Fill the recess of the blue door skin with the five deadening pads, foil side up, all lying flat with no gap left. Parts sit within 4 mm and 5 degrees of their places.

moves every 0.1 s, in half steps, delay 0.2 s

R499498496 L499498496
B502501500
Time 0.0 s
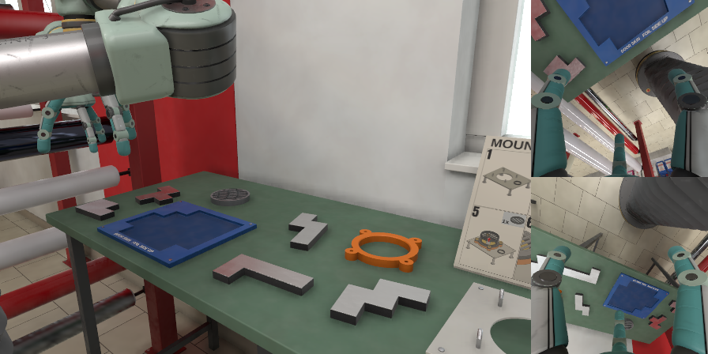C515 R435526407500600500430500572142t500418647i571541647m429541647e481493361 L386542493500600500570500428142t500582647i571459647m429459647e317499497

B509503502
B518507504
L503500503 B527511506
B535514506
B542516508
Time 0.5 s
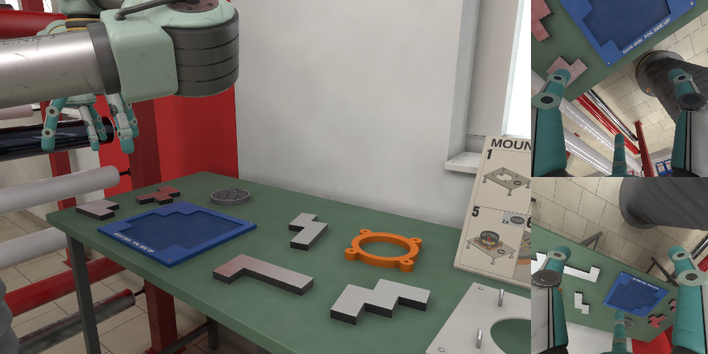C515 R437526412500600500430500571142t500418647i571541647m429541647e483493368 L387542498500600500570500429142t500582647i571459647m429459647e319499502

B548519509
B551520510
B552521510
B551520510
B550520510
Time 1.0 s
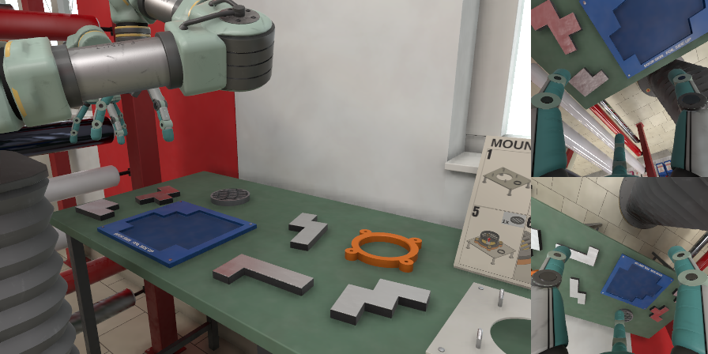C515 R446526439500600500428500569142t500418647i571541647m429541647e493493395 L393542524500600500573500431142t500582647i571459647m429459647e325499524

B547519509
B542517508
B535514507
B527510506
B518507504
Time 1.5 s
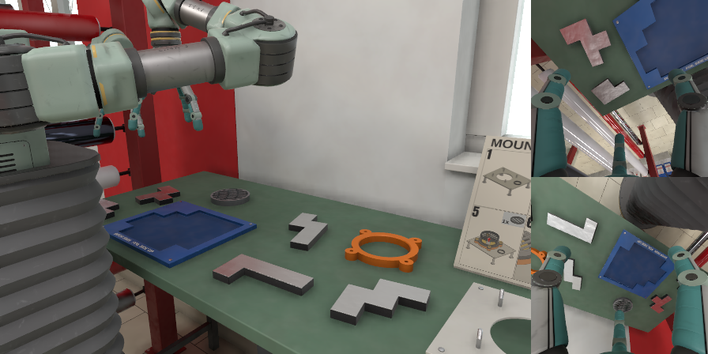C515 R452526463500600499426500567142t500418647i571541647m429541647e501493418 L398543546500600499574500433142t500582647i571459647m429459647e328499542

B509503502
hold
hold
hold
hold
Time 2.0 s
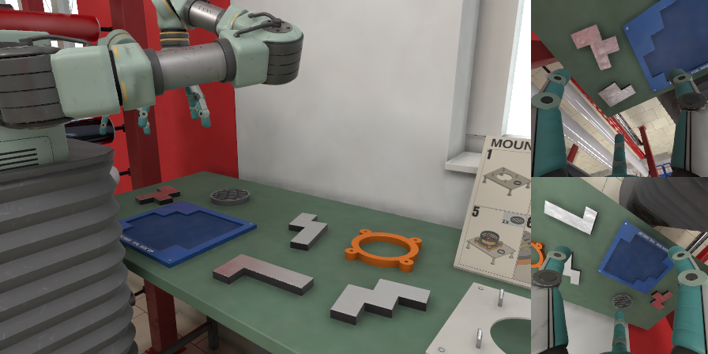C515 R454526469500600500425500566142t500418647i571541647m429541647e504493428 L398542552500600500575500434142t500582647i571459647m429459647e330499550

hold
R516512492500502500500t500507500i494497500m506497500
R533524475500506500500t500512500i490494500m510494500
R558542454500510500500t500511500i490494500m510494500
R579556440500512500500t500509499i491495499m509495499
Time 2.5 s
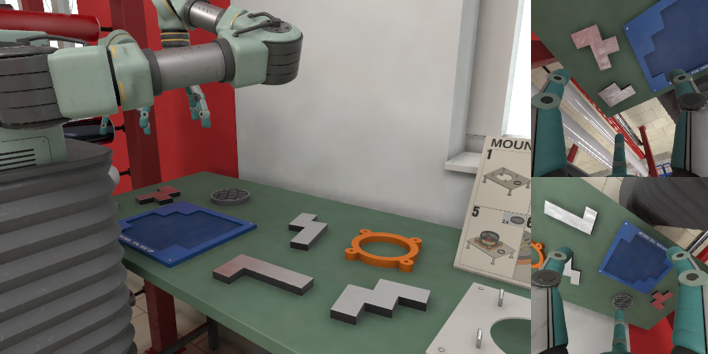C515 R456528469500600500426500567134t500425647i565537647m435537647e505494426 L399543552500600500575500434142t500582647i571459647m429459647e330499550

R598570431500514500500t500506500i491495500m509495500 L500494494
R607578428500516500500t500505500i490494500m510494500
R613582425500516500500t500505500i490494500m510494500
R613584425500516500500t500507500i490494500m510494500
R612584423499514498500t500508500i491495500m509495500
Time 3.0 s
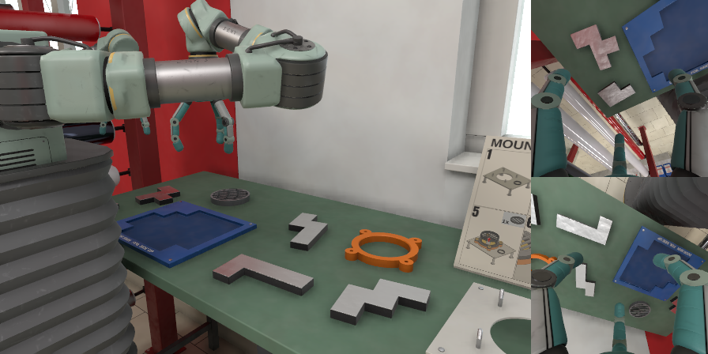C515 R475541456499600500433500574103t500437647i550529647m450529647e513504401 L399542551500600500575500434142t500582647i571459647m429459647e330499550

R612584423499514498500t500508500i496498500m504498500
R612584423501516498500t500508500i496498500m504498500
R612584423501516498500t500509500
R612584423499516498500t500499500i495497500m505497500
R613584425499516498500t500508499i485491497m515491497
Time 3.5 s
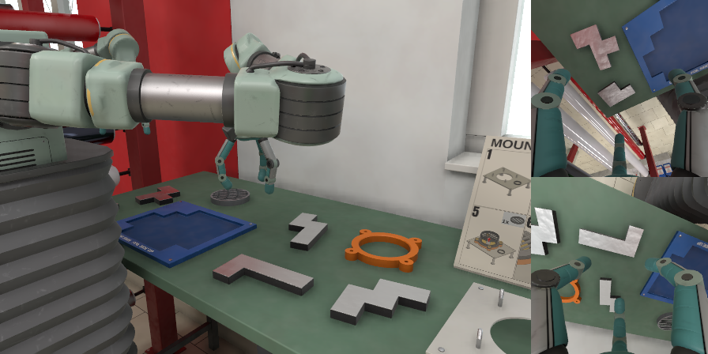C515 R498559441499600500441500581081t500450647i541524647m459524647e512513373 L399542551500600500575500434142t500582647i571459647m429459647e330499550

R613584425500516500500t500503500i497498500m503498500
R613582425500516500500i504502500m496502500
R613582425499516498500
R611582425499518498500
R605578427499518498500
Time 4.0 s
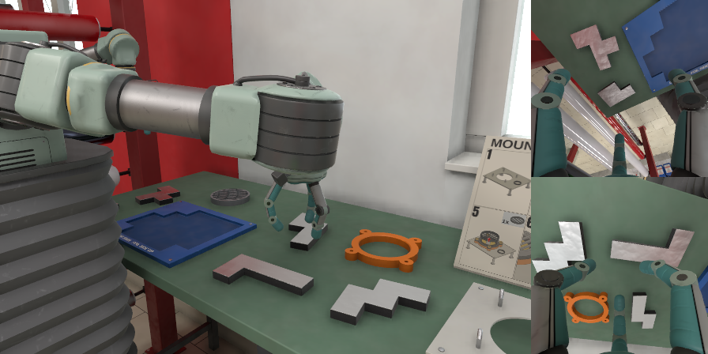C515 R519575428499600500449500586072t500454647i537521646m463521646e508516359 L399542551500600500575500434142t500582647i571459647m429459647e330499550

R596572433501518498500
R578558444501516498500
R561544457499514498500
R535526474
hold
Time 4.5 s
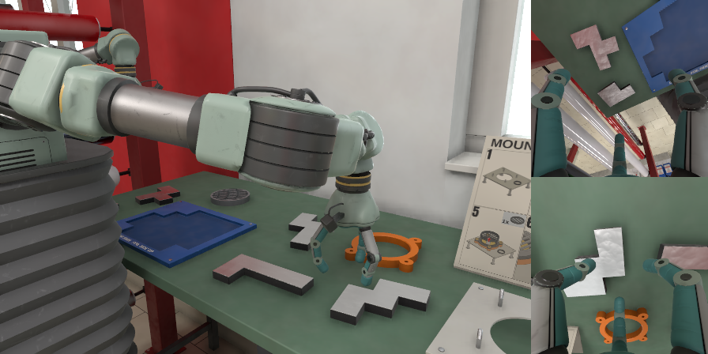C515 R540591414499600500461500592076t500453647i540523646m460523646e506519353 L399542551500600500575500434142t500582647i571459647m429459647e330499550

R503502497
hold
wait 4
R496494499
R494492500
hold
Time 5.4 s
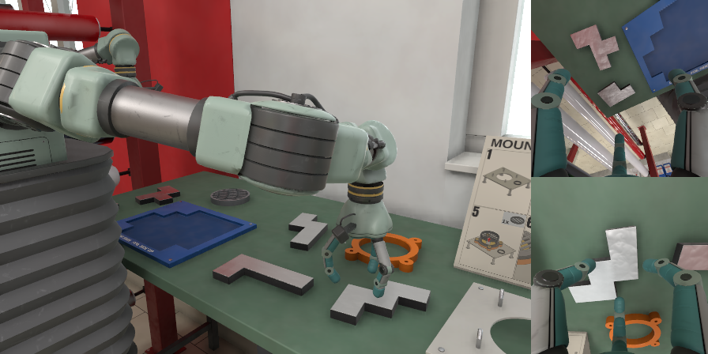C515 R542593412500600499462500593076t500453647i540523646m460523646e506520353 L399542551500600500575500434142t500582647i571459647m429459647e330499550

hold
hold
hold
R494516500502502499500
R489534499
R489548499
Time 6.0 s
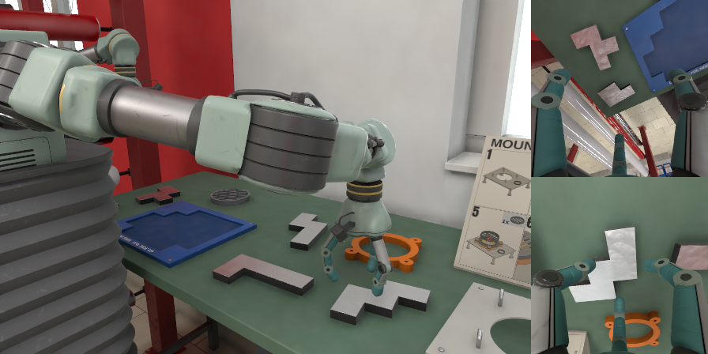C515 R542592412500600500463500593076t500453647i540523646m460523646e505520353 L399542551500600500575500434142t500582647i571459647m429459647e330499550

R491544498
R496534499
R496522499
hold
hold
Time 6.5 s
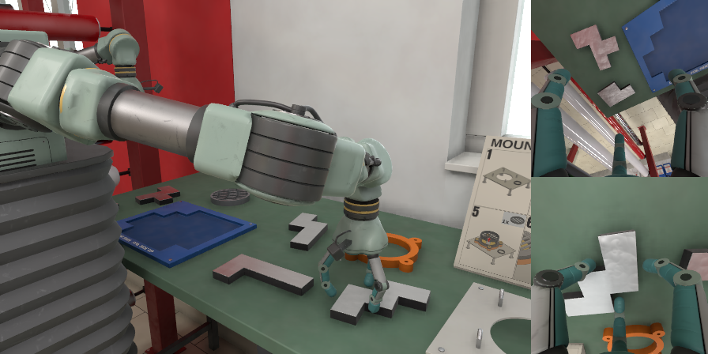C515 R541601412500600500463500593076t500453647i540523646m460523646e505523354 L399542551500600500575500434142t500582647i571459647m429459647e330499550

hold
R498498499
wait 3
Rt500504500i496498500m504498500
Rt500512500i490494500m510494500
Rt500512500i490494500m510494500
Rt500513500i490494500m510494500
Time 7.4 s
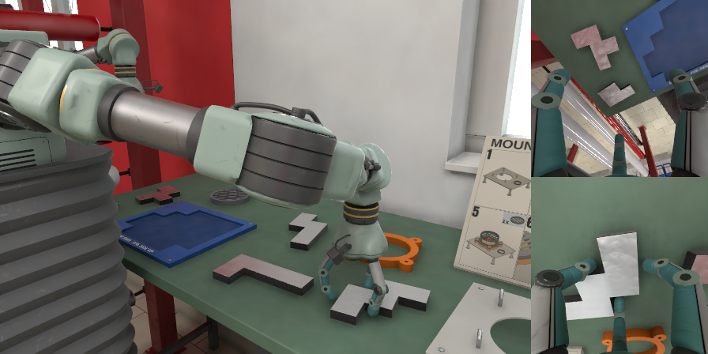C515 R541602412500600500463500593068t500458647i536521646m464521646e505523354 L399542551500600500575500434142t500582647i571459647m429459647e330499550

Rt500501500i499500500m501500500
Rt500504498i495497498m505497498
Rt500507497i491495497m510494497
Ri490495497m511493497
R498494501
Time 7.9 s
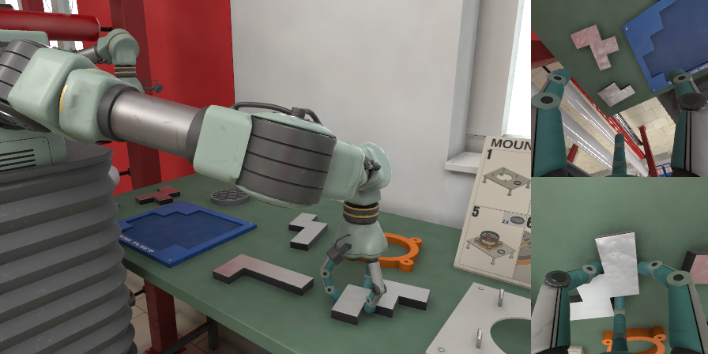C515 R541602412500600500463500593056t500465646i531518646m468519646e505523354 L399542551500600500575500434142t500582647i571459647m429459647e330499550

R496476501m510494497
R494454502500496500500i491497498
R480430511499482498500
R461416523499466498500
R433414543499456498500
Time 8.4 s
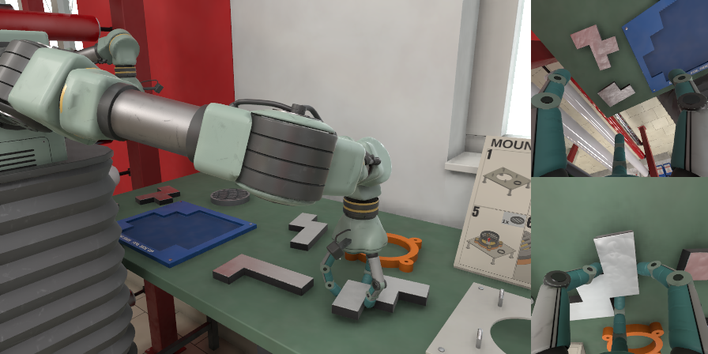C515 R540597413500600500461500592055t500465646i531517646m468519646e505521353 L399542551500600500575500434142t500582647i571459647m429459647e330499550

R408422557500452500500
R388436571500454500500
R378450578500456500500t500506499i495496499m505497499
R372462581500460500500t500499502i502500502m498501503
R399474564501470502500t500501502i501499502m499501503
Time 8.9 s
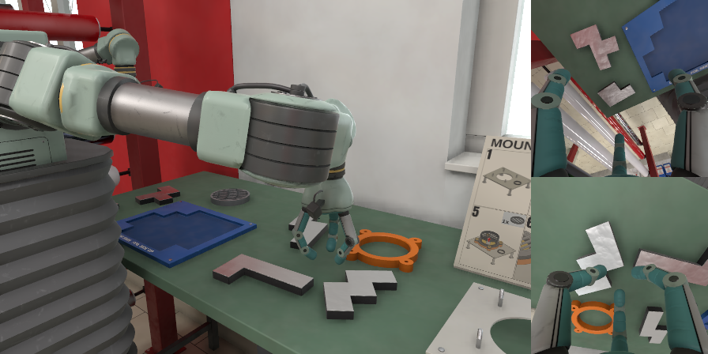C515 R523582424501600500435500576037t500472645i522514644m478513644e507518355 L399542551500600500575500434142t500582647i571459647m429459647e330499550

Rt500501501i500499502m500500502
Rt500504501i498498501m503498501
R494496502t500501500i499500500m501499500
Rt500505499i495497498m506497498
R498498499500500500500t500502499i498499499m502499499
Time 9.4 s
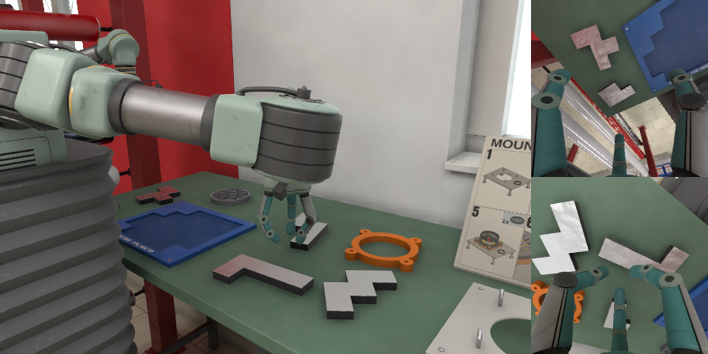C515 R510579432500600500425500566035t500474647i522513647m478513647e508519361 L399542552500600500575500434142t500582647i571459647m429459647e330499550

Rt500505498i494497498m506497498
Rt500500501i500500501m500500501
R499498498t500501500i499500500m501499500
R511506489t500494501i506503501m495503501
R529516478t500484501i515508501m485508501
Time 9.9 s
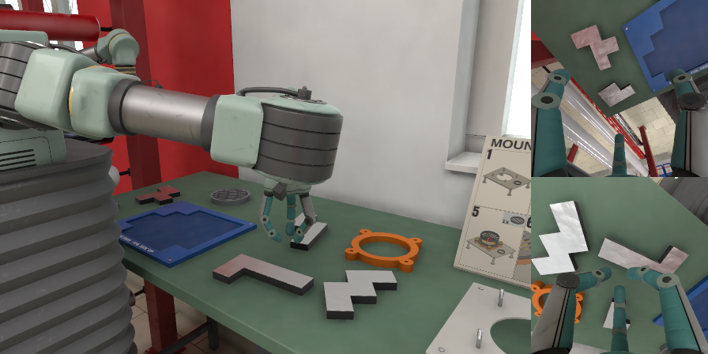C515 R510579432500600500425500566027t500478646i518511646m482511646e508519361 L399542551500600500575500434142t500582647i571459647m429459647e330499550

R555532459t500478501i520512501m479512501
R574542445t500482500i517510500m482510500
R588550435i510506500
R590552435
R578546442
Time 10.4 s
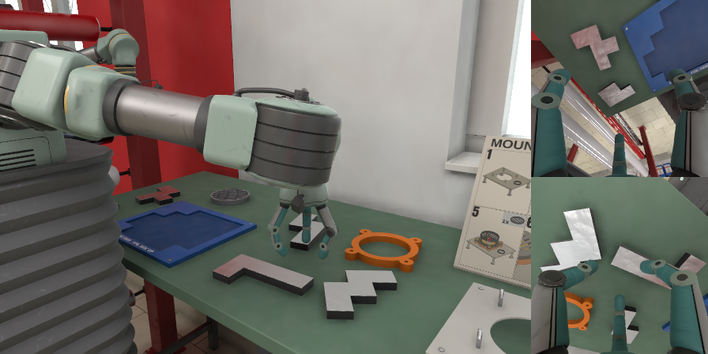C515 R521586425500600500425500566074t500455647i539523646m461522647e507519356 L399542551500600500575500434142t500582647i571459647m429459647e330499550

R559538456
R534522472
hold
R503500495
hold
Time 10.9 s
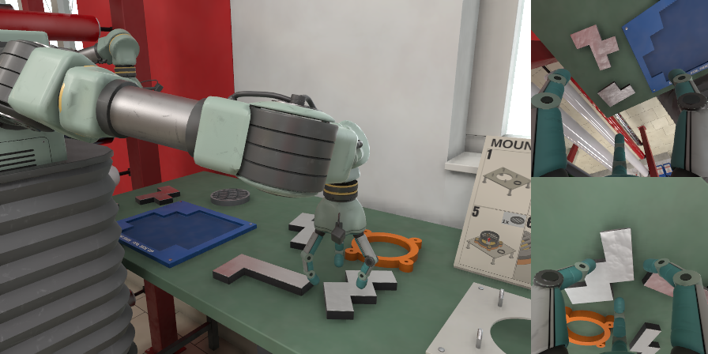C515 R533593416500600500425500566077t500454647i540523647m460523646e505520352 L399542551500600500575500434142t500582647i571459647m429459647e330499550

hold
R498512499498502501500
R498526499
R498538501
R498538501499502498500
R498530501
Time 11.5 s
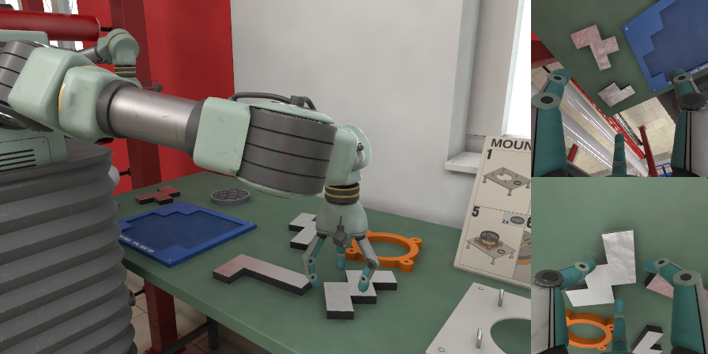C515 R533596416500600500426500567077t500454647i540523647m460523646e505522353 L399542551500600500575500434142t500582647i571459647m429459647e330499550

R496522499
hold
hold
hold
hold
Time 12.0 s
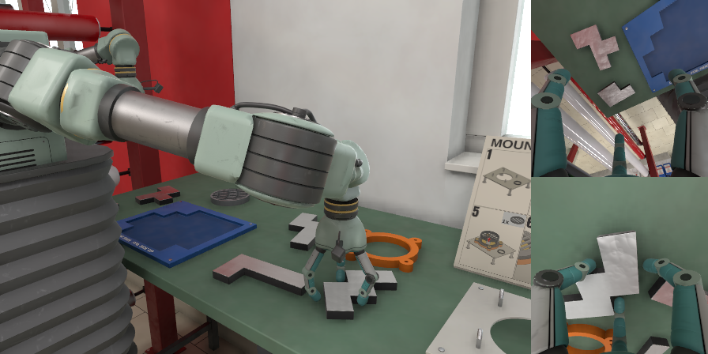C515 R533602416500600499426501568077t500454647i540523647m460523646e505524354 L399542551500600500575500434142t500582647i571459647m429459647e330499550

Rt500508500i493496500m507496500
Rt500512500i490494500m510494500
Rt500512500i490494500m510494500
Rt500512500i489494500m510494500
Rt500501500i499499500m501499500
Rt500504498i495497498m506497498
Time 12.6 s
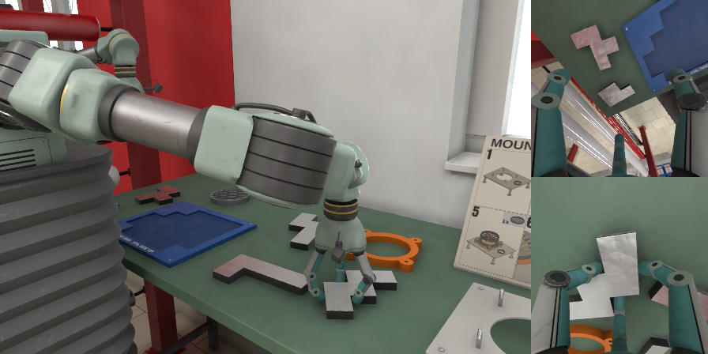C515 R533602416500600499426501568058t500464647i532519647m467519647e505524354 L399542551500600500575500434142t500582647i571459647m429459647e330499550

Rt500507497i491494496m511494496
Ri490495497
hold
hold
R498484499
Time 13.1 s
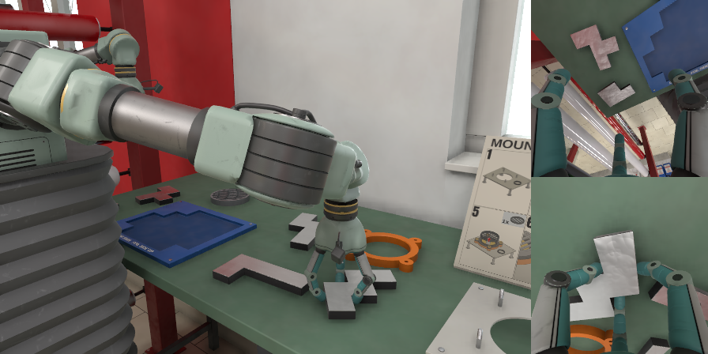C515 R533602416500600499426501568055t500465646i531517646m468519646e505524354 L399542551500600500575500434142t500582647i571459647m429459647e330499550

R498464499
R494432502500496500500
R487404507500488500500
R464394522500478500500
R431404543500468500500i490497497m509493497
R397426564500464500500
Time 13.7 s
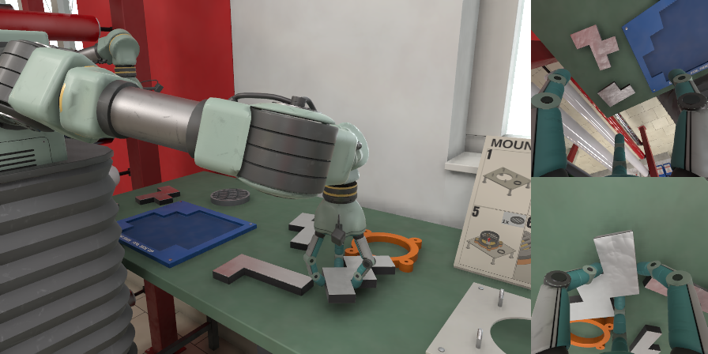C515 R532589417500600500423501564055t500465646i531517646m468519646e505519352 L399542551500600500575500434142t500582647i571459647m429459647e330499550

R376448580500464500500
R368462587500468500500
R364474590500470500500
R362480588501474502500e523520604
R360486589501474502500
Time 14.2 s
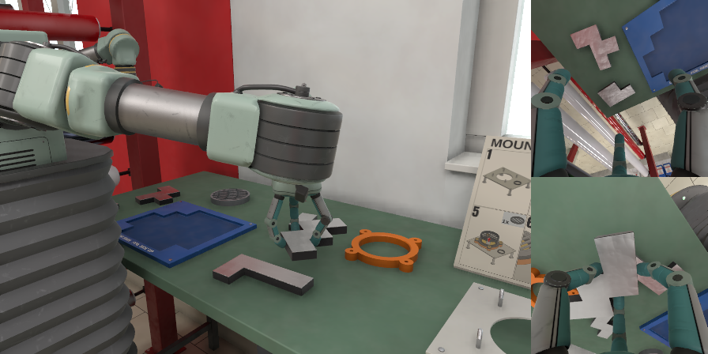C515 R509579432501600499410501544055t500465646i530517646m468518646e509519362 L399542551500600500575500434142t500582647i571459647m429459647e330499550

R360490589501476502500
R360494589500476500500
R360496591500478500500
R360500589500478500500t500507498i492497498
R360504591502478499500
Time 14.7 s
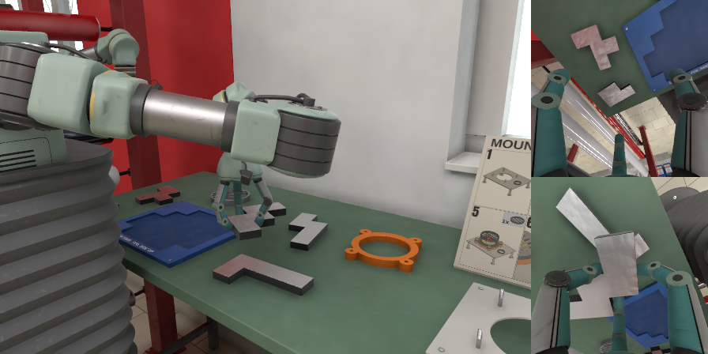C515 R481577451501600499404501528055t500465646i530517646m468518646e511524388 L399542551500600500575500434142t500582647i571459647m429459647e330499550

R360508589502478499500
R360512589501478502500
R360516589501478502500
R362520588501478502500e424510652
R362524588502476499500e416506644
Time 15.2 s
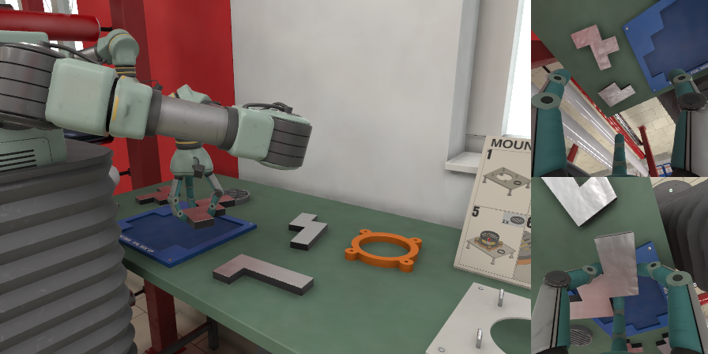C515 R453579469501600499401501513055t500465646i530518646m468518646e503530422 L399542552500600500575500434142t500582647i571459647m429459647e330499550

R365528585502476499500e407502634
R365534585502474499500e399502626
R372542579501474502500e398508608
R379548575501474502500e394514594
R397548564502476501500e403524571
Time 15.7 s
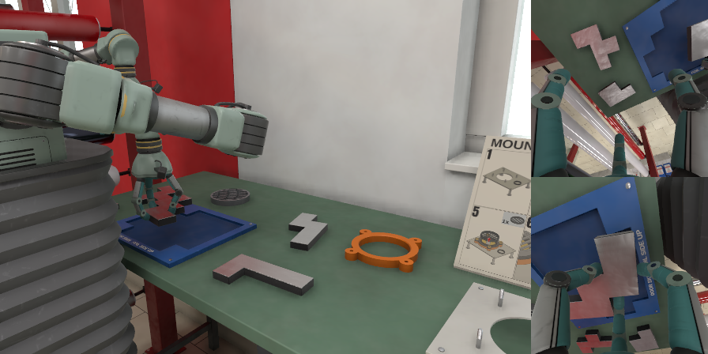C515 R426586487501600499400501496055t500465646i530518646m467518646e484531450 L398542552500600500575500434142t500582647i571459647m429459647e330499550

R416544551502478499500e419518554
R445532533502484499500e445510535
R469518516
R489506505
R498500499502498501500
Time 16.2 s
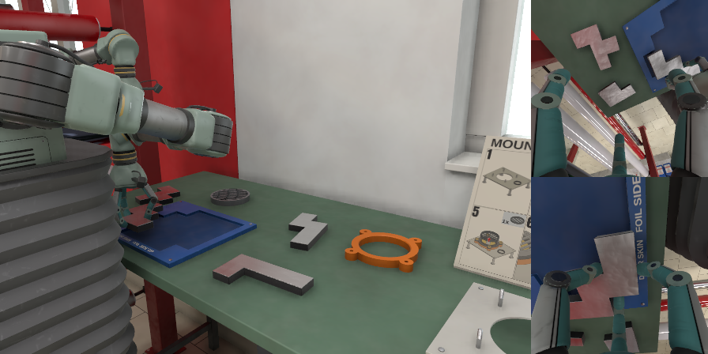C515 R410594497501600499402501483055t500465646i530518646m467518646e470534460 L398542552500600500575500434142t500582647i571459647m429459647e330499550

hold
hold
R503506497504502499500m511495497
R505516497506504500500e505504495
R505520497e505504495
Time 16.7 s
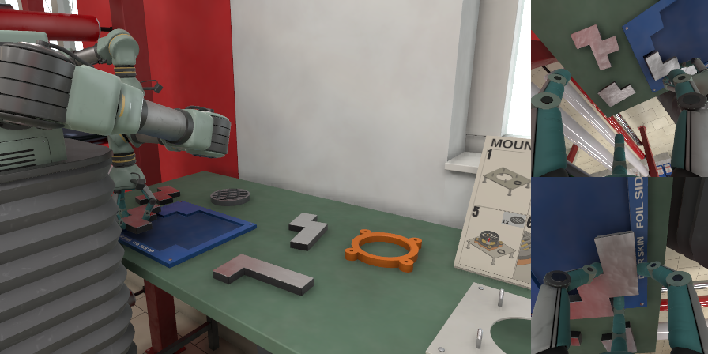C515 R409595498501600500402501481055t500465646i530518646m468518646e469534461 L399542552500600500575500434142t500582647i571459647m429459647e330499550

R503516497e504496499
R501512498502500499500
R501512498
R498508499
R493504498
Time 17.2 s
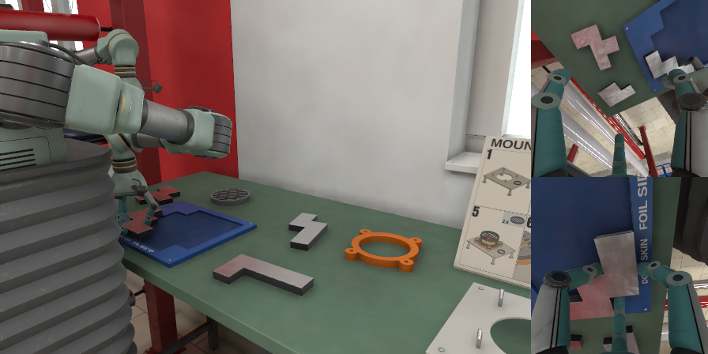C515 R410599498501600503402501483055t500465646i530518646m468519646e469534460 L399542552500600500575500434142t500582647i571459647m429459647e330499550

hold
Ri492498499m510494497
hold
hold
Rt500503499i496499499m505497499
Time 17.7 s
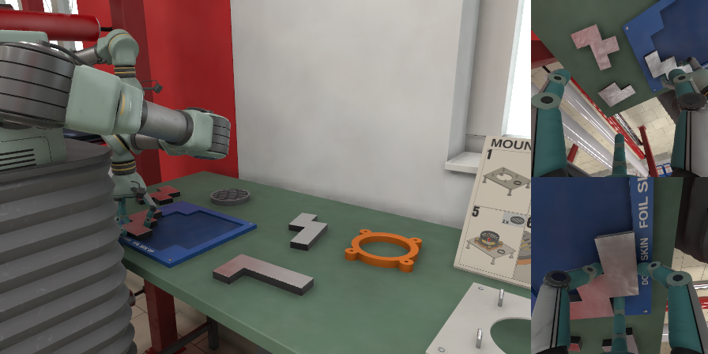C515 R409600498501600503401501483055t500465646i530518646m468518646e469535460 L399542552500600500575500434142t500582647i571459647m429459647e330499550

R499498498t500499500i500500499m501500500
Rt500499500i501501500m499501500
Rt500498500i503501500m498501500
Rt500497500i504502500m497502500
Rt500493500i506503500m496503500
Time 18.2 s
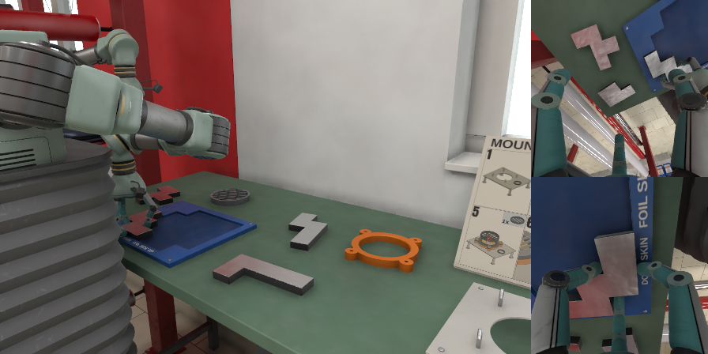C515 R409600498501600503401501483059t500463646i531519646m466519647e469535460 L399542552500600500575500434142t500582647i571459647m429459647e330499550

Ri507504501m498502500
Ri506503501m499501500
Ri505503501
hold
R501486496i504502500
R501466496500496500500
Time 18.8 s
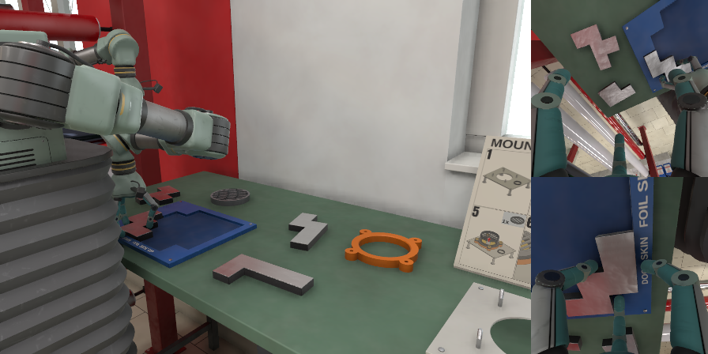C515 R409600498501600503402501483071t500457646i538522646m463521647e469535460 L399542552500600500575500434142t500582647i571459647m429459647e330499550

R513442488500486500500i501500500
R533424477500468500500i498499500
R561420457498456499500i497498500
R587426438498448499500
R610440423498448499500
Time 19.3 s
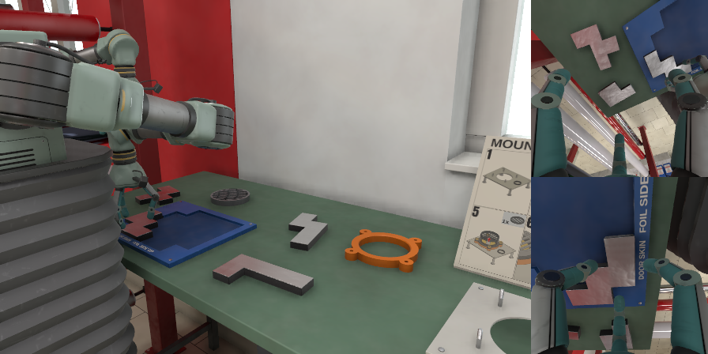C515 R413590496501600503405501470072t500457646i539523647m463521647e474526460 L398542552500600500575500434142t500582647i571459647m429459647e330499550

R622452414498452501500
R629464408498456501500
R632472405498460501500
R634482405499460498500
R635488407499462498500
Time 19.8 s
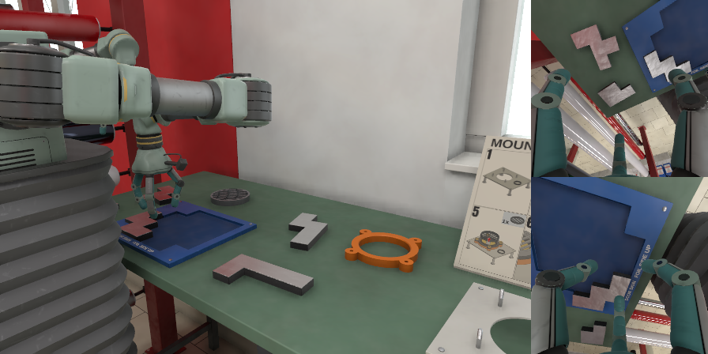C515 R435581481500600502418501443071t500457646i538522647m463521647e492516446 L399542552500600500575500434142t500582647i571459647m429459647e330499550

R636494404498462499500
R636498404498464501500
R636502404498464501500
R636508404500464500500
R634514405499464498500
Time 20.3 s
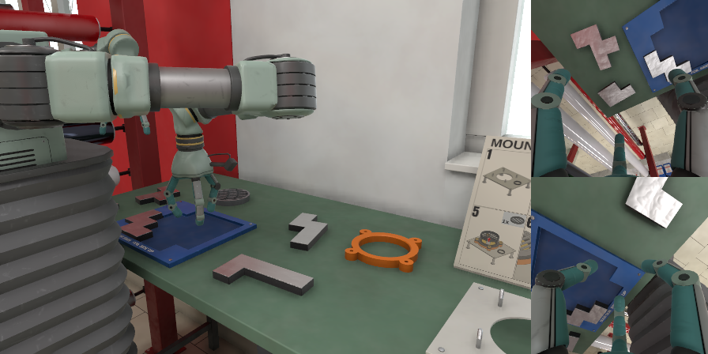C515 R462579463500600501436501423071t500457646i538522647m463521647e509508416 L399542552500600500575500434142t500582647i571459647m429459647e330499550

R634518405499464498500
R633524407498462499500
R631530410498460499500
R628538412498458499500
R619544417500458500500
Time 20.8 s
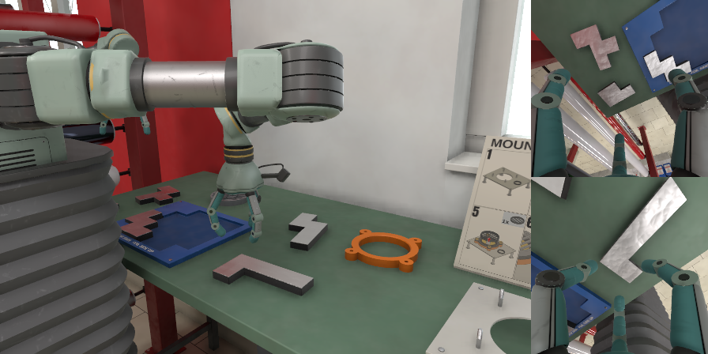C515 R492583442500600501460501408071t500457646i538522647m463521647e513505377 L399542551500600500575500434142t500582647i571459647m429459647e330499550

R603546427500460500500
R580544442500466500500e491504459
R554534461499474498500e495500481
R527518478e499498496
Re500500500
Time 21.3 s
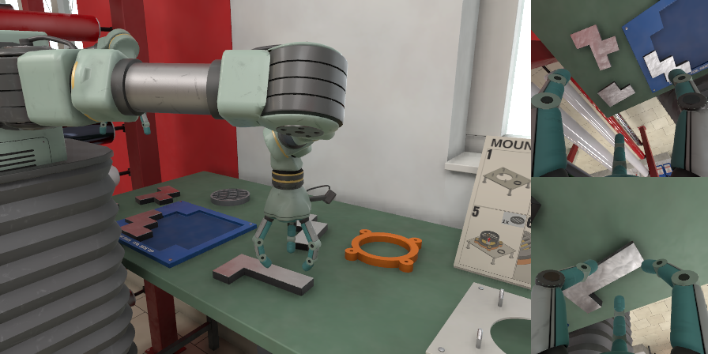C515 R511592429499600500483500401071t500457646i538522647m463521647e511506364 L399542551500600500575500434142t500582647i571459647m429459647e330499550

hold
hold
hold
R496510501
R497524503
R497536503
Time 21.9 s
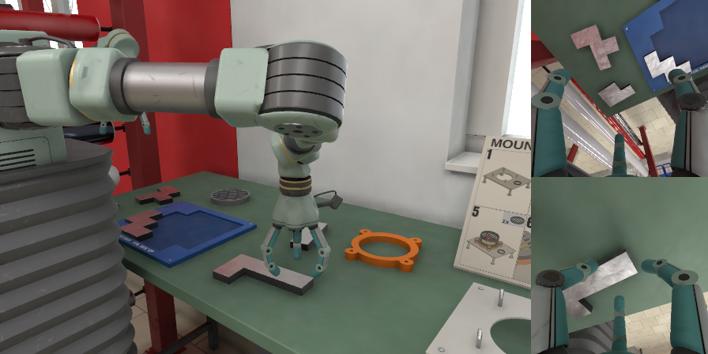C515 R514594428500600500487500401071t500457646i538522647m463521647e510506363 L399542551500600500575500434142t500582647i571459647m429459647e330499550

R497538503
R496532499
R498522499
hold
hold
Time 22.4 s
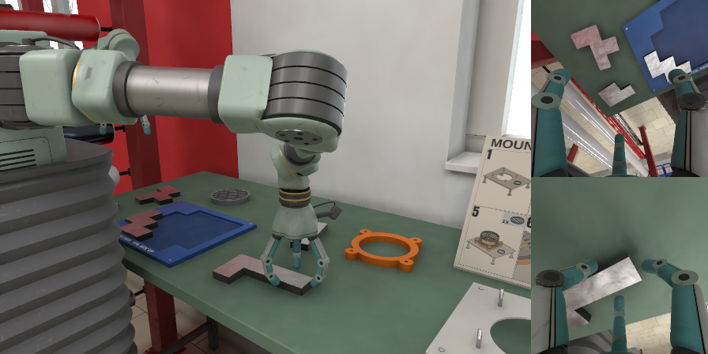C515 R513601428500600500487500401071t500457646i538522647m463521647e511509365 L399542551500600500575500434142t500582647i571459647m429459647e330499550

hold
hold
Rt500508500i493496500m507496500
Rt500512500i490494500m510494500
Rt500512500i490494500m510494500
Rt500512500i489494500m511494500
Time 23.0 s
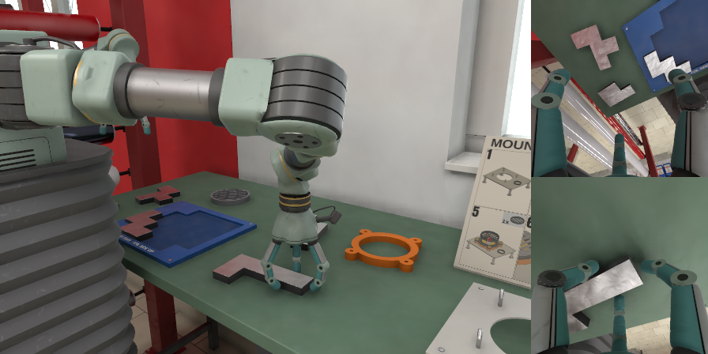C515 R513602428500600500487500401058t500463646i533519647m468518647e511510365 L399542551500600500575500434142t500582647i571459647m429459647e330499550

Rt500501499i498499499m503499499
Rt500504498i494496497m507496497
Rt500507497i490494496m510493496
hold
hold
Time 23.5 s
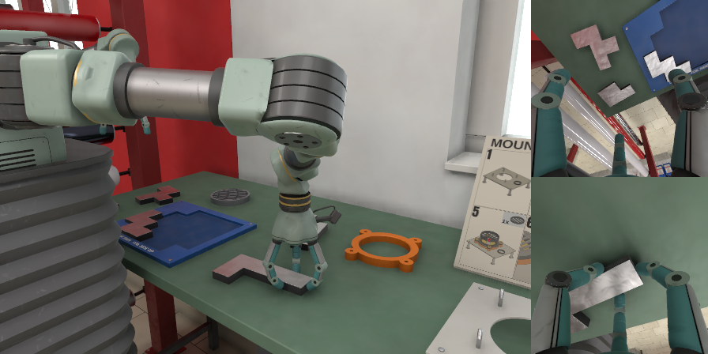C515 R513602428500600500487500401052t500466646i529517646m471517647e511510365 L399542551500600500575500434142t500582647i571459647m429459647e330499550

hold
R498486499
R498466499499502498500
R491446504499516498500
R481434513500538500500
R462434529500558500500
R443438544500572500500
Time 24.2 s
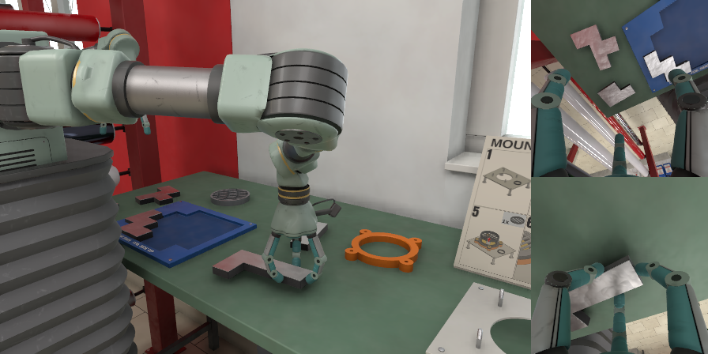C515 R512596429501600500480500402051t500466647i529517646m471517647e511507364 L399542551500600500575500434142t500582647i571459647m429459647e330499550

R423448560500576500500
R409458572500574500500
R401468578500572500500
R395478581501568502500e512508609
R393486582501566502500
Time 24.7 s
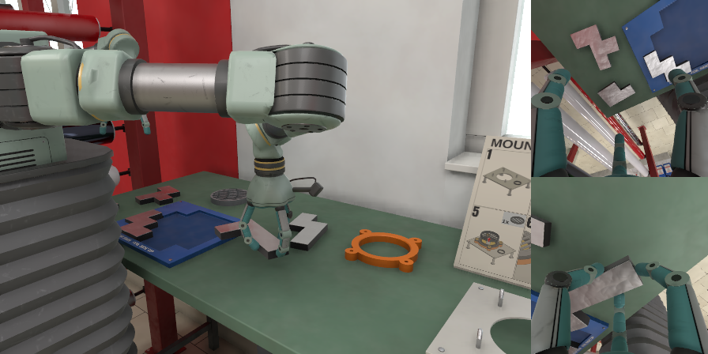C515 R500586439501600500440500420051t500466647i529517646m471517647e512506371 L399542551500600500575500434142t500582647i571459647m429459647e330499550

R392492584502564501500
R390498585500564500500
R390504585502564499500
R390512585502564499500
R393518582502566501500
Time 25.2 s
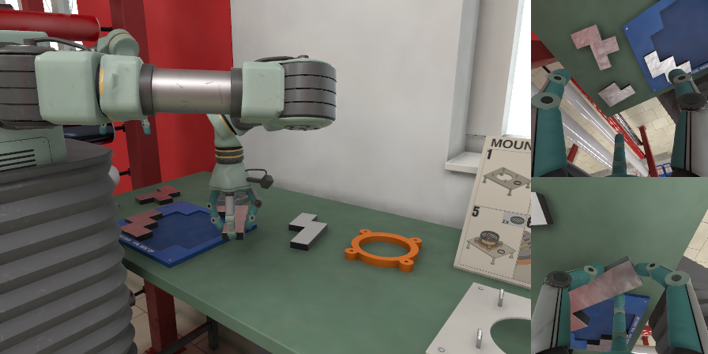C515 R479585456501600499411500455051t500466647i529517646m470517647e513510394 L399542551500600500575500434142t500582647i571459647m429459647e330499550

R399524578502566501500
R409528570502566501500
R423530560502560499500
R441530544502552499500
R462522529502538499500i492495498m509493497
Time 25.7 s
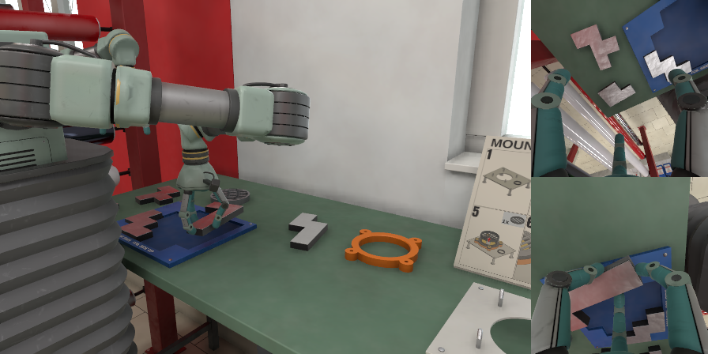C515 R457590473500600500400500503051t500466647i529517646m470517647e505523422 L399542552500600500575500434142t500582647i571459647m429459647e330499550

R480512511
hold
hold
R499498498
hold
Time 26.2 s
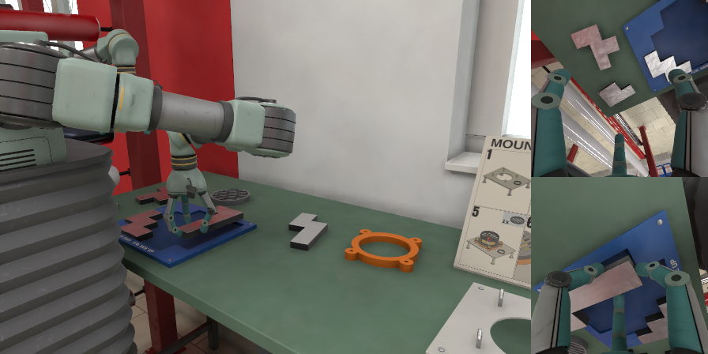C515 R452593477500600500402500519051t500466647i529517646m470516647e501527427 L399542552500600500575500434142t500582647i571459647m429459647e330499550

R499500498
R498514499503500497500
R497528497505500497500
R497532497505500497500
R499524496
R501516496
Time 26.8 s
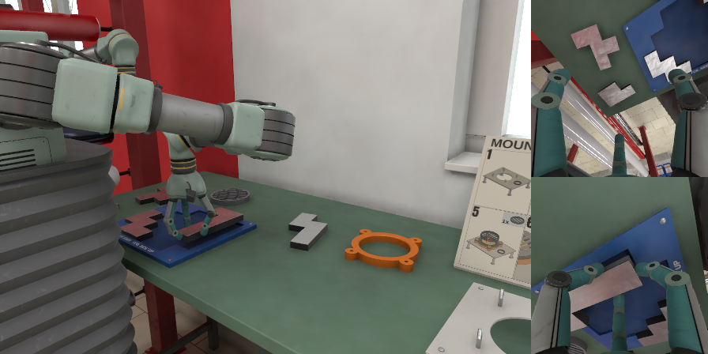C515 R452597477501600502402501519051t500466647i529517646m470516647e501530427 L399542552500600500575500434142t500582647i571459647m429459647e330499550

R501512496
R503508495502500499500
R505502497
R505498497
hold
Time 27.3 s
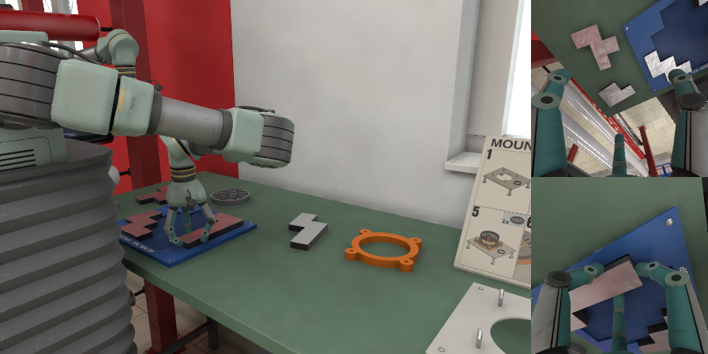C515 R452600477502600503402501519051t500466647i529517646m470516647e500532426 L399542552500600500575500434142t500582647i571459647m429459647e330499550

hold
hold
hold
R501498498
R503498495
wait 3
Rt500504499i496498499m505496498
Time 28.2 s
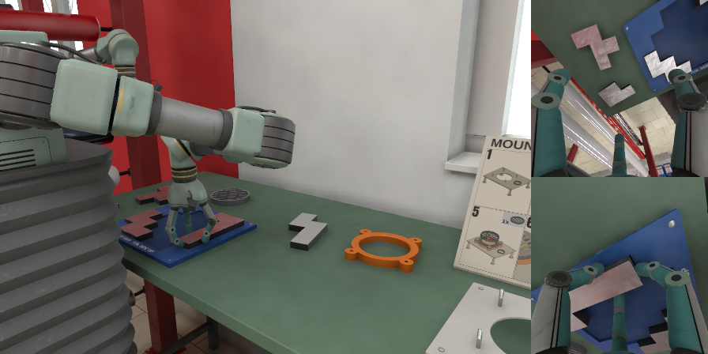C515 R453600477502600503402501519051t500466646i529517646m470517647e501532426 L399542552500600500575500434142t500582647i571459647m429459647e330499550

Rt500499500i499500500m501500500
Rt500498500i501501500m499501500
R501498498t500497500i502501500m498501500
Rt500496500i504501500m497501500
Rt500495500i505502500m496502500
Ri505502500
Ri505502500
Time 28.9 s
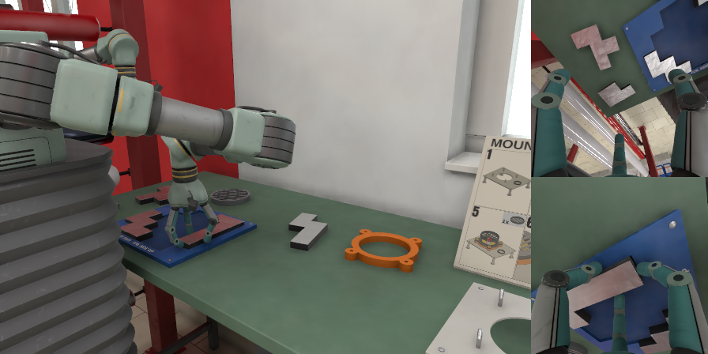C515 R453600477502600503402501519061t500461647i533519646m467519647e501532425 L399542552500600500575500434142t500582647i571459647m429459647e330499550

Ri504502500
hold
R499486496 L495504495500504500500t500495500i496503500m504503500
R501464498500498500500 L486518493500510500500
R522438498500494500500t500497500i502502501m497502500 L471542491500520500500t500495500i496502500m504502500
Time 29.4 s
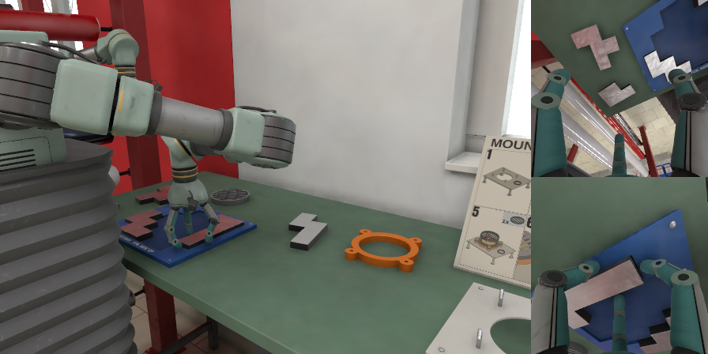C515 R453600477502600503402501519067t500459647i537521646m465520647e501531425 L399542552500600500575500434142t500581647i570460647m430460647e330499550

R557420497498488501500i501501500 L456566489500530500500t500497500i496502500m504502500
R596414495498486501500 L441588489500538500500t500497500i496502500m504502500
R629416495498484501500 L432602487500542500500t500497500
R650424496498486501500 L428610484500544500500t500500501i498501500m502501500
R662432495498486501500 L425614483500546500500t500493502i490506502m510506502
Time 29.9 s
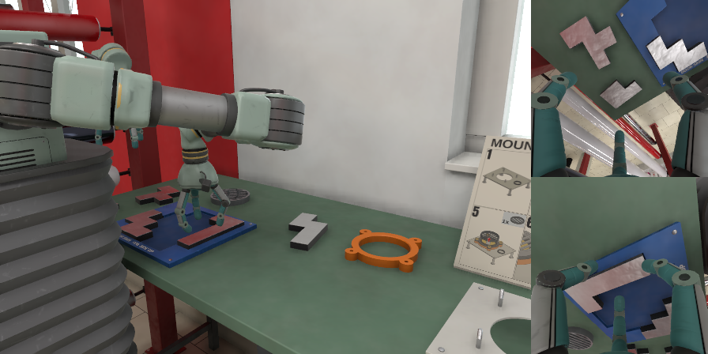C515 R465586477502600502401501512071t500457647i538522646m462522647e507520419 L390556550500600500560500420130t500574647i563464647m437464647e320506548

R666442495498486501500 L423616483500548500500t500499500i498501500m502501500
R670450494498486501500 L424616485502548499500t500494500i492505501m508505501
R668460495498486501500 L426610484502548499500t500502499i505497499m495497499
R664470494498486501500 L430602485500548500500t500502499
R643484493498486501500 L441586487500544500500
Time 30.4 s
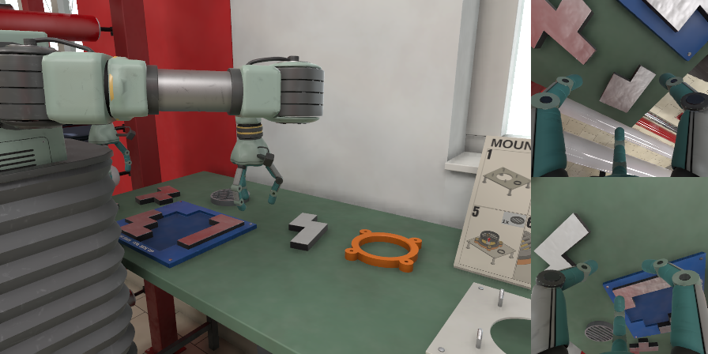C515 R499574476501600501400500503072t500457647i538522646m462522647e512508407 L375579548500600500531500405117t500569648i557468648m443468648e305514543

R616494494500486500500 L454568489500538500500
R580502496 L469544492500528500500
R545502497499494498500 L482522494
hold
L498500499
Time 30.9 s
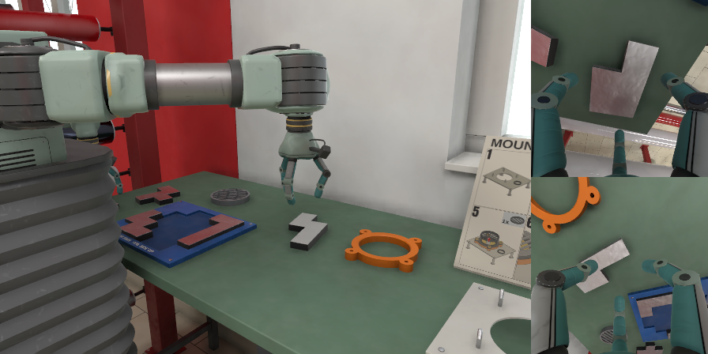C515 R521573476500600500400500495072t500457647i538522646m462522647e512506406 L366593546500600500507500400128t500572647i562464647m438464647e298517539

L499498498
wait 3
R498498499 L499496496
L501494496
hold
hold
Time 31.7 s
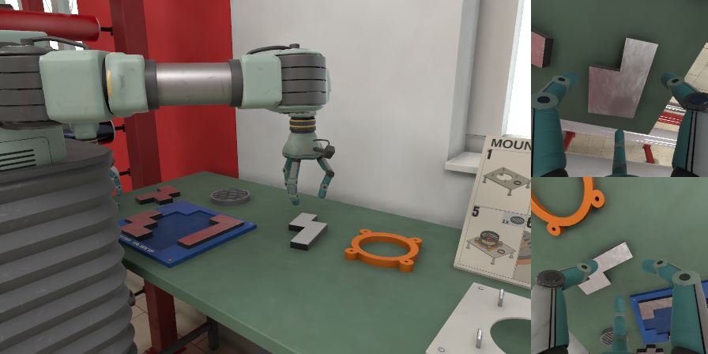C515 R522573476500600499400500494072t500457647i538522646m462522647e512505406 L366593546500600500506500400128t500572647i562464647m438464647e298517539

hold
hold
L498512501
L499526502499500498500
L499538502
L499538502
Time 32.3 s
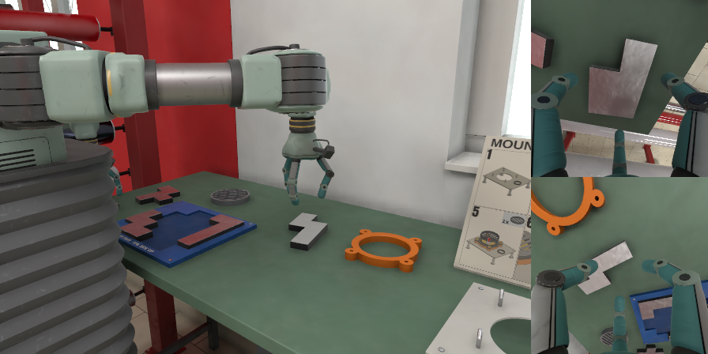C515 R522573476500600499400500494072t500457647i538522646m462522647e512505406 L366595546500600500506500400128t500572647i562464647m438464647e298517539

L500532500
L499522498
hold
L499504498
hold
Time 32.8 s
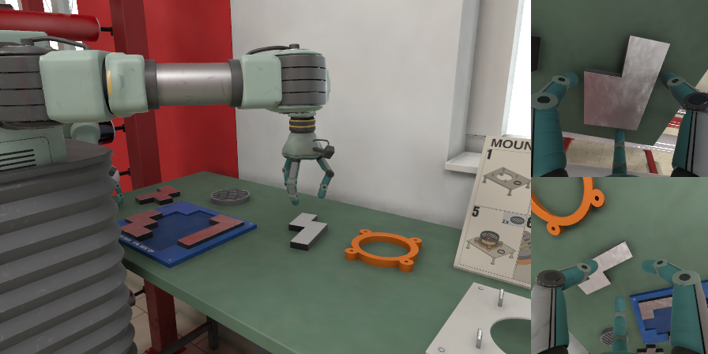C515 R522573476500600499400500494072t500457647i538522646m462522647e512505406 L366601546500600500506500400128t500572647i562464647m438464647e299520539

L499498498
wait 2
Lt500490500i494503500m506503500
Lt500487500i491505500m509505500
Lt500489500i491505500m509505500
Lt500498500i491505500m509505500
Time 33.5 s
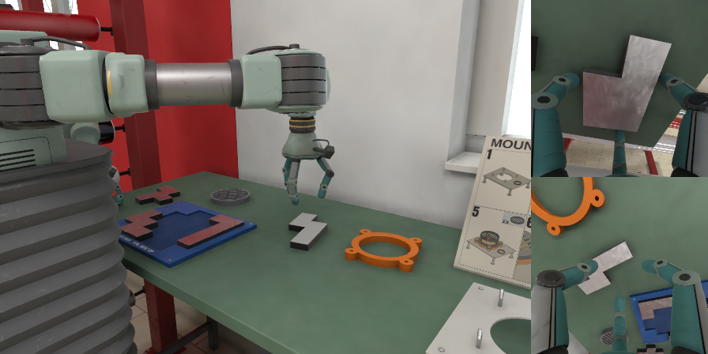C515 R522573476500600499400500494072t500457647i538522646m462522647e512505406 L366602546500600500506500400115t500564647i557467647m443467647e299520539

Lt500506500i498501500m501501500
Lt500501501i494504501m505503501
Lt500496501i490505501m510505501
hold
Lt500492500i488506500m512506500
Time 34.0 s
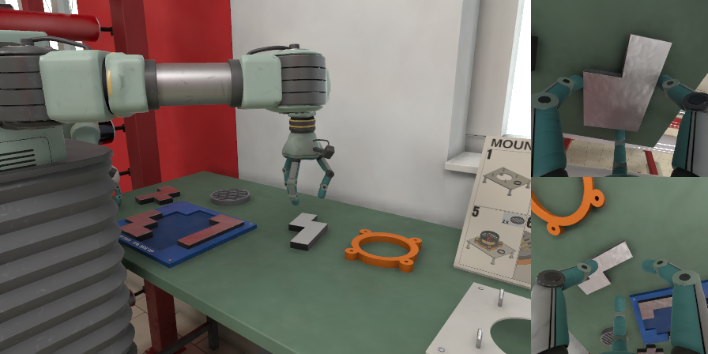C515 R522573476500600499400500494072t500457647i538522646m462522647e512505406 L366601547500600500506500400109t500564647i554470647m446470647e299520539

Lt500492500
L499486498i488506500
L499468498
L508446500502488499500m511504500
L523434500502468499500
L545432498500448500500
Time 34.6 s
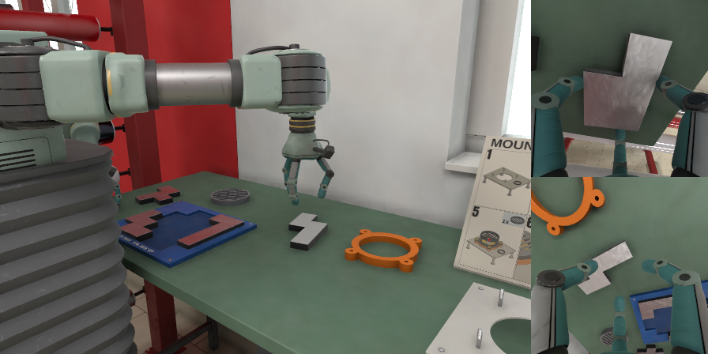C515 R522573476500600499400500494072t500457647i538522646m462522647e512505406 L366599547501600500506500400108t500563647i554470647m447471647e298519539

L571438494500436500500
L593446486500432500500
L610456479500432500500
L621466472500434500500
L625474465500436500500
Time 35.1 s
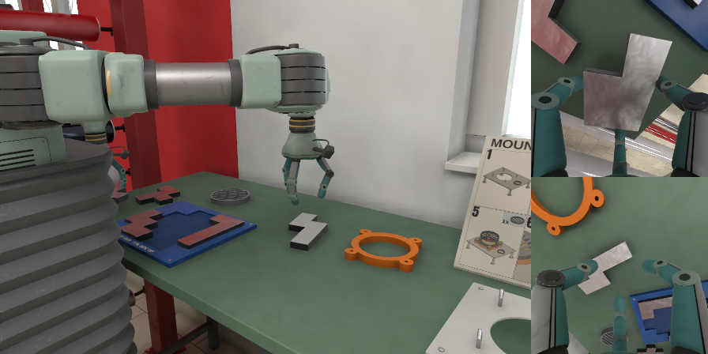C515 R521573476500600499400500494072t500457647i538522646m462522647e512505406 L377587546501600500542500409108t500563647i554469647m447471647e309519544

L626484459500440500500
L627490454500442500500
L625498450500442500500
L622504445502442499500
L619510440501440498500i488507500m512504500
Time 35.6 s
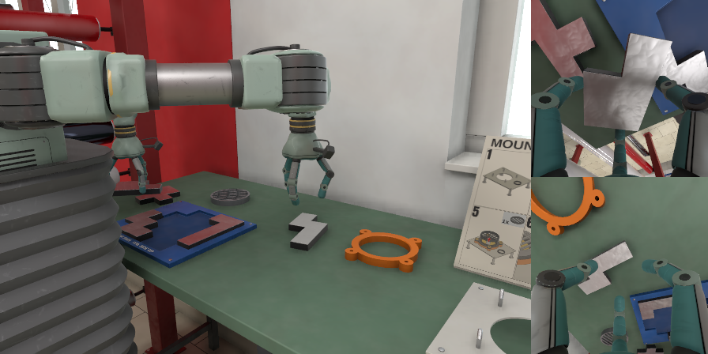C515 R522573476500600499400500494072t500457647i538522646m462522647e512505406 L400584540500600500573500432108t500563647i554469647m447471647e330523548

L613516433501440498500
L601522430499440498500
L588528427499440498500e605534468
L569530432499446498500e585522471
L547528442500456500500e563510479
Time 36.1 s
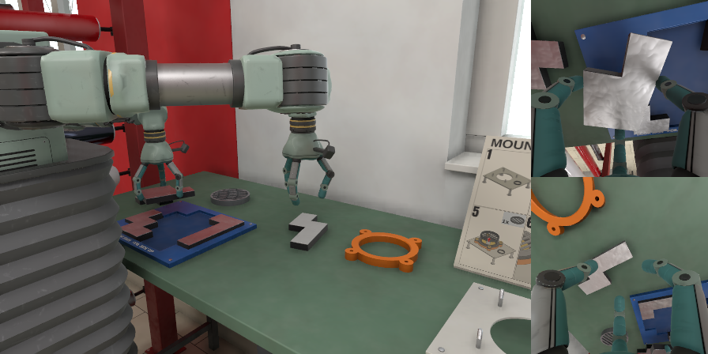C515 R522573476500600499400500494072t500457647i538522646m462522647e512505406 L426587527500600501596500472107t500563647i554470647m447470647e360532544

L526518458500468500500e542502487
L510510477
R496496499
L499498498
hold
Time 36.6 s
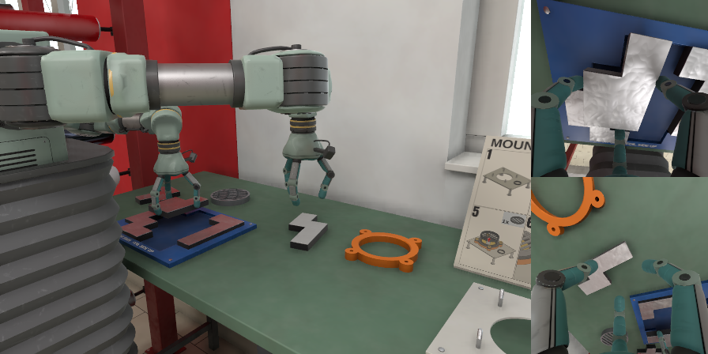C515 R522574476500600500400500494072t500457647i538522646m462522647e512505406 L434592518500600501600500497107t500563647i554470647m447470647e368533542

hold
hold
Li487506500m511504500
L496498499
L494498502
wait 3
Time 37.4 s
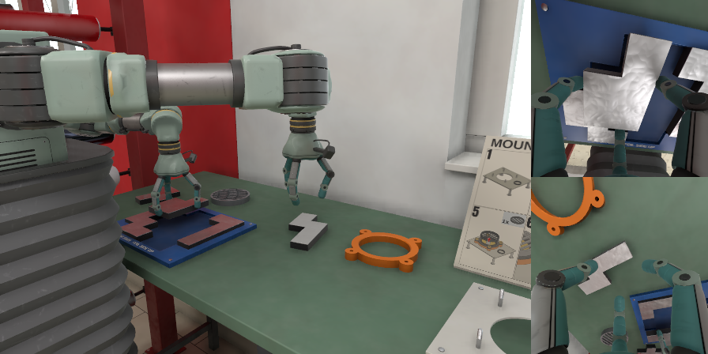C515 R522573476500600500400500494072t500457647i538522646m462522647e512505406 L434592518500600501600500497108t500563647i554469647m447470647e368533542

L498496499
hold
L498498499
L498506501
L500516500499500498500
L500520500
L500516500
L498512501
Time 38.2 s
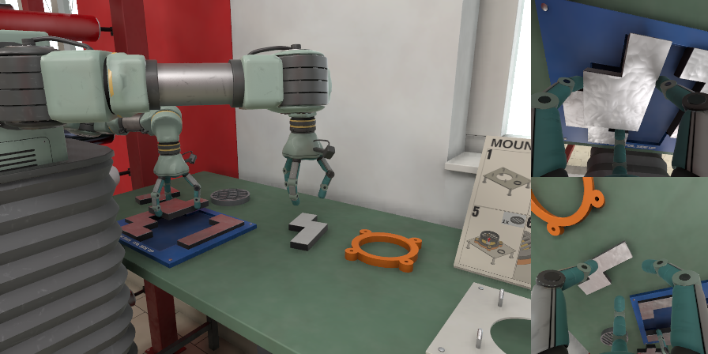C515 R522573476500600500400500494072t500457647i538522646m462522647e512505406 L434594518500600500600500497108t500563647i554469647m447470647e368535541

L498510499
L495510497
L495508497
L495506497
L497506497
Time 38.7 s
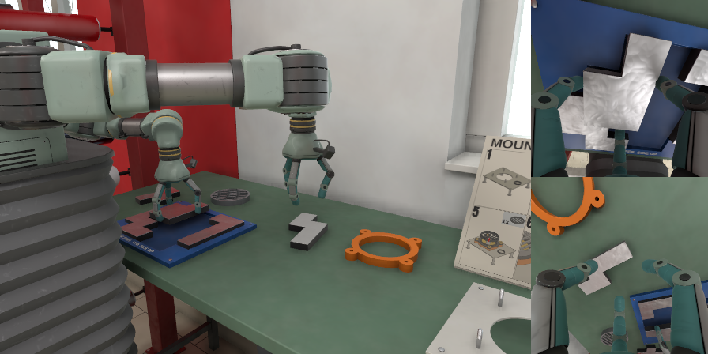C515 R522573476500600500400500494072t500457647i538522646m462522647e512505406 L435597518501600500600499497108t500563647i554469647m447470647e367536541

L498508499
L498510499
L497510503
L495506505
hold
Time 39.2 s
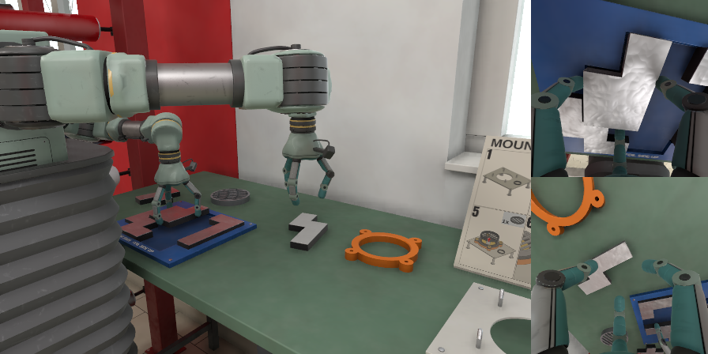C515 R522573476500600500400500494072t500457647i538522646m462522647e512505406 L434599518501600500600499497108t500563647i554469647m447470647e367538540

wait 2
L498498501
hold
Lt501494500i487505500m512503500
Lt500497500i493503500m506502500
Lt500500501i500501500m500501500
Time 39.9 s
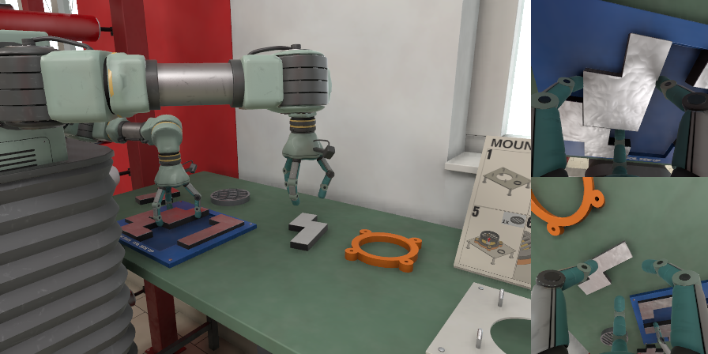C515 R522573476500600500400500494072t500457647i538522646m462522647e512505406 L434600518501600500600499497110t500564647i555469646m446470647e367538540

Lt500502500i501499500m499500500
Lt500503500i502499500m498499500
Lt500504499i503498500m497498500
Lt500505500i505497500m495496500
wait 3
Lt500499500
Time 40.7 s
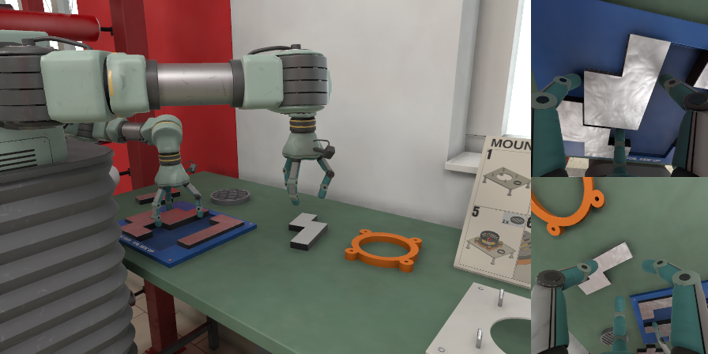C515 R522573476500600500400500494072t500457647i538522646m462522647e512505406 L434600519501600500600499497121t500570647i560466647m441466647e367538540

R498508499 L498486499500498500500
R498526499 L498466499500496500500
R498554499 L491442513500484500500t500503500i502498500m497498500
R498580501502502499500 L483422536500468500500
R498592499 L470416568500454500500
R498586501 L459414596500448500500
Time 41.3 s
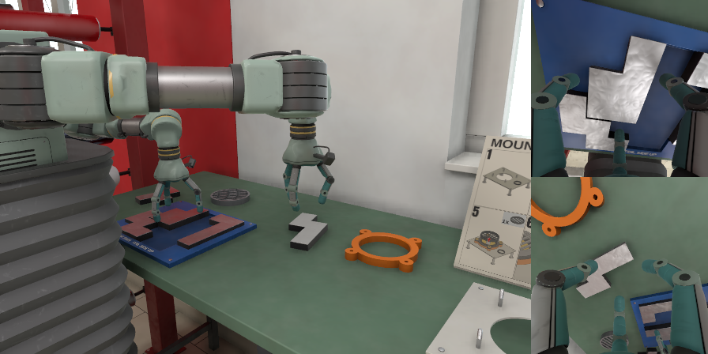C515 R522580476500600500400500495072t500457647i538522646m462522647e512509407 L433593520501600500600499504127t500572647i562464647m439464647e366534542

R498562499 L450422617500448500500e439456526
R498534499 L443428631500452500500
L441436636500454500500
L440446640500454500500
L441456638500452500500
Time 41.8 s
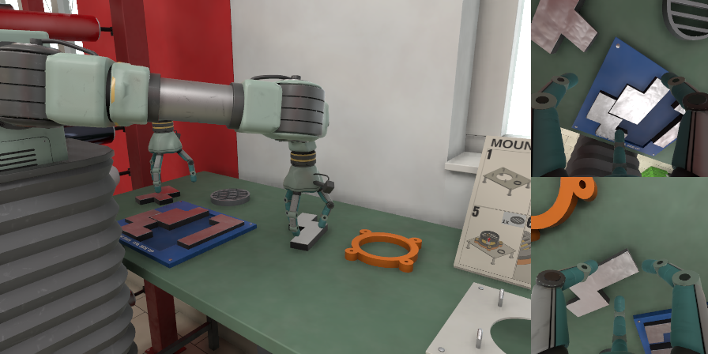C515 R522593476500600500400500495072t500457647i538522646m462522647e511517407 L426579540501600501594499535128t500573647i562464647m438464647e356526547

L444468633500452500500
L451482614500454500500
L460494591500460500500
L472502559500470500500
hold
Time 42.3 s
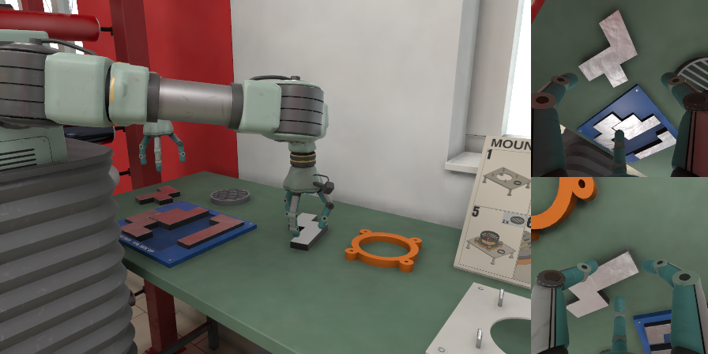C515 R522593476500600500400500495072t500457647i538522646m462522647e511517407 L414572568501600500576500566128t500573647i562464647m438464647e345519550

L494500510
hold
hold
hold
hold
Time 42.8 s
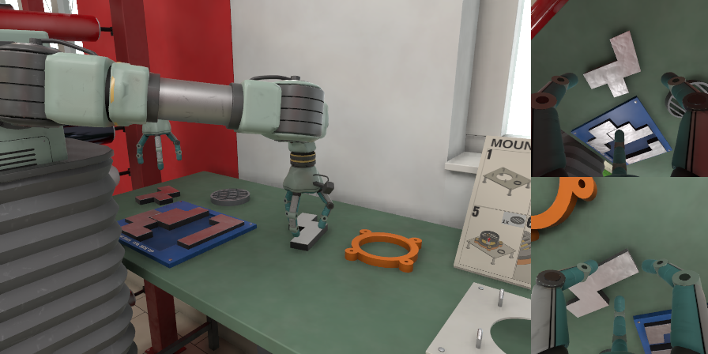C515 R522593476500600500400500495072t500457647i538522646m462522647e511517407 L412573572501600500570500571128t500573647i562464647m438464647e345519550

hold
L499496496
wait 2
R498514499501502502500
R496528499
R496540499 L499498498
R496538499500502500500
R498530499
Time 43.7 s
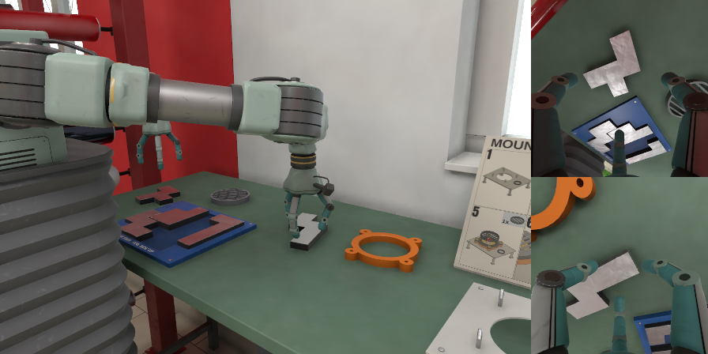C515 R522596476500600500400500496072t500457647i538522646m462522647e510519408 L412573572501600500570500571128t500573647i562464647m438464647e345519550

R499520498
R499512498
hold
hold
hold
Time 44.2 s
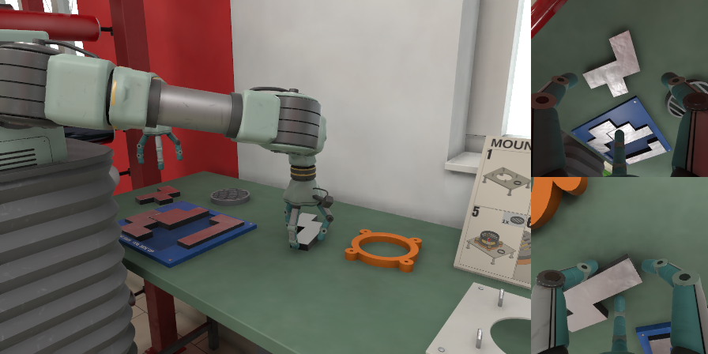C515 R522601476500600500400500497072t500457647i538522646m462522647e509522409 L412573572501600500570500571128t500573647i562464647m438464647e345519550

Rt500504500i497498500m504498499
Rt500512500i490494500m511494499
Rt500512500i490494500m511494500
Rt500512500i490494500m510494500
Rt500501500i499499500m500499500
Rt500504498i495497498m505497498
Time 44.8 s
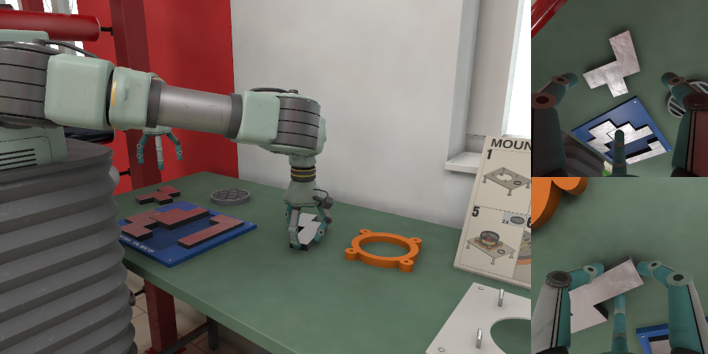C515 R522601476500600500400500497053t500467647i531518647m470518647e509522409 L412573572501600500570500571128t500573647i562464647m438464647e345519550

R497498497t500507497i491495497m509494496
Rt500508497i490495497m510493496
hold
Rm509494497
R498492499
R498474499i492495497
R494452500
R468428502500506500500
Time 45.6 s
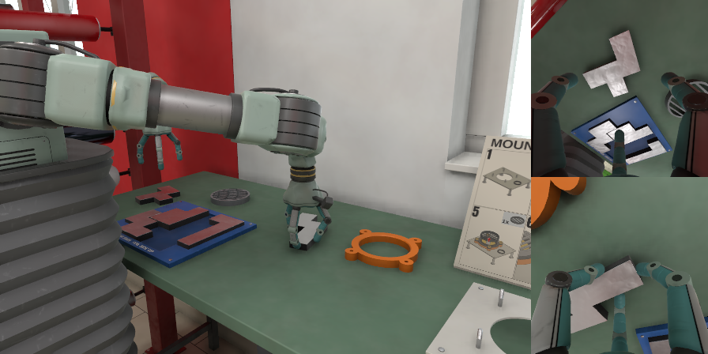C515 R521601476500600500400500497052t500467646i530517646m471517646e510522409 L412573572501600500570500571128t500573647i562464647m438464647e345519550

R433416505500510500500
R391422512500514500500
R361438514500514500500
R341458517500512500500e493488535
R333472517500512500500e488496549
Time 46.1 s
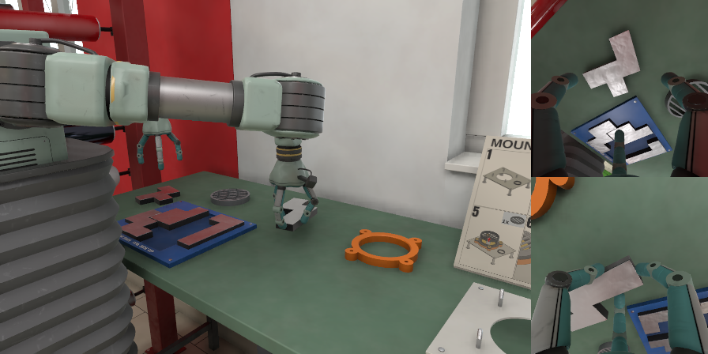C515 R508587477500600500400500503052t500467646i530517646m471517646e511515408 L412573572501600500570500571128t500573647i562464647m438464647e345519550

R331486518500510500500
R331496518501512502500
R330506516501512502500
R335514517501512502500
R343524515500510500500
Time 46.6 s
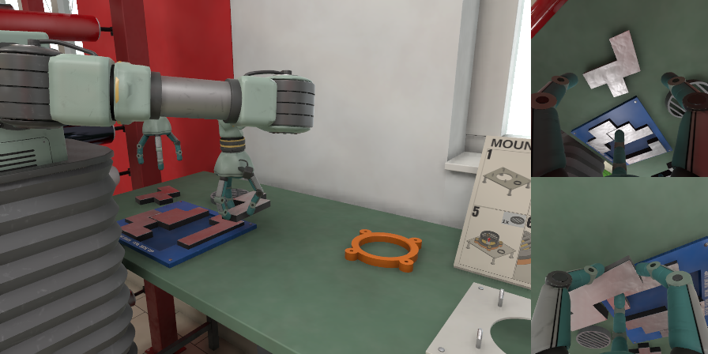C515 R474584482500600500401500511052t500467646i530517646m471517646e507516420 L412573572501600500570500571128t500573647i562464647m438464647e345519550

R355532514500510500500
R381534511502510501500
R411532507502508501500
R447522504502506501500
hold
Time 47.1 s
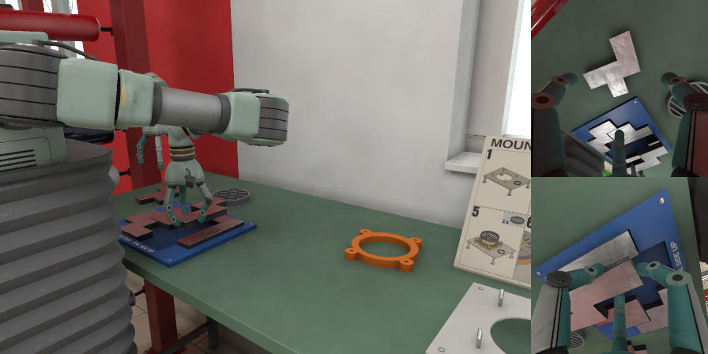C515 R447591485500600500402500518052t500467646i530517646m471517646e497525436 L412573572501600500570500571128t500573647i562464647m438464647e345519550

hold
hold
hold
hold
hold
hold
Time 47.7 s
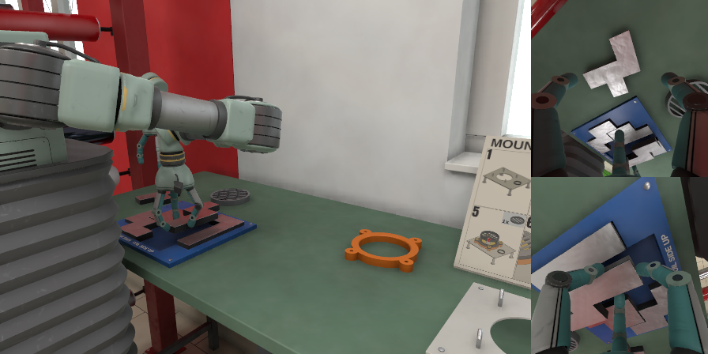C515 R443592485499600500402499520052t500467646i530517646m471517646e495527438 L412573572501600500570500571128t500573647i562464647m438464647e345519550

R501496496
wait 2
Ri493496499m509493497
hold
R501498498
hold
R501502496501500498500
R498512494503500497500
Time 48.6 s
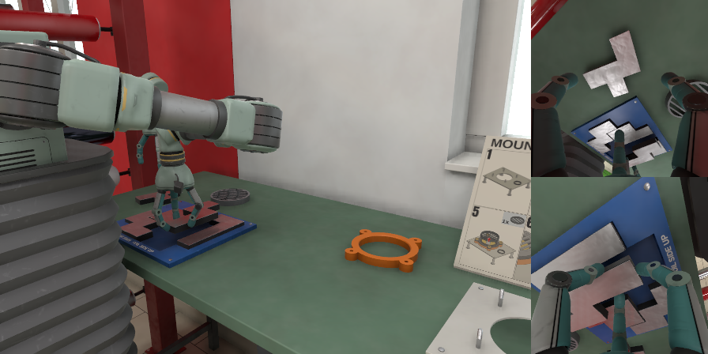C515 R444592485499600500402499520052t500467646i530517646m470517646e496527437 L412573572501600500570500571128t500573647i562464647m438464647e345519550

R496518493505500497500
R497518495
R499514496
R501512498
R501512498
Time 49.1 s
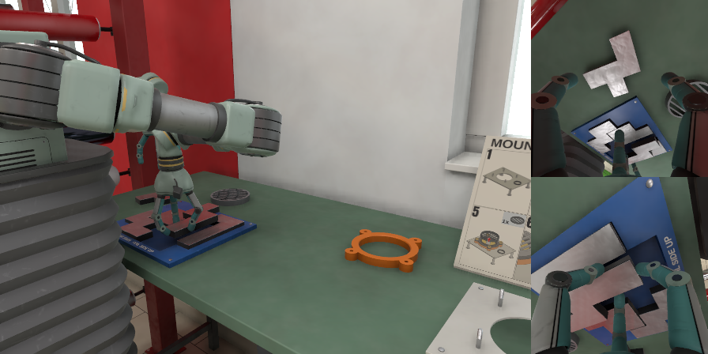C515 R443595485501600502402500520052t500467646i530517646m470517646e495529437 L412573572501600500570500571128t500573647i562464647m438464647e345519550

R503508497
R503504497
hold
hold
hold
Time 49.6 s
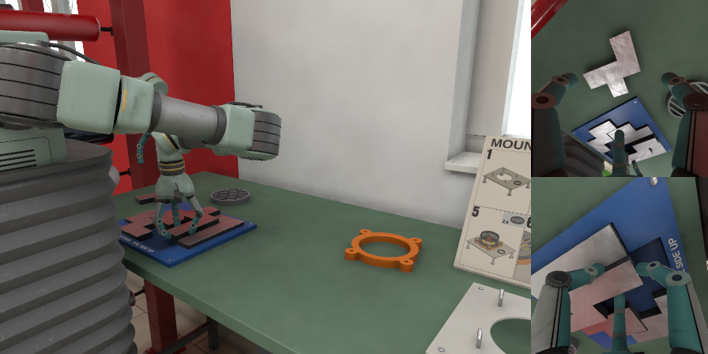C515 R444598485501600502402501520052t500467646i530517646m470517646e495530436 L412573572501600500570500571128t500573647i562464647m438464647e345519550

Rt500506499i494496499m507495498
Rt500502500i498499500m502498500
Rt500499500i501500500m499500500
Rt500498500i502501500m498501500
Rt500497500i503502500m498501500
Rt500495500i504503500m497502500
Ri503502500m497502500
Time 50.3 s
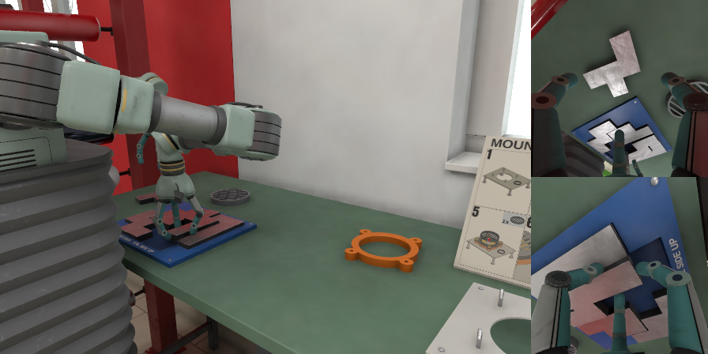C515 R444598485501600503402501520055t500465647i531518647m469518647e495530436 L412573572501600500570500571128t500573647i562464647m438464647e345519550

Rt500497500
Rm498501500
hold
R499496498 L499500496
R501478498 L499518496
R505458495500504500500 L499542496501498502500
R520432482500512500500 L499572496
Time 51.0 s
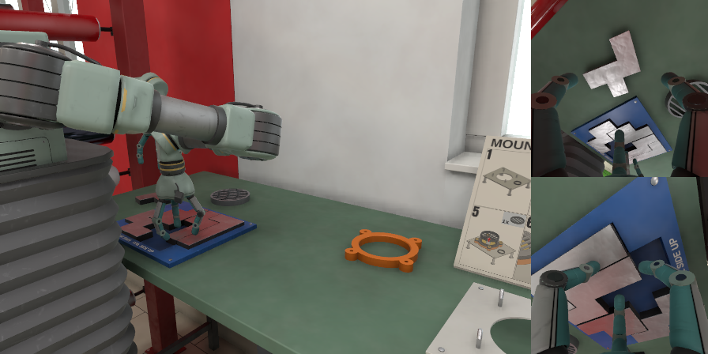C515 R444597485501600503402501520064t500460647i534520647m465520647e495530436 L412573572501600500570500571128t500573647i562464647m438464647e345519550

R540418465498520501500 L501594496501496502500
R568412445498526501500 L501594496
R590414427498528501500 L501580496e514556484
R606424414498526501500 L501550496
R610434409499526502500
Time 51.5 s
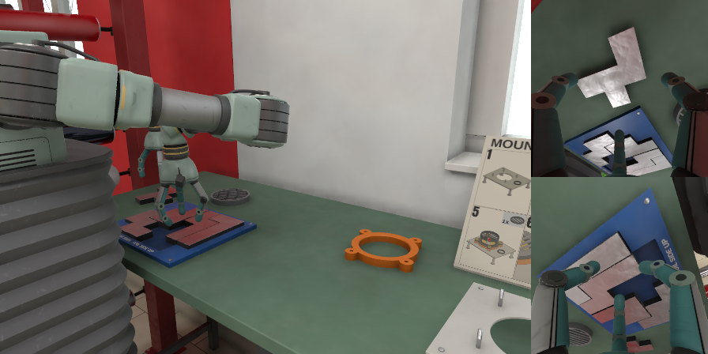C515 R449586481501600502404501528064t500460647i534520647m465520647e500523432 L412587572499600500569501572128t500573647i562464647m438464647e346527548

R609450411499526502500
R602464417498526501500
R585484432498522501500
R563496448498518501500
R537502469498512501500
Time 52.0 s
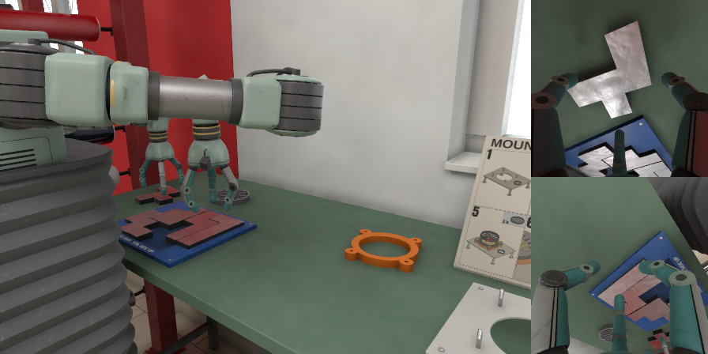C515 R473573462500600501412500547064t500460647i534520647m465520647e512513402 L412593572500600500569500572128t500573647i562464647m438464647e346531546

hold
hold
hold
hold
hold
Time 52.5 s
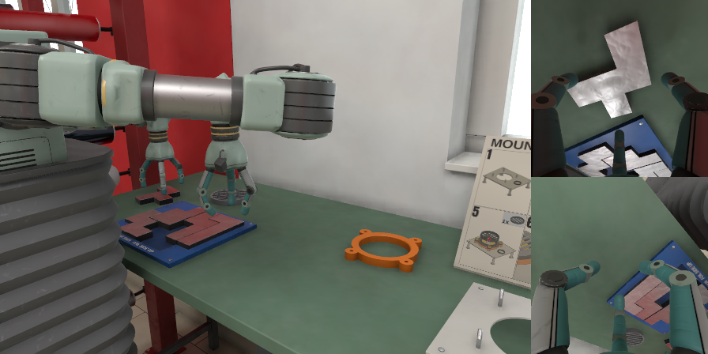C515 R479573457500600500415500553064t500460647i534520647m465520647e513513396 L412594572500600500569500572128t500573647i562464647m438464647e346531547

hold
R498498499
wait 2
L498510499
L500524500
L499534498
L499536498
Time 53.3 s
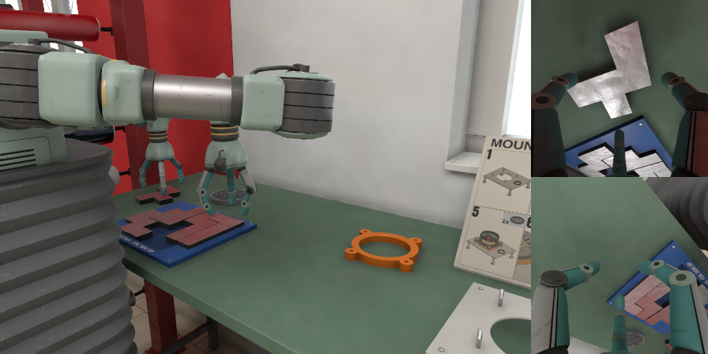C515 R479573458500600500415500553064t500460647i534520647m465520647e513513396 L412595572499600500569500572128t500573647i562464647m438464647e347532546

L499530498
L499522498
hold
hold
hold
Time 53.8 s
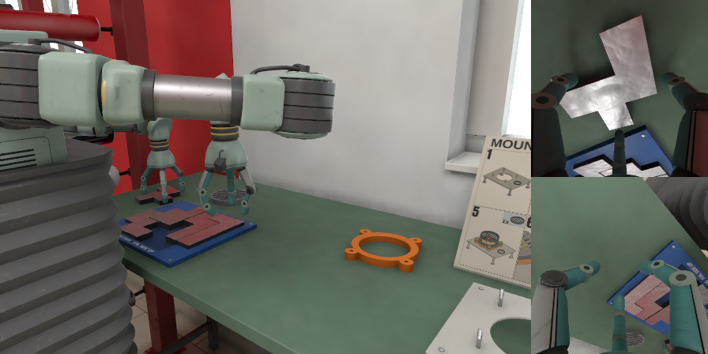C515 R479573458500600500415500553064t500460647i534520647m465520647e513513396 L413601572499600500569500572128t500573647i562464647m438464647e348535545

hold
Lt500491500i493505500m507504500
Lt500487500i490506500m510506500
Li490506500m510506500
Lt500494500i490506500m510506500
Lt500505500i497502500m502501500
Lt500501501i493504501m507504501
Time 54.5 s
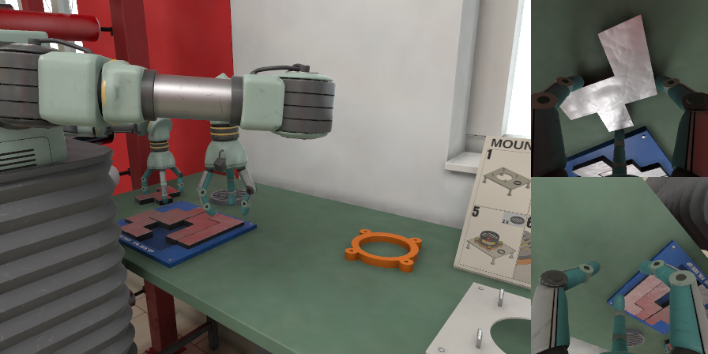C515 R479573458500600500415500553064t500460647i534520647m465520647e513513396 L413601572500600500569500572110t500562647i555469646m445468647e348535545

Lt500496501i490505501m510505501
Lt500495501i489505501
Lm510504501
hold
L498486499m511504501
L498466499499502498500
L498450494499518498500
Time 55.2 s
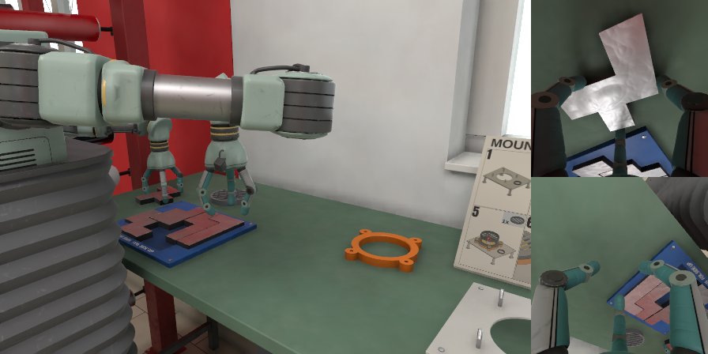C515 R479573458500600500415500553064t500460647i534520647m465520647e513513396 L412601572500600500569500572109t500564648i554471647m446471647e347535545

L501442487500544500500
L503444472500572500500
L506448459500590500500
L508452442500596500500
L510458429500598500500
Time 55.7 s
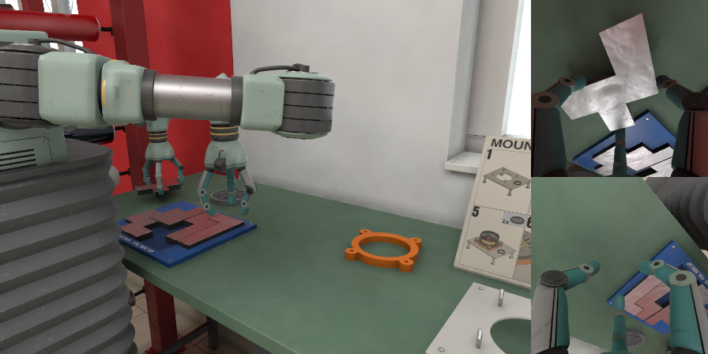C515 R479573458500600500415500553064t500460647i534520647m465520647e513513396 L413592569500600500588500547109t500564648i554471647m446471647e345529547

L514464418500596500500m510503500
L515470409500594500500
L516474403500592500500
L519480398500590500500e521490501
L518484394500588500500i489503501
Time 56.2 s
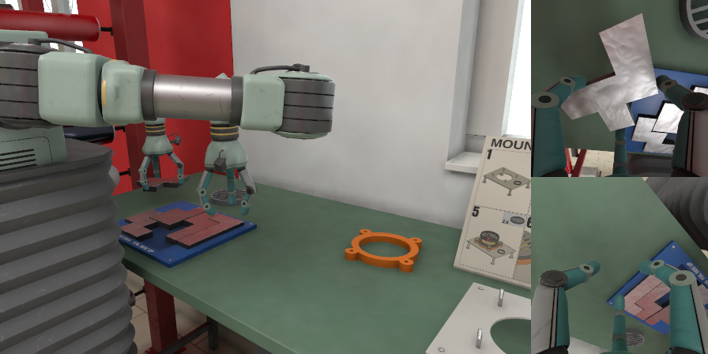C515 R479573458500600500415500553064t500460647i534520647m465520647e513513396 L416585556500600500599500488109t500564648i554471647m446471647e345523549

L519488392500586500500
L518492390500586500500m511503501
L520496389500586500500
L518500390500586500500
L518502390500586500500
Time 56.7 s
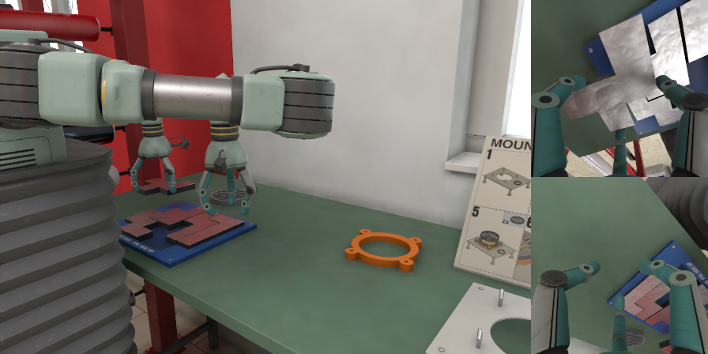C515 R479573458500600500415500553064t500460647i534520647m465520647e513513396 L420583532500600501570500428109t500564648i554470647m446470647e351521549

L518506390500586500500
L517512392500586500500
L518516396500588500500e570508482
L517518400500590500500
L515522407500590500500
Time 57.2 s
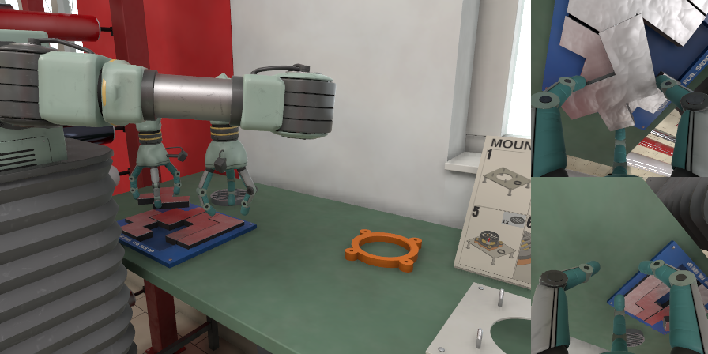C515 R479573457500600500415500553064t500460647i534520647m465520647e513513396 L424585513501600501523501403109t500564648i554470647m446470647e361519547

L513524416500588500500
L510524429499578498500
L508522444499566498500
L503516464499548498500
L501508481
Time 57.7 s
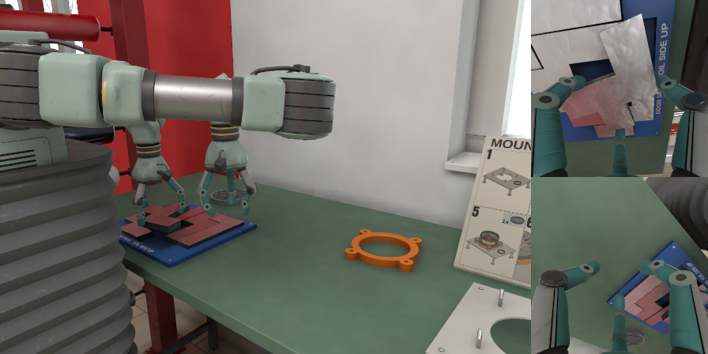C515 R479573457500600500415500553064t500460647i534520647m465520647e513513396 L427590495501600501463501407109t500564648i554470647m446470647e375520543

hold
hold
hold
hold
L498498501500500500500
L496504501
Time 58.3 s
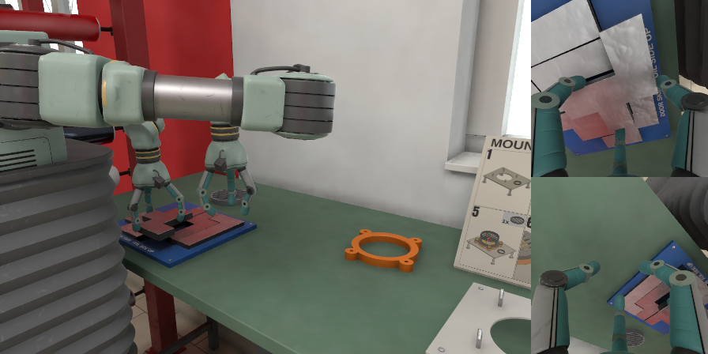C515 R479573457500600500415500553064t500460647i534520647m465520647e513513396 L428592492502600500448501414109t500564648i554470647m446470647e379520541

L497512505499502502500m511503500
L497518505497502503500
L497516505
L496514501498502501500
L498512501
L498512501
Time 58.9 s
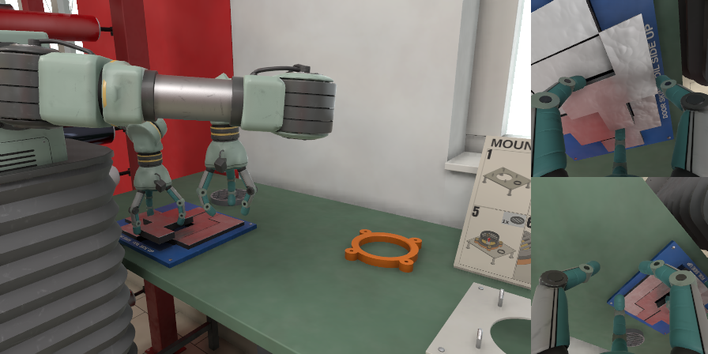C515 R479573457500600500415500553064t500460647i534520647m465520647e513513396 L428595493500600499448499415109t500564648i554470647m446470647e378522541

L498512501
hold
hold
hold
Lm512502501
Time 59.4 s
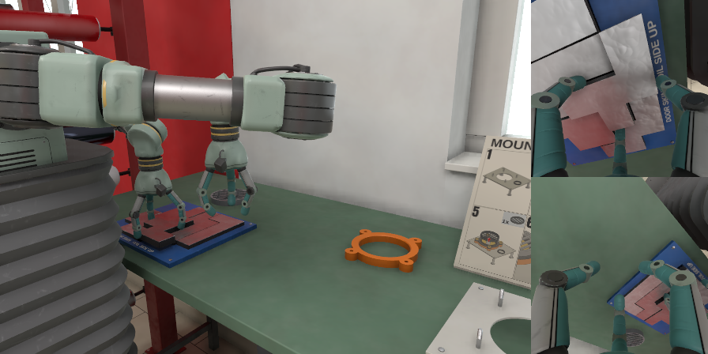C515 R479573457500600500415500553064t500460647i534520647m465520647e513513396 L428597493500600499447499415109t500564648i554470647m446470647e378524541

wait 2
L498498501m511503500
Lt500498500i491503500m508503500
Lt500499500i497501500m503501500
Lt500501500i501500500m499499500
Lt500502500i502499500m498499500
Lt500504500i503498500m497498500
Lt500505500i503497500m497498500
Li504497500m496497500
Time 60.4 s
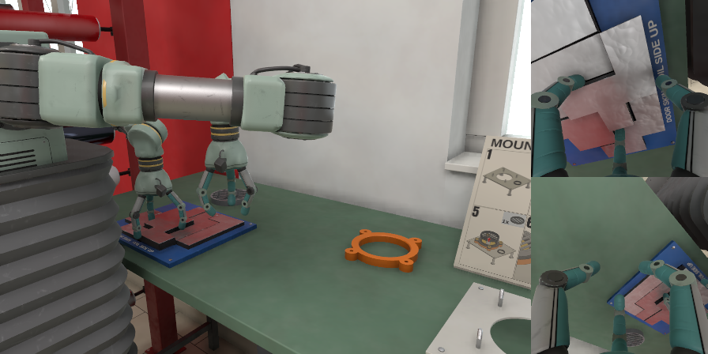C515 R479573457500600500415500553064t500460647i534520647m465520647e513513396 L428597493500600499447499415114t500566648i556469647m444469647e378524541

Lt500501499
Lt500500499i502498500
hold
L498496499
L498478499
L498456499t500504500i503498500m496497500
L504422499t500512500i511493500m489493500e504456507
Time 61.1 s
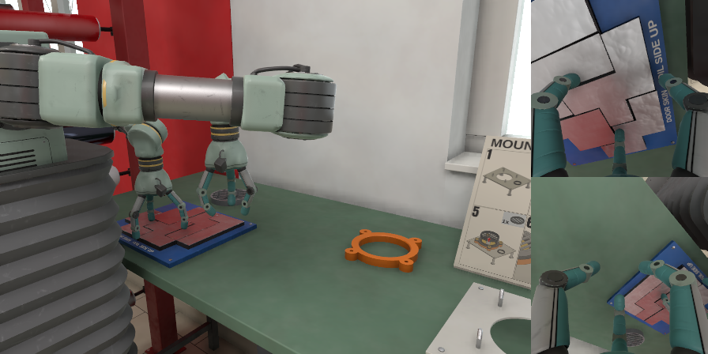C515 R479573457500600500415500553064t500460647i534520647m465520647e513513396 L428597493500600499447499415122t500569647i560466647m440466647e378523541

L510398499e513440503
L522382498502500499500e522430498
L532382496t500502500e530420494
L538402494e532434489
L536428495
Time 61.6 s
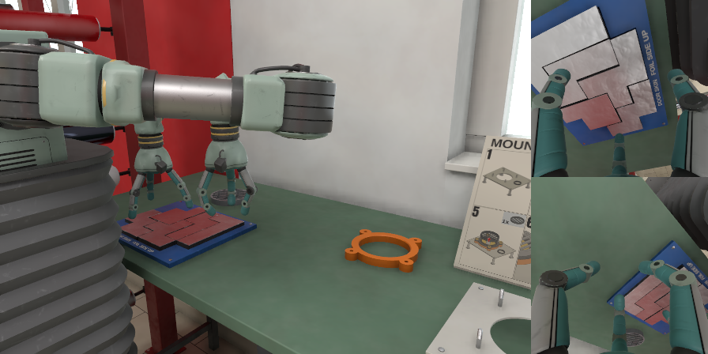C515 R479573457500600500415500553064t500460647i534520647m465520647e513513396 L430581493500600499447500415142t500581647i571459647m429459647e379515542

L524458496501500502500
hold
hold
hold
hold
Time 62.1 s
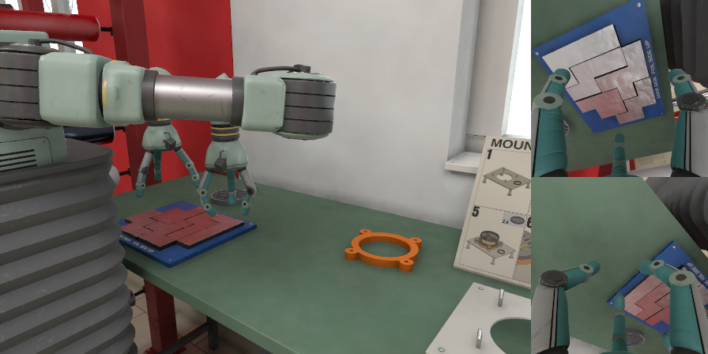C515 R479573457500600500415500553064t500460647i534520647m465520647e513513396 L436569492500600500447500415142t500582647i571459647m429459647e385505540

hold
hold
L496500501
hold
hold
L496498501
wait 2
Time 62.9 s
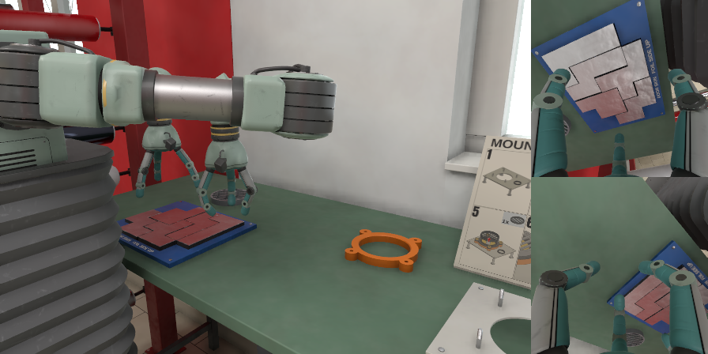C515 R479573457500600500415500553064t500460647i534520647m465520647e513513396 L436569493500600500447500415142t500582647i571459647m429459647e385505540

hold
hold
hold
hold
hold
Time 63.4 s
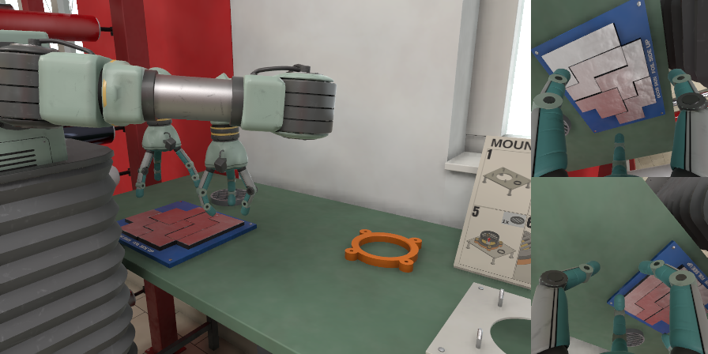C515 R479573457500600500415500553064t500460647i534520647m465520647e513513396 L436569493500600500447500415142t500582647i571459647m429459647e385505540

done
